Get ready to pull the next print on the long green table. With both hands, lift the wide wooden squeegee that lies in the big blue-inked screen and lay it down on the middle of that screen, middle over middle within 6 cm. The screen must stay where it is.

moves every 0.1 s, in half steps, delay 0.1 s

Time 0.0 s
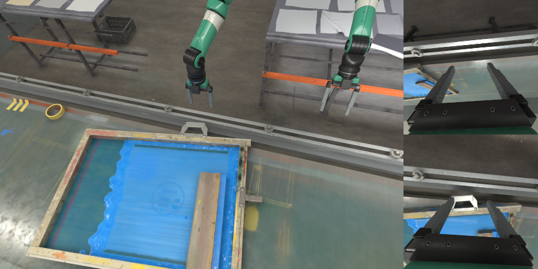C556 R477706426500600500595500469080e506602459 L610705404485588454595500469080e634614478

hold
R496494488498496501500 L495496486499504498500
R488486469494490505500 L488490467495508496500
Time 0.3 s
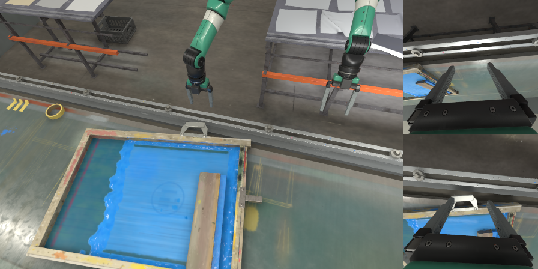C556 R477706426500600500595500470080e505602459 L610705403485588454595500468080e634614477

R478472439489482508500 L478480437490514493500
R473460416485476513500 L470472412485520489500
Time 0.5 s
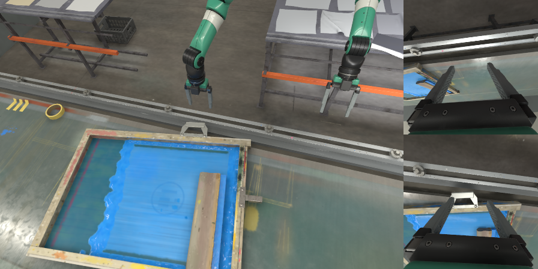C556 R476705423498600498596501473080e505601459 L608704400485587453594498466080e634614476

R469448396482470516500 L463462396482524486500
R471442392480468517500 L458456392482526486500
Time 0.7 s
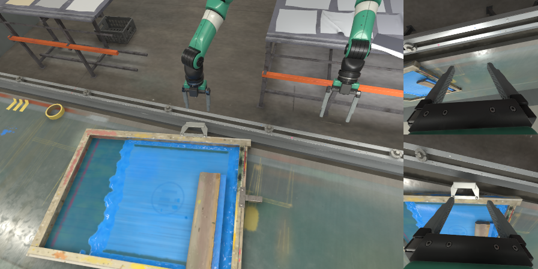C556 R473699412493599491598505483080e505599455 L605701389485584449590491458080e631615469

R475438395480468517500 L456450393482526486500
R480436395480468517500 L456448396482524486500
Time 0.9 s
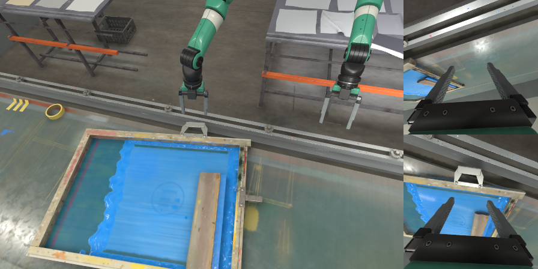C556 R471695404490598485599509491080e505599454 L601697381484583446587486453080e630615466

R485434395480468517500 L455444399481524484500
R487432395481470519500 L453440403481524484500
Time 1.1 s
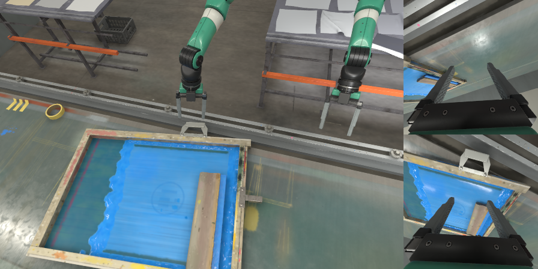C556 R468687392486596476599516503080e506596450 L596691369484580442581477446080e627615456

R491428397481470519500 L455436404481522484500
R497426401481470519500 L454432407481520484500
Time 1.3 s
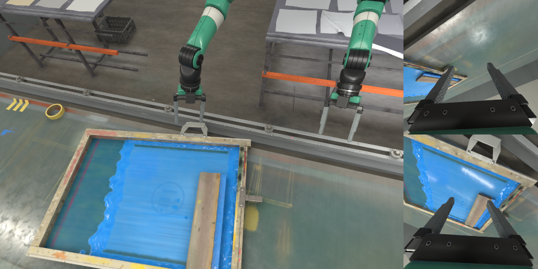C556 R468681383482594469597522511080e506594447 L592685360483577438575469442080e624615450

R501422403481470519500 L453428408481520484500
R505420402480472520500 L450424412481520484500
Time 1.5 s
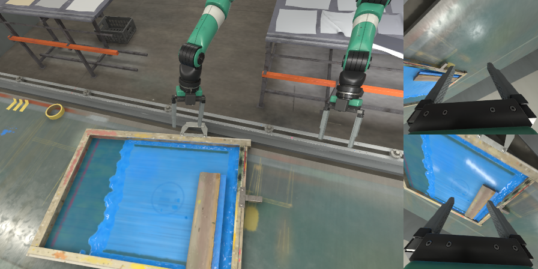C556 R467675376481591464595527517080e507594446 L588680354483574435571464440080e623614448

R509418404480472520500 L451422417481520484500
R513418409481472519500 L452420421481518484500
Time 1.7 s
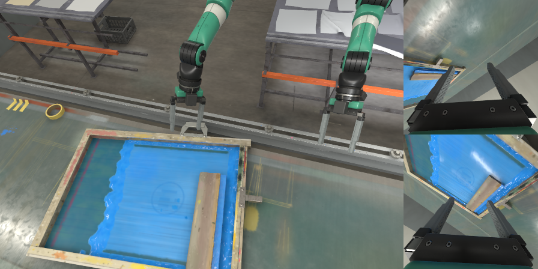C556 R468668366478587457591534524080e508592444 L584673345483571432565456438080e620612442

R517414411483472520500 L452416424481518484500
R520412413483472520500 L452412424481516484500
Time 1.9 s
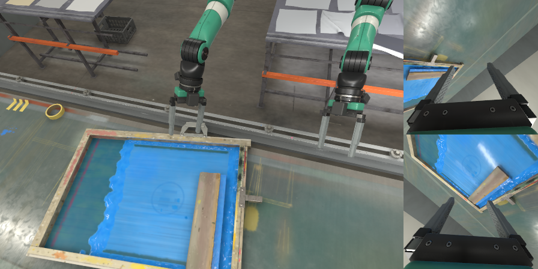C556 R469658356477582448584543531080e509589441 L578663336482567428557448437080e615609434

R524410415483474520500 L452410428481516484500
R527408418483474520500 L453406433481514484500
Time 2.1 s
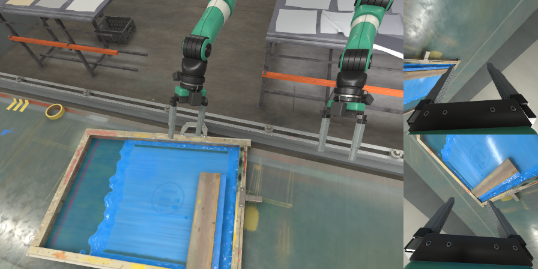C556 R472650348477578442578551536080e510587438 L574655329482563425551441438080e612607429

R529406421481476521500 L454404437481514484500
R533404424481476521500 L453402440481514484500
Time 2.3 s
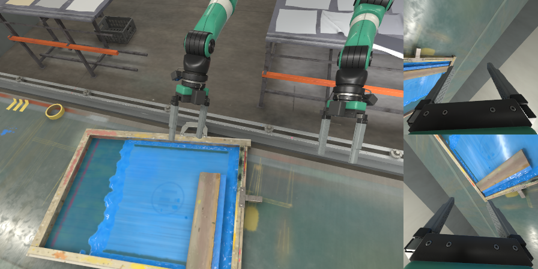C556 R474643342476574437573556539080e511586437 L570648325481561423546436439080e611605427

R537404428480476520500 L453398443481514484500
R539402432481476521500 L454396447481512484500
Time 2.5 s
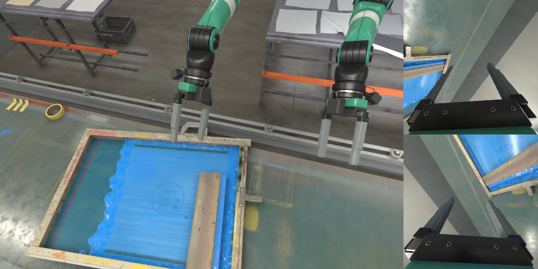C556 R477634335476568431566563540080e512585435 L566639319481557420540430441080e608602423

R541402435481476521500 L456394450481512484500
R544400438481478521500 L457394455481510484500
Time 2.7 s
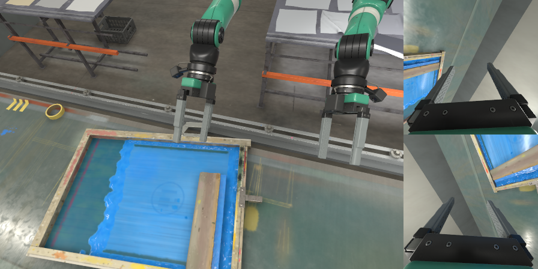C556 R480625329477562425558570541080e513583433 L562630314481553417534425444080e605598419

R546398441481478521500 L458392459482510486500
R550398446481480521500 L460388462482510486500
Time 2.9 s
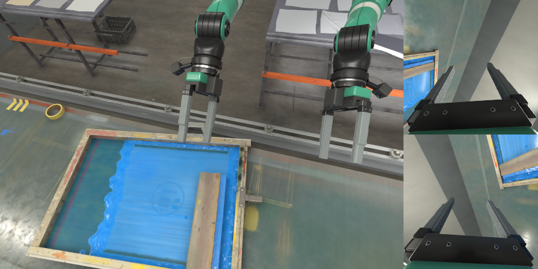C556 R485613322479555419548578540080e515580430 L556617309480548414527419448080e600592414

R552396449481480521500 L462386466481508484500
R553396454481480521500 L462386468481508484500
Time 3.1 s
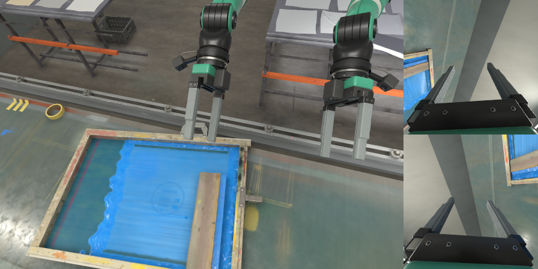C556 R489606318481550416542582539080e516579429 L554609307480545413523416451080e599590413

R554394458479480523500 L463384473481508484500
R556396461478482521500 L465382476482506486500
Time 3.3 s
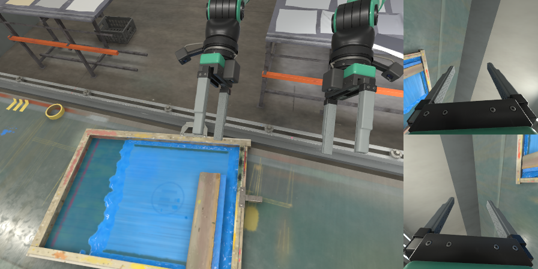C556 R494596314483544412533587536080e518577428 L550598304480540411517412456080e596585410

R552406469481484519500 L470396482485506486500
R542426476485488513500 L476416488487504489500
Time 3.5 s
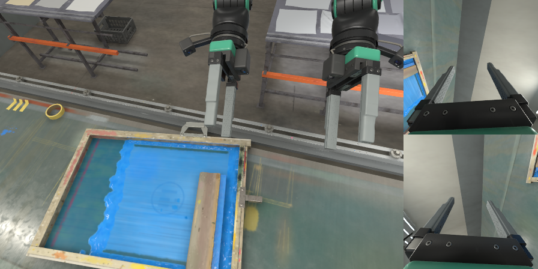C556 R499586310485536408525591532080e520575426 L547587302480536409512409461080e593580408

R527450485490492510500 L487446492
L495474496496500498500
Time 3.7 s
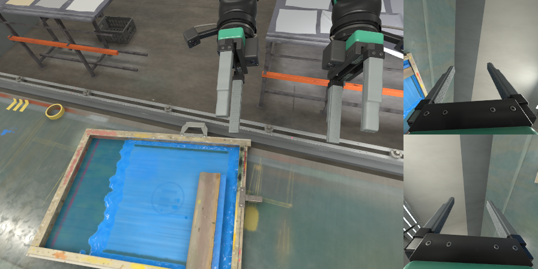C556 R503580308487532406520594529080e521573425 L545580301480534408508407464080e591576406

hold
R500500500
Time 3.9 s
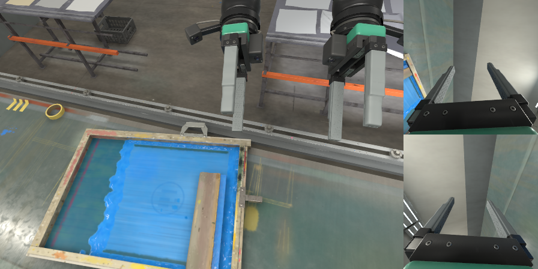C556 R504578308487530405518594528080e522572425 L545578300480533408508407465080e590574406

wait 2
B500496500
B502486501
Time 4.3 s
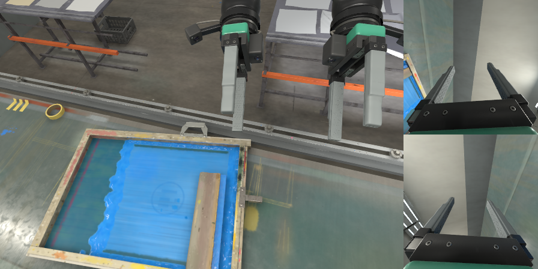C556 R504578308488530405518594528080e521572425 L545578300480533408508407465080e590574406

B503472503
B505458505
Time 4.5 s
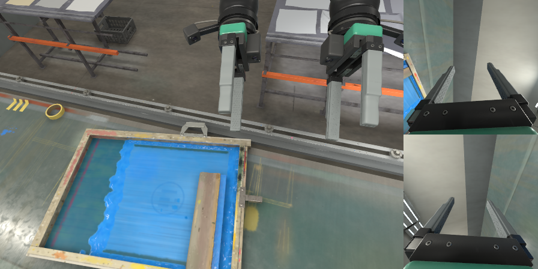C556 R502578308488530405519594528080e520572425 L543578301480533408508407465080e588574406

B506447505
B506441506
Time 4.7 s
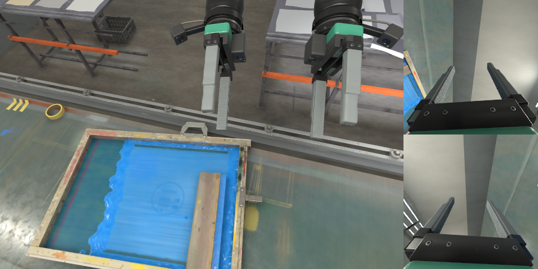C556 R495578309488530405518594528080e512572426 L536578302481533408508407465080e580574408

B506439506
B507440506
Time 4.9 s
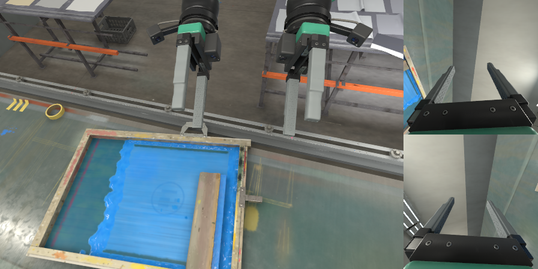C556 R481578312489530405518594528080e494572430 L522578305482533407509407465080e562574412

B506445505
B505454505
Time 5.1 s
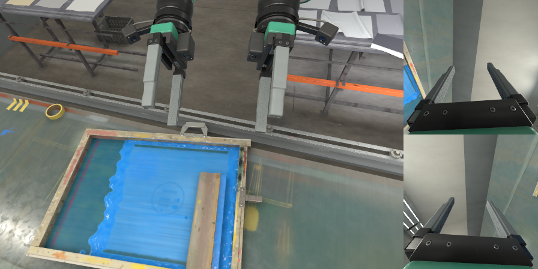C556 R470578313490530405518594528080e482572431 L511578307482533407509407465080e551574414

B504466504
B503479502
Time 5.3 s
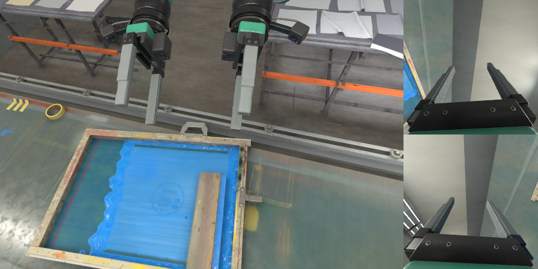C556 R462578315491530405517594528080e474572432 L503578309483533407509407465080e543574416

hold
hold
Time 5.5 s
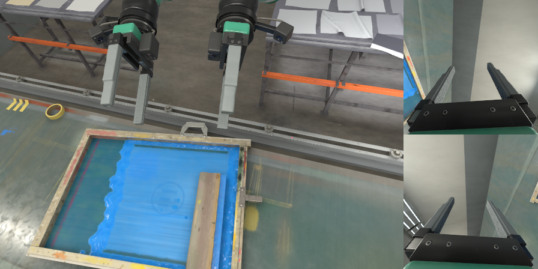C556 R459578315491530405517594528080e473572432 L500578309483533407509407465080e541574416

hold
hold
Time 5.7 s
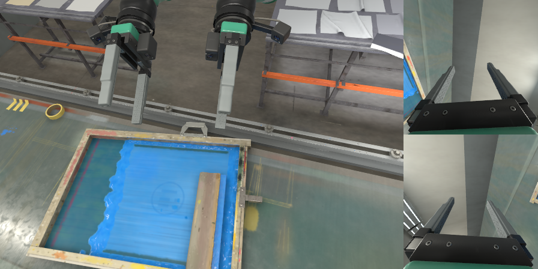C556 R459578315491530405518594528080e472572433 L500578309483533407509407465080e541574416

hold
hold
R500502500 L500502500
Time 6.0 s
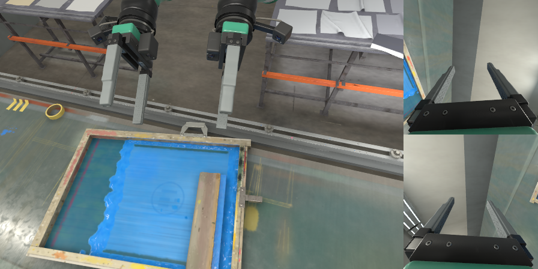C556 R459578315491530405517594528080e473572433 L500578309483533407509407465080e542574416

R500508500e500508500 L500508500e500508500
R500516500e500516500 L500514500e500514500
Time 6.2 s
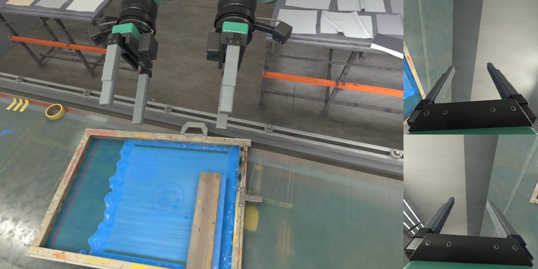C556 R459578315491530405517594528080e473572433 L500578309483533407509407465080e541574416

R500524500e500524500 L500522500e500524500
R500528500e500530500 L500528500e500530500
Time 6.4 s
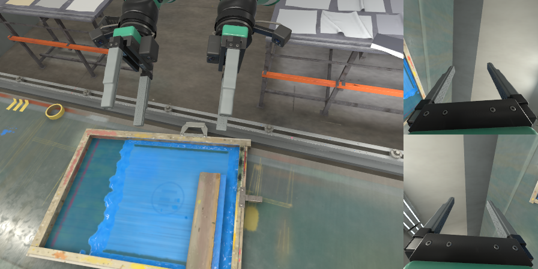C556 R459580315491530405517594528080e473574433 L500580309483533407509407465080e541576416

R500536500e500536500 L500538500e500538500
R500542500e500542500 L500544500e500544500
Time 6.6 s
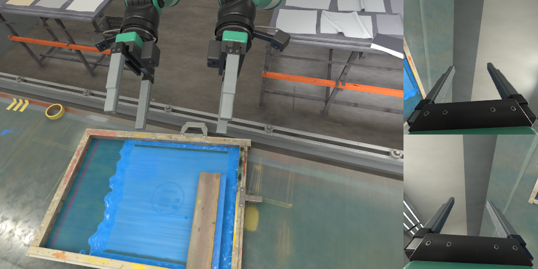C556 R459583315491530405517594528080e473576433 L500583309483533407509407465080e541578416

R500550500e500548500 L500550500e500548500
R500556500e501552502 L500556500e501552502
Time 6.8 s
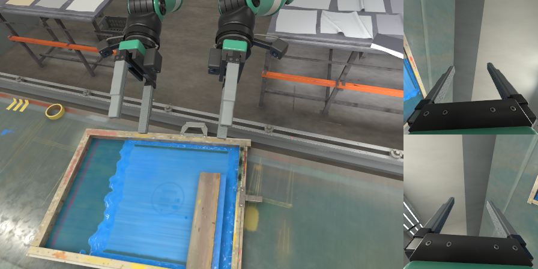C556 R459587315491530405517594528080e473580433 L500587309483533407509407465080e541582416

R500560500e501554502 L500560500e501554502
R500558500e501552502 L500558500e501552502
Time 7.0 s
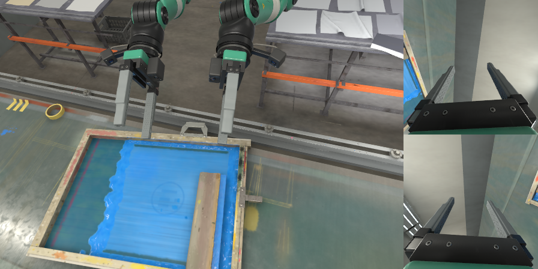C556 R459594315491530405517594528080e473587433 L500594309483533407509407465080e542589416

R500552500e500550500 L500552500e500550500
R500546500e500548500 L500548500e500548500
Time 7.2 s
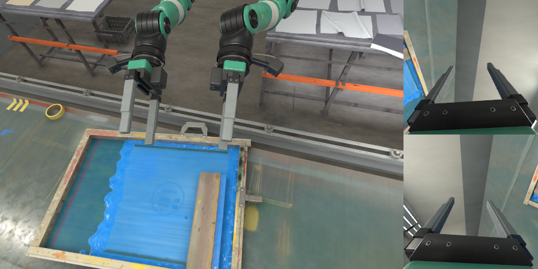C556 R459598315491530405517594528080e473590433 L500598309483533407509407465080e542592416

R500546500e500548500 L500546500e500548500
R500546500e500548500 L500548500e500548500
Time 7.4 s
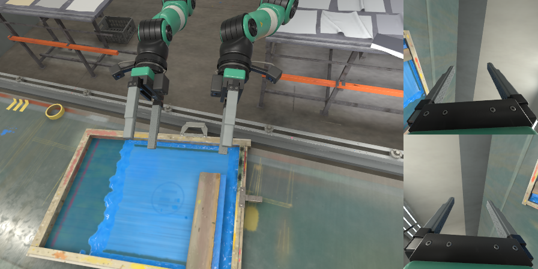C556 R459602315491530405517594528080e473595433 L500603309483533407509407465080e542596416

R500548500e500548500 L500548500e500548500
R500548500e500548500 L500548500e500548500
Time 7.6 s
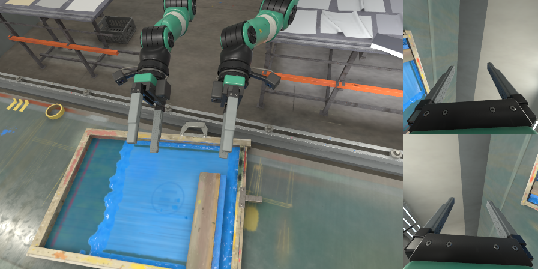C556 R459608315491530405517594528080e473601433 L500608309483533407509407465080e542603416

R500550500e500548500 L500548500e500548500
R500548500e500548500 L500548500e500548500
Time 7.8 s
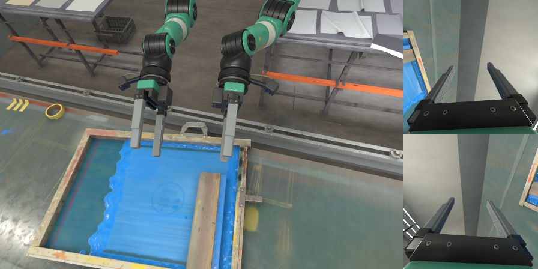C556 R459611315491530405517594528080e473604433 L500612309483533407509407465080e542605416

R500546500e500548500 L500546500e500548500
R500548500e500548500 L500548500e500550500
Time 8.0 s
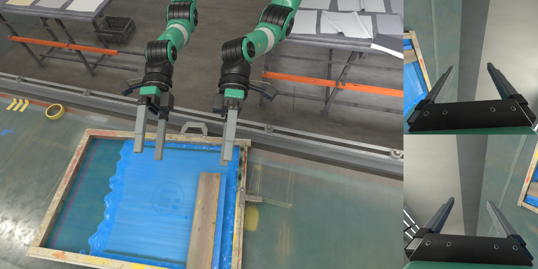C556 R459616315491530405517594528080e473608433 L500616309483533407509407465080e542610416

R500548500e500548500 L500548500e500548500
R500548500e500548500 L500548500e500548500
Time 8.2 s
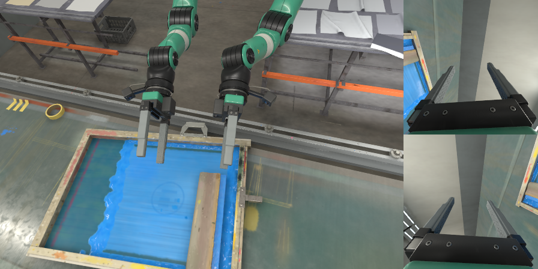C556 R459622315491530405517594528080e473615433 L500622309483533407509407465080e542617416

R500550500e500548500 L500550500e500548500
R500548500e500548500 L500550500e500548500
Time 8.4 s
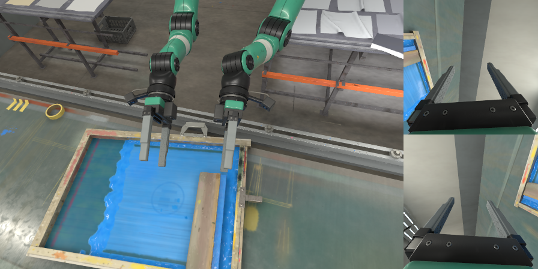C556 R459625315491530405517594528080e473617433 L500625309483533407509407465080e542619416

R500548500e500548500 L500548500e500548500
R500546500e500548500 L500546500e500548500
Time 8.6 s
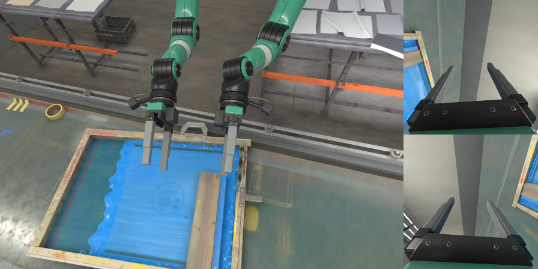C556 R459631315491530405517594528080e473624433 L500631309483533407509407465080e542626416

R500548500e500548500 L500548500e500548500
R500548500e500548500 L500548500e500548500
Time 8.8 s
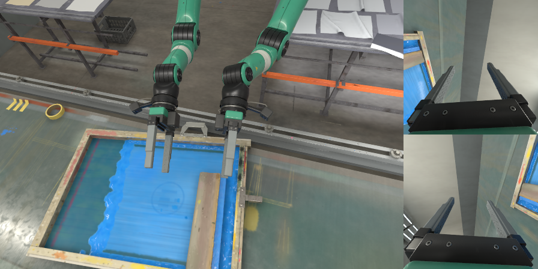C556 R459635315491530405517594528080e473628433 L500635309483533407509407465080e542630416

R500548500e500548500 L500548500e500548500
R500550500e500548500 L500548500e500548500
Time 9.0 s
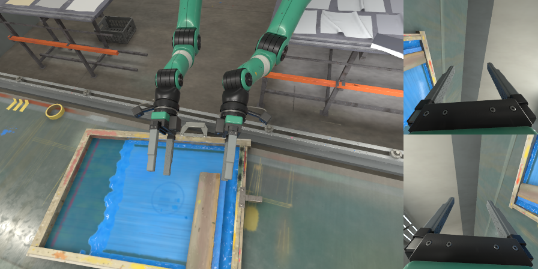C556 R459640315491530405517594528080e473633433 L500640309483533407509407465080e542635416

R500546500e500548500 L500546500e500548500
R500548500e500548500 L500548500e500548500
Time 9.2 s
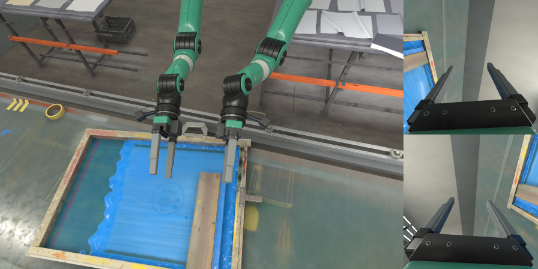C556 R459643315491530405517594528080e473635433 L500643309483533407509407465080e542637416

R500546500e500548500 L500546500e500548500
R500546500e500548500 L500548500e500548500
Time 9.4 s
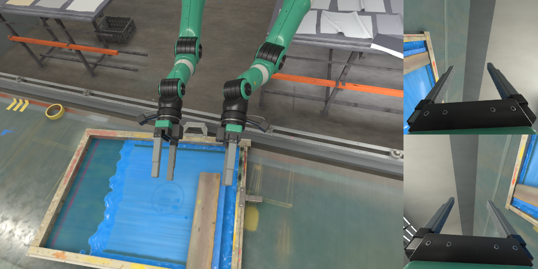C556 R459649315491530405517594528080e473642433 L500649309483533407509407465080e542644416

R500550500e500548500 L500550500e500550500
R500550500e500548500 L500550500e500550500
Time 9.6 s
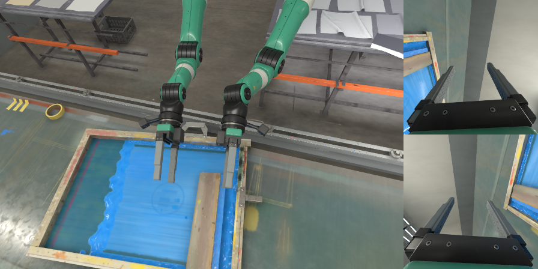C556 R459652315491530405517594528080e473644433 L500652309483533407509407465080e542646416

R500548500e500548500 L500548500e500548500
R500546500e500548500 L500546500e500548500
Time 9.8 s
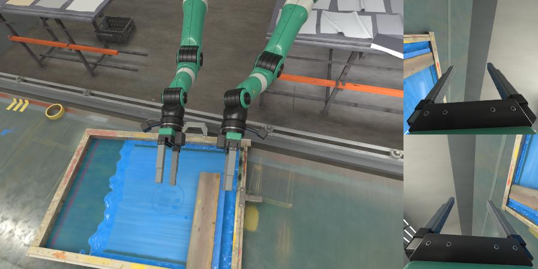C556 R459658315491530405517594528080e473651433 L500658309483533407509407465080e542653416

R500548500e500548500 L500548500e500548500
R500548500e500548500 L500548500e500548500
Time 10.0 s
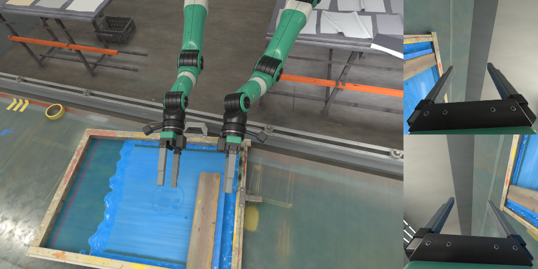C556 R459662315491530405517594528080e473655433 L500662309483533407509407465080e542657416

R500548500e500548500 L500548500e500548500
R500548500e500548500 L500548500e500548500
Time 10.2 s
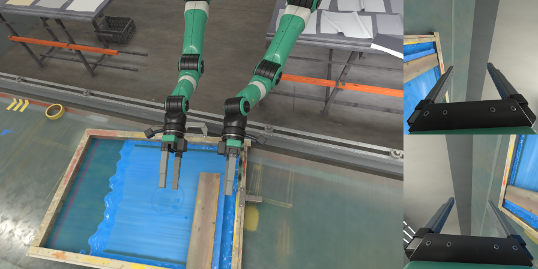C556 R459667315491530405517594528080e473660433 L500667309483533407509407465080e542662416

R500548500e500548500 L500548500e500548500
R500544500e500546500 L500544500e500546500
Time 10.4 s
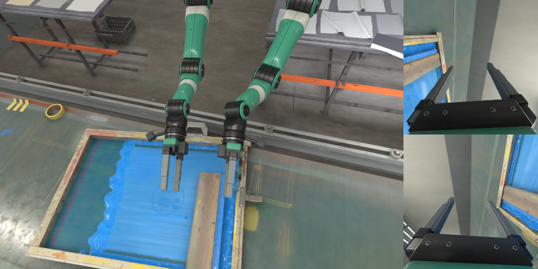C556 R459671315491530405517594528080e473664433 L500671309483533407509407465080e542666416

R500538500e499544498 L500538500e499544498
R500528500e499538498 L500528500e499538498
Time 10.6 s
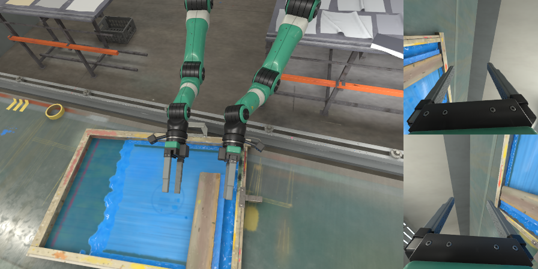C556 R459674315491530405517594528080e473667433 L500674309483533407509407465080e542668416

R500522500e499528498 L500520500e499526498
R500514500e500516500 L500512500e500514500
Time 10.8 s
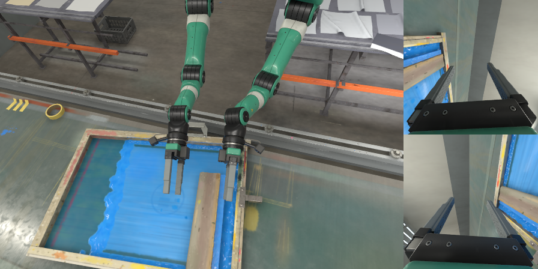C556 R459677315491530405517594528080e473671433 L500677309483533407509407465080e541672416

hold
L500504500
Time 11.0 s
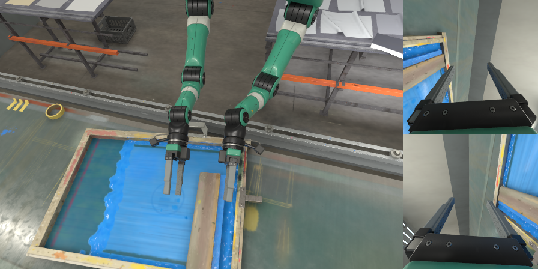C556 R459678315491530405517594528080e473672432 L500678309483533407509407465080e541674416

hold
hold
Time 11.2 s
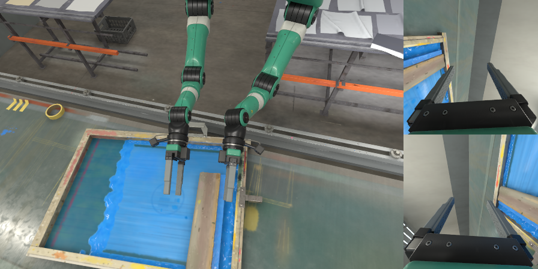C556 R459678315491530405517594528080e473672433 L500678309483533407509407465080e541674416

hold
R500502500 L500502500
R500508500e500508500 L500508500e500508500
R500522500e500522500 L500520500e500520500
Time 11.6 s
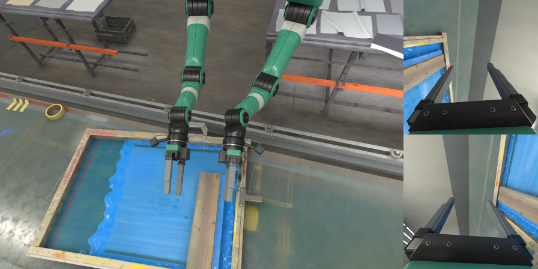C556 R459678315491530405517594528080e473673433 L500678309483533407509407465080e541674416

R500536500e500536500 L500536500e500536500
R500550500e500546500 L500550500e500546500
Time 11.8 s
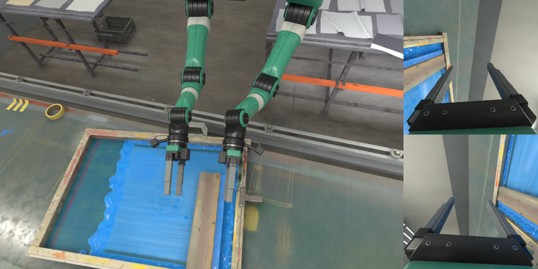C556 R459679315491530405517594528080e473674433 L500680309483533407509407465080e541676416

R500560500e500552503 L500560500e501552502
R500558500e500552503 L500556500e501552502
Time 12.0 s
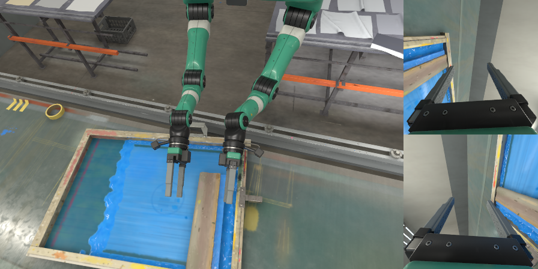C556 R459685315491530405517594528080e473680433 L500685309483533407509407465080e541682416

R500554500e500552500 L500554500e501550502
R500548500e500550500 L500550500e500550500
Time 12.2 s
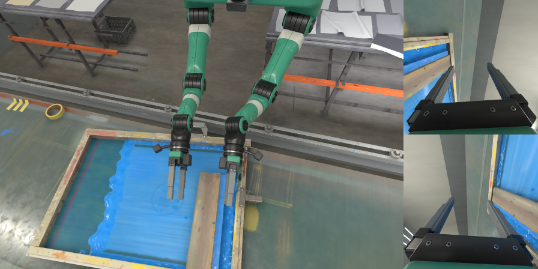C556 R459691315491530405517594528080e473685433 L500691309483533407509407465080e542687416

R500548500e500550500 L500550500e500550500
R500548500e500550500 L500548500e500550500
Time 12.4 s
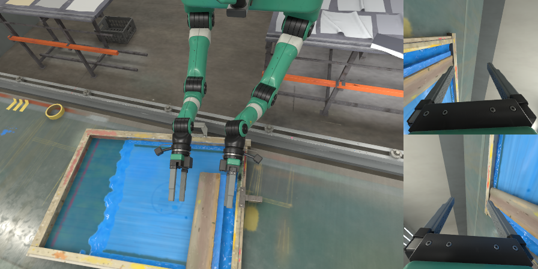C556 R459694315491530405517594528080e473688433 L500694309483533407509407465080e542689416

R500550500e500550500 L500552500e500550500
R500548500e500550500 L500550500e500550500
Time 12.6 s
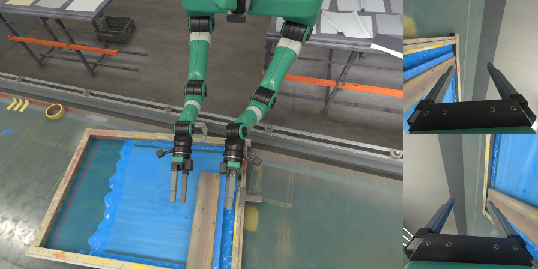C556 R459700315491530405517594528080e473695433 L500700309483533407509407465080e541696416

R500550500e500550500 L500552500e500550500
R500552500e500550500 L500550500e500550500
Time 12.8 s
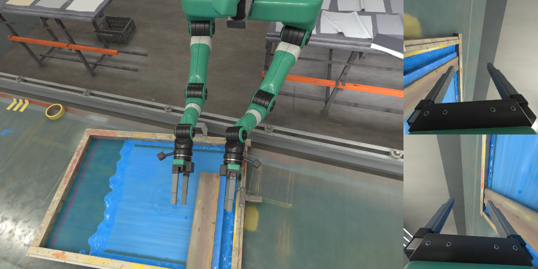C556 R459703315491530405517594528080e473697433 L500704309483533407509407465080e542699416

R500550500e500550500 L500550500e500550500
R500546500e500548500 L500544500e500548500
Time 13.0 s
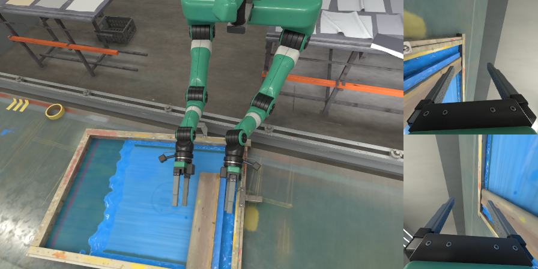C556 R459709315491530405517594528080e473704433 L500710309483533407509407465080e542706416

R500536500e499544498 L500536500e499544498
R500522500e499530498 L500520500e499528498
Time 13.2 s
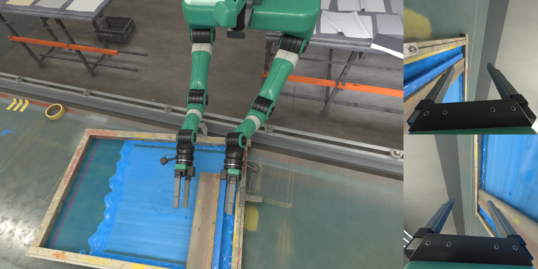C556 R459713315491530405517594528080e473706433 L500713309483533407509407465080e541708416

hold
hold
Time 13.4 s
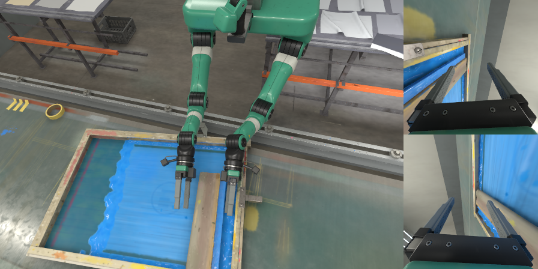C556 R459715315491530405517594528080e473710433 L500716309483533407509407465080e541712416

hold
R500502500
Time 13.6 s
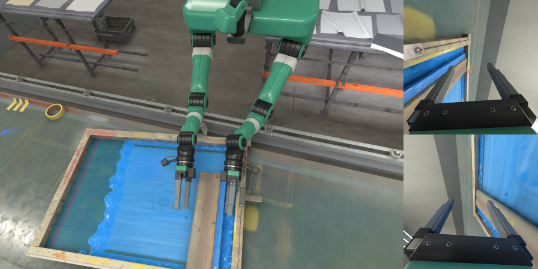C556 R459715315491530405517594528080e473710433 L500715309483533407509407465080e541712416

hold
hold
R504512499498500501500 L504514499
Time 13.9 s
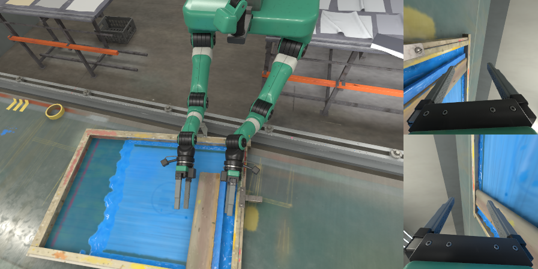C556 R459715315491530405517594528080e473710433 L500716309483533407509407465080e541712416

R507526500496498501500 L509526498
R507544500 L509544498
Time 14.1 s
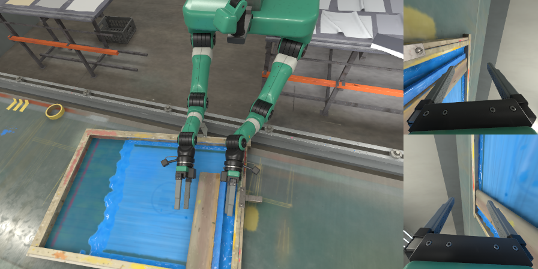C556 R459716315491530405517595528080e473710433 L500717309483533407509407465080e541712416

R503552500 L504552499
R500550500 L500552500
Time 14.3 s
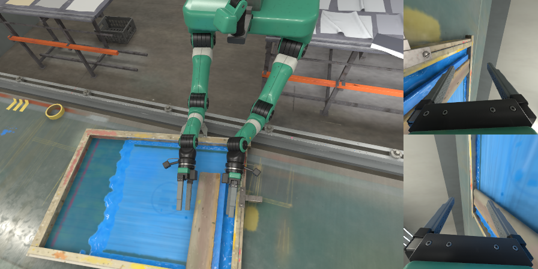C556 R460721315492528404517595527080e473712433 L501721309483533407509407465080e542714417

R500546500 L498546501
R506534501 L496536501
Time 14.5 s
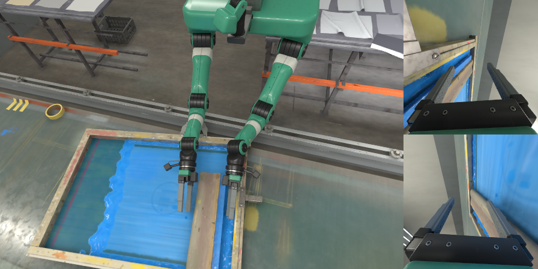C556 R460725315492528404517595527080e473713434 L501726309483533407509407465080e543715417

R512524499 L491524502
R518512497 L484512502
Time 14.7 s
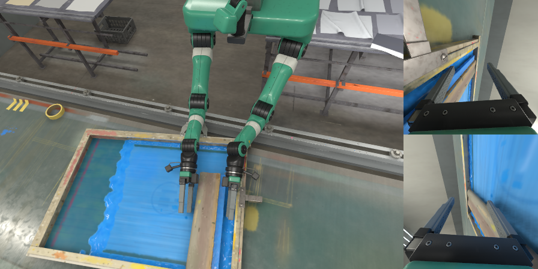C556 R461729315492528404517595527080e474714434 L500729309483533407509407466080e543716418

R522504496 L478504504
R525500497 L475500503
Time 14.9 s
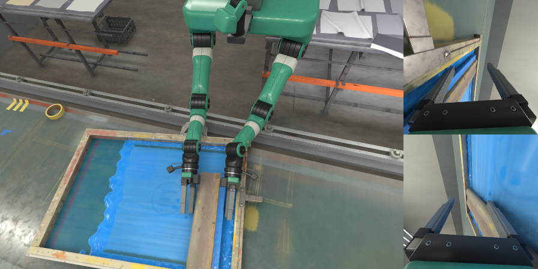C556 R462730314492528404517595527080e474714434 L499730309483533407509407465080e542715418

R523500498 L477500502
R520500497 L480500503500500500500
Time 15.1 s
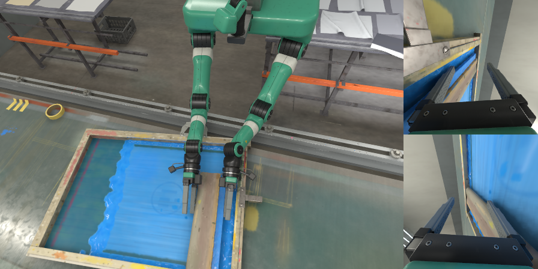C556 R463730314491528404516595527079e475714434 L498730309484533407508407465079e541714418

R520500497 L480498503
hold
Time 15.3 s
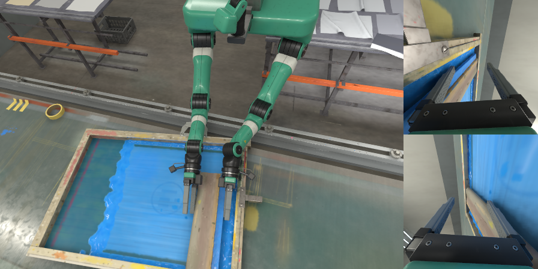C556 R463729314490528405514595527079e475713434 L498730309485533407506406465079e540713417

hold
R522492499 L481492504
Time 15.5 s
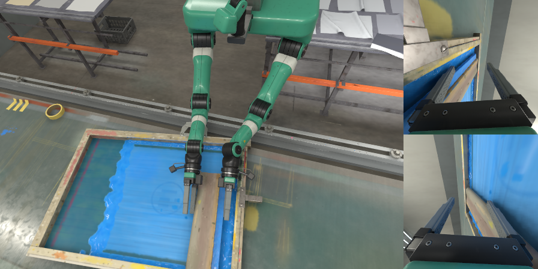C556 R463729314490528405514595527079e475713434 L497730309485533407505406465079e540712417

R523482498 L479482505
R523466498 L479464505
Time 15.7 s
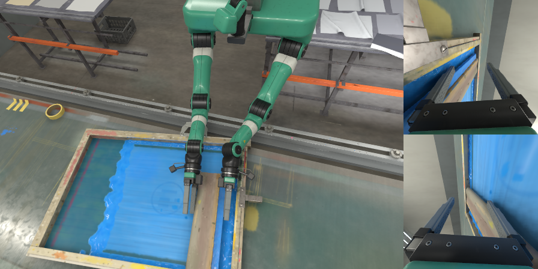C556 R463729314490529405513595527080e476714434 L497730309485534407505406465080e540712417

R522450496 L480446503
R522442496 L480436503
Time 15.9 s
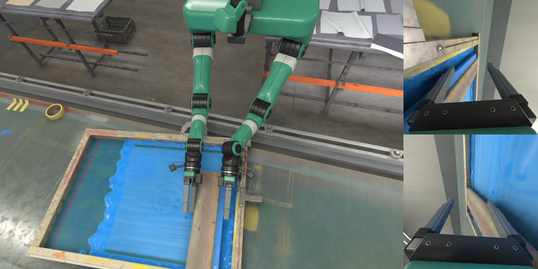C556 R463726314489529405513595527080e476713434 L497727309485534407504406465080e540712417

R522440496 L480434503
R523448498 L481444504
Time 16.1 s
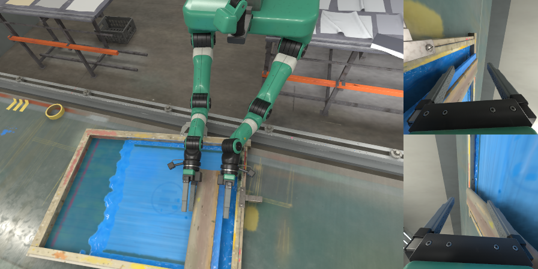C556 R463720314489529405513595528080e476712433 L497720309485534407504406465080e539710416

R522460496 L481458504
R522474496 L481472504
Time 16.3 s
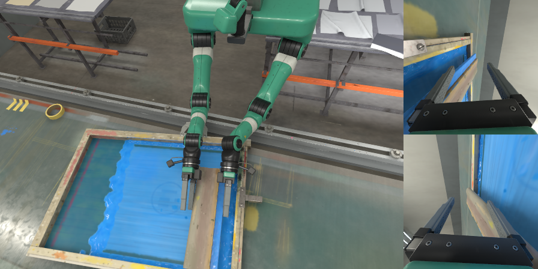C556 R463716314489529405513595527080e476711432 L497717309485534407504406465080e539709416

hold
hold
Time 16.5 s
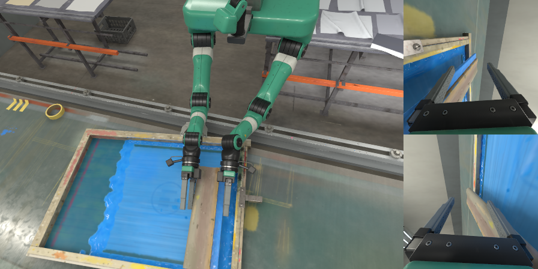C556 R463715314490529405513595527080e476710432 L497716309485534407504406465080e539709416

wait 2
B500500499
B500500497
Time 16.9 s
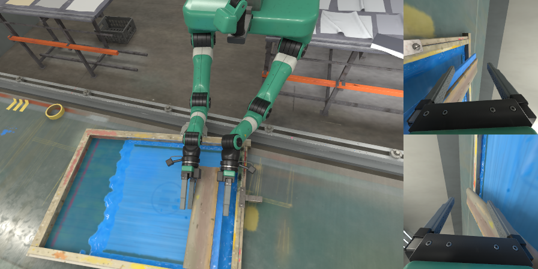C556 R463715314490529405513595527080e475710432 L497716309485534407504406465080e539709416

B500500494
B500500492
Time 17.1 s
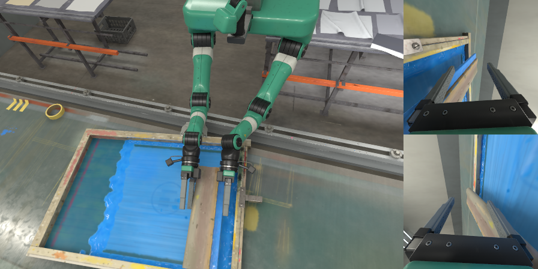C556 R462715315489529405513595527080e475710433 L496716309485534407504406465080e538709416

B499499490
B499499488
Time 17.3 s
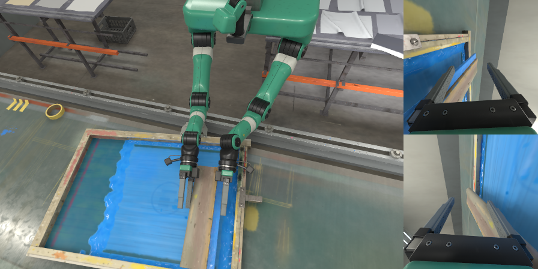C556 R460715316488529405513595527080e474710434 L494716310484534407504406465080e537709416

B500499486
B500499485
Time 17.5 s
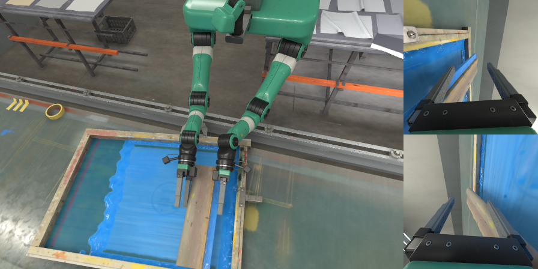C556 R457715317486529405514595527080e473710435 L490716311482534408503406465080e536709416

B499499484
R522496496 L481492504 B499499483
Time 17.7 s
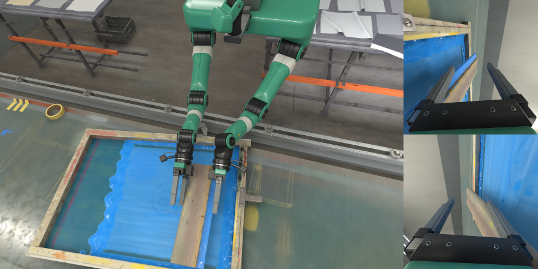C556 R454715318484529405514595527080e472710436 L487716312480534408502406465080e535709416

B500499483
B500499483
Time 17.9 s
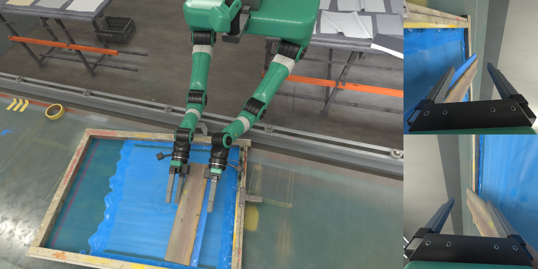C556 R449715321482529406515595526080e471710438 L483716313478534409501406465080e533709416

B499499483
B499499483
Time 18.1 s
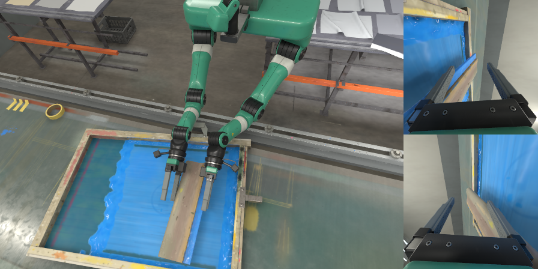C556 R444715323479529407516595526080e469710440 L477716314475534409500406465080e530708416

B499499484
B500499485
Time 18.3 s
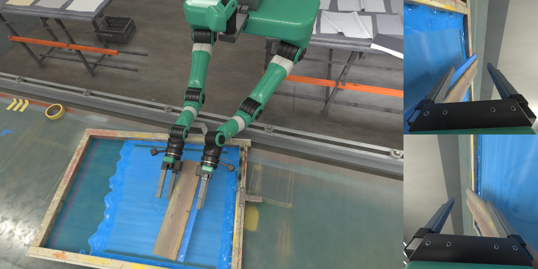C556 R441715325477529407516595525080e468710441 L474716316473534410500406465080e529708416

B500499487
B500499489
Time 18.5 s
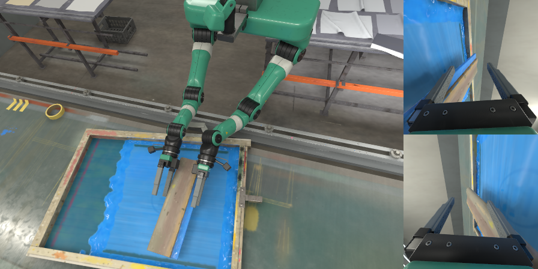C556 R436715328475529408517595525080e466710443 L469716318471534411499406465080e526708416

B500499491
B500499493
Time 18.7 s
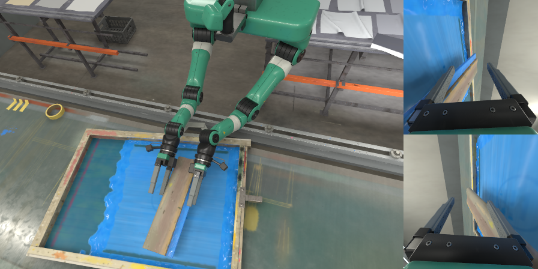C556 R434715329474529408517595525080e466710444 L466716318470534411498406465080e526708417

B500500495
hold
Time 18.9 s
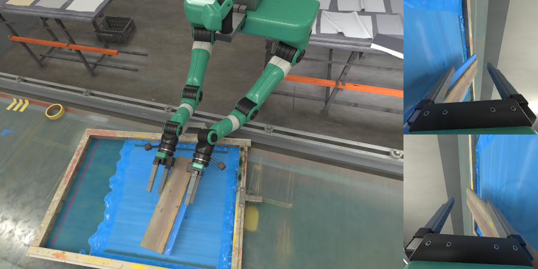C556 R432715331472529408518595524080e465710445 L464716319469534411498406465080e525708417

B500500499
B499499497
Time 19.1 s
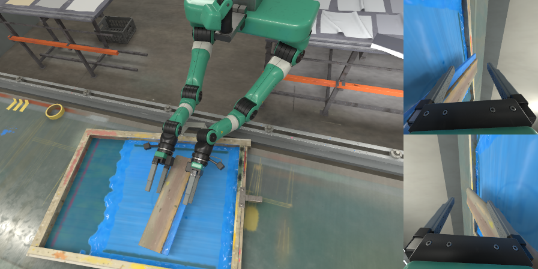C556 R431715331472529408518595524080e465710445 L464716319468534411498406465080e524708417

B499499495
B500500492
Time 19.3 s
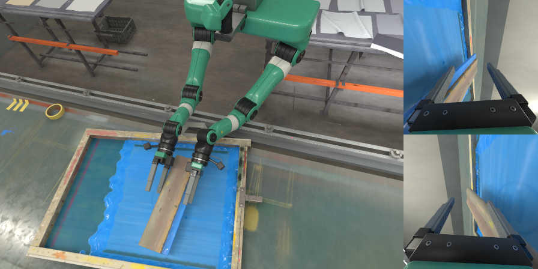C556 R431715331472529408518595524080e465710445 L463716320468534411498406465080e524708417

B500500490
B500499488
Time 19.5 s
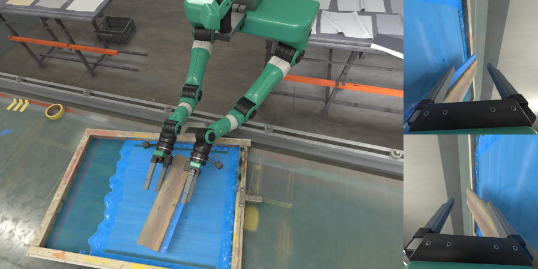C556 R428715333470529409518595524080e464710446 L461716321467534412497406465080e523708417

B499499486
B499499484
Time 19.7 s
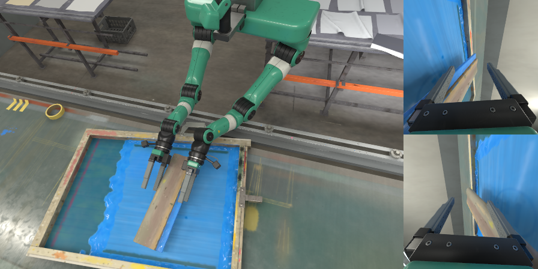C556 R426715334469529409518595524080e464710447 L459716322466534412497406465080e522708417

B499499483
B500499483
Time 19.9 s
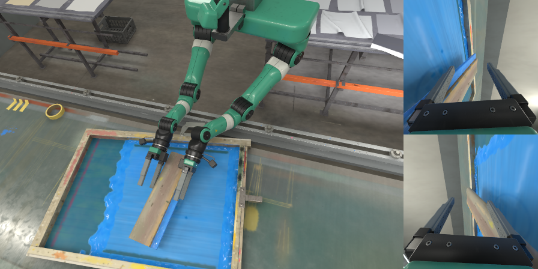C556 R422715337467529410519595523080e463710449 L454716324464534413496406465080e520708418

B500499483
B500498483
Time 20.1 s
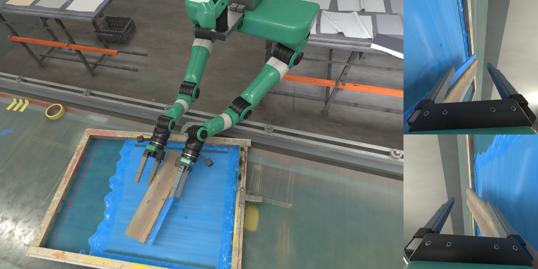C556 R419715340465529411520595523080e461710451 L450716326462534414495406465080e518708418

B499498484
B499499485
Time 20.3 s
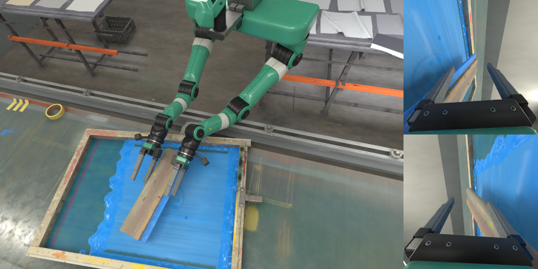C556 R414715344462529412520595522080e460710454 L445716329459534415494406465080e515708419

B500499486
B500499488
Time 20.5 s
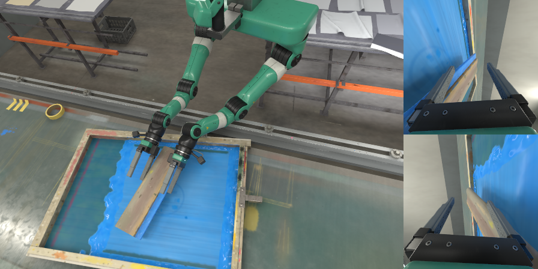C556 R411715346461529413521595522080e459710455 L442716331457534416493406465080e515708419

B500500490
B499500492
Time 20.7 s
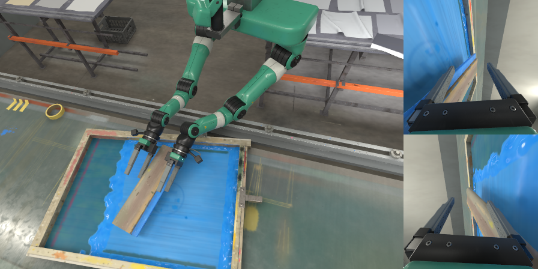C556 R408715349459529414521595521080e458710456 L438716333456534417492406466080e513708420

B500500494
hold
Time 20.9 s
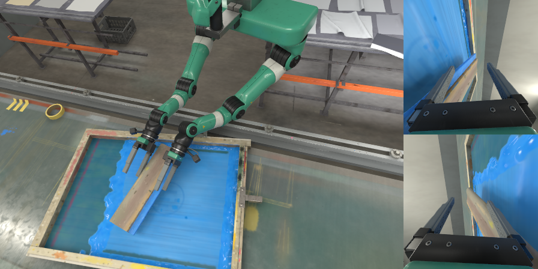C556 R407715350458529414521595521080e458710457 L437716333455534418492406466080e512708420

hold
hold
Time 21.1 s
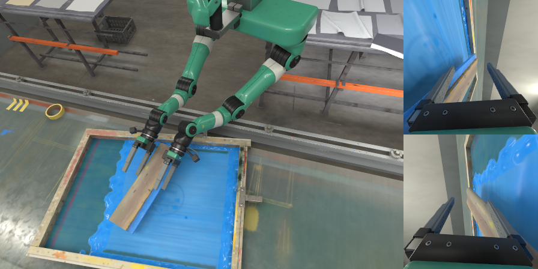C556 R406715351457529414521595521080e458710457 L436716334454534418492406466080e512708420

hold
hold
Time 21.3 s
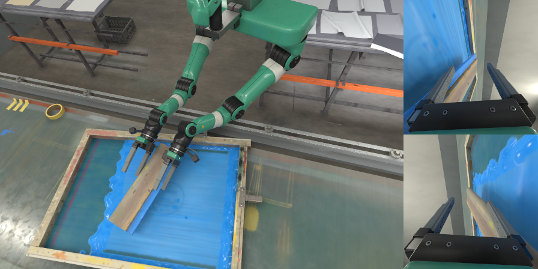C556 R406715350457529414521595521080e458710457 L436716334454534418492406466080e512708420

hold
R522504489 L484500509
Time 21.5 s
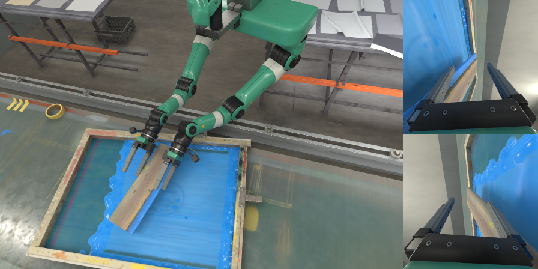C556 R406715350457529414521595521080e458710457 L436716334454534418492406466080e512708420

R523514488 L485510511
R525528487 L487524509
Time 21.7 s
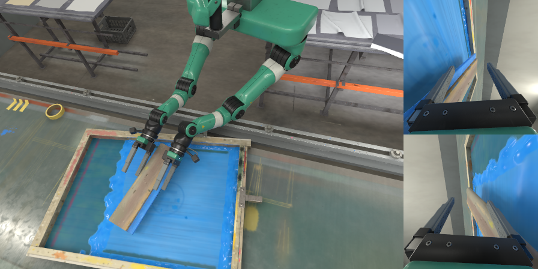C556 R406716350457529414521595521080e458711457 L436717334454534418492406466080e512709420

R525538487 L489532508503498510500
R525542487 L489538508
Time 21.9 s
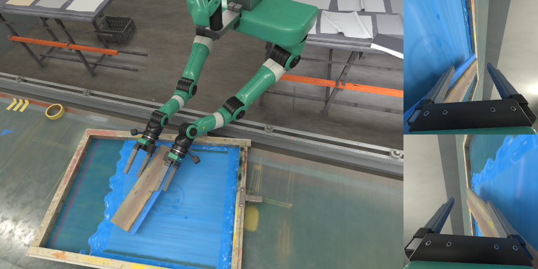C556 R406720350457529414521595521080e458712458 L437720333455534417492406466080e513710420

R523542488496496491500 L487538509
R522534489 L485532511
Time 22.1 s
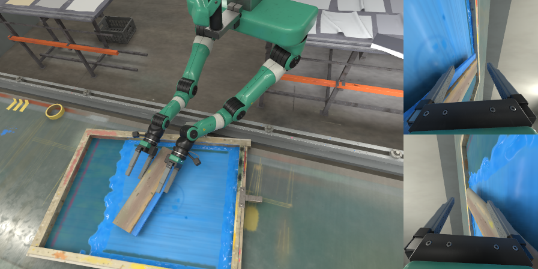C556 R407724350458529414521595521080e459712458 L437725333455534417492406466080e513712420

R520528490 L483524510
R520520490 L483516510
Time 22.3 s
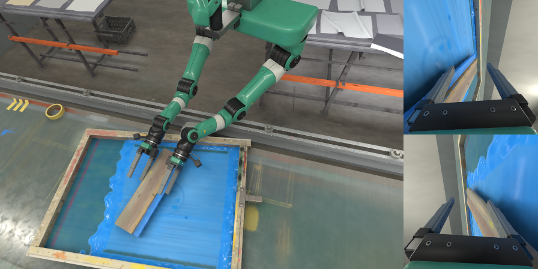C556 R407726350458529414521595522080e459713458 L437727333455534417492406466080e514712421

R520514490 L483510510
R520508490
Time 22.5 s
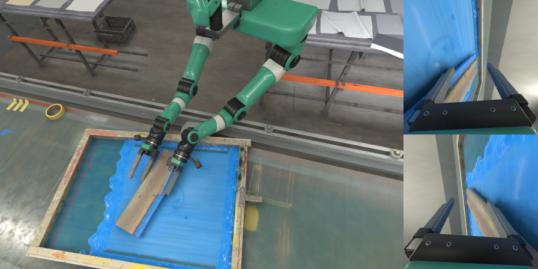C556 R407729350458528414521595521080e459713458 L437730333455533417492406466080e514713421

hold
hold
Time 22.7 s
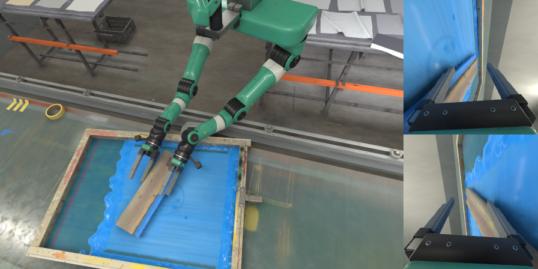C556 R407729350458528414521596521080e459713458 L437730333455533417493406466080e514713421

hold
R509498496 L494496505
R500498500 L504496499
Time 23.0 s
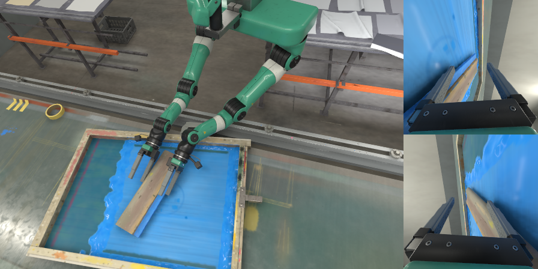C556 R407729350458528414521596521080e459713458 L437730333455533417493406466080e514713421

R489498505 L516496495
R478496511 L523494491
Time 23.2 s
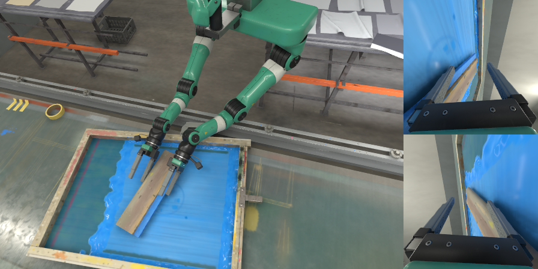C556 R407729350460528413522595521080e458713459 L438730333454533418494406466080e514714421

R474488512 L526490488
R477476512 L522478489500498503500
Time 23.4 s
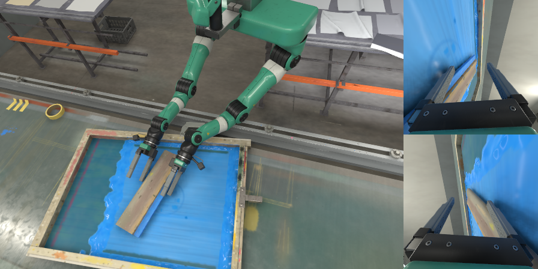C556 R404729351460529413524595520080e457713459 L441729332453533418496406465080e517716420

R487452509494502502500 L518452494495498504500
R494428512486502505500 L514428502488498507500
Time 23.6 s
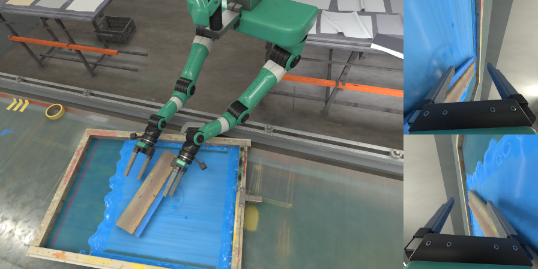C556 R402725352460527413524595519080e456713460 L442725331454532417497406466080e518717420

R496406518480504510500 L516404508481496511500
R495392524477504512500 L520392510477496512500
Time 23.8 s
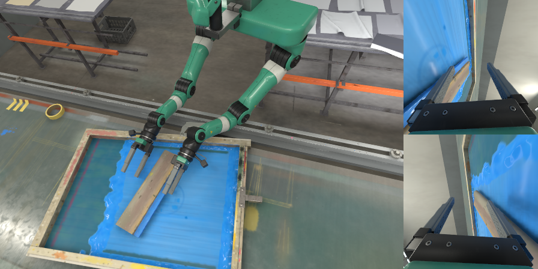C556 R402716353458521412522597513080e456715461 L444717332453526415500404471080e518718421

R495392524475504513500 L520390510475496513500
R498398521475504513500 L517398510474496512500
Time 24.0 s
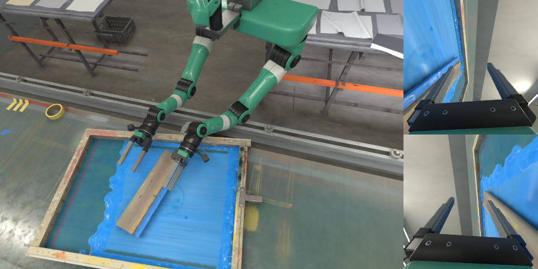C556 R402706356456513411518598505080e456717462 L446706333454517413505402478080e518719421

R501420514478504511500 L512420509478496511500
R503444510483502507500 L509444508486496508500
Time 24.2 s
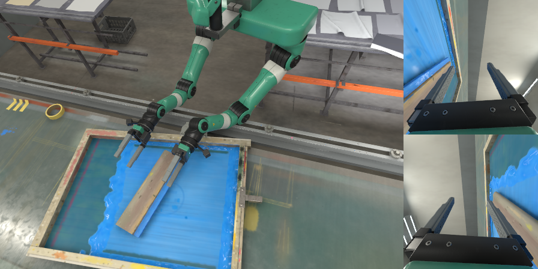C556 R402699357455506411515599499080e457717462 L447700334454511412508402484080e518720422

R502470506 L504470505491498504500
L501486502
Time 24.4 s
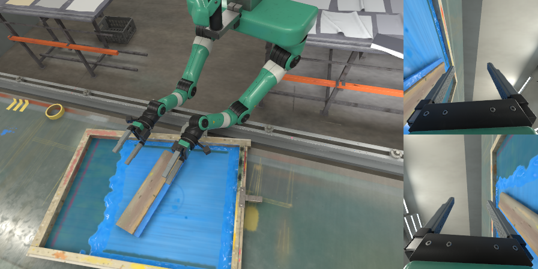C556 R402695358455501411513599494080e457718463 L447695334455506411510401488080e518720422

R500498500
hold
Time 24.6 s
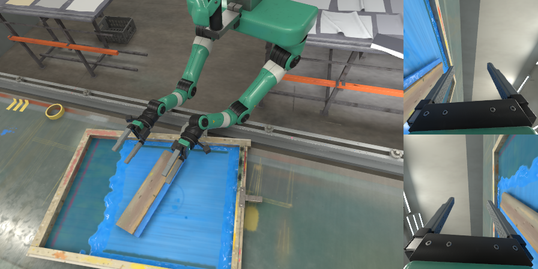C556 R402694358455500411512599494080e457718463 L447694334455505411510401490080e518720422

hold
hold
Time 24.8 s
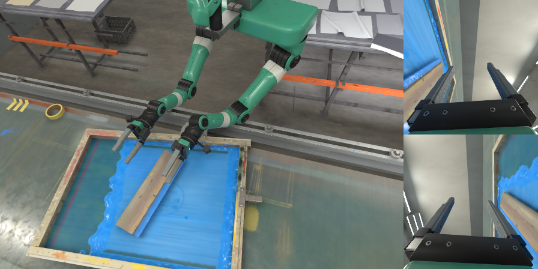C556 R402694358455500411512599494080e457718463 L447694334455504411510401490080e518720422

hold
hold
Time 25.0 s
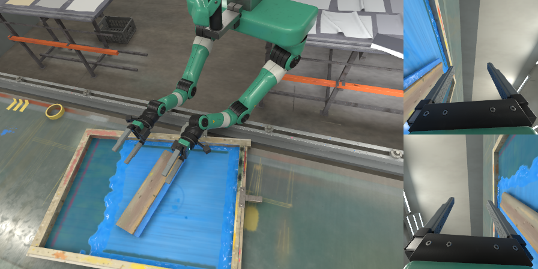C556 R402694358455500411512599494080e457718463 L447694334455504411510401490080e518720422

hold
hold
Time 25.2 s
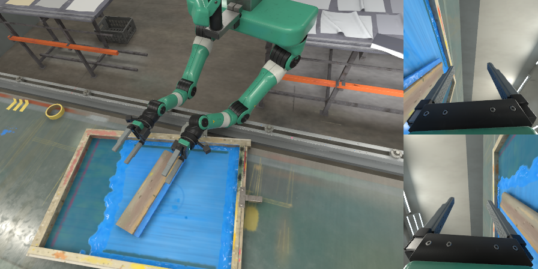C556 R402694358455500411512599494080e457718463 L447694334455504411510401490080e518720422

done
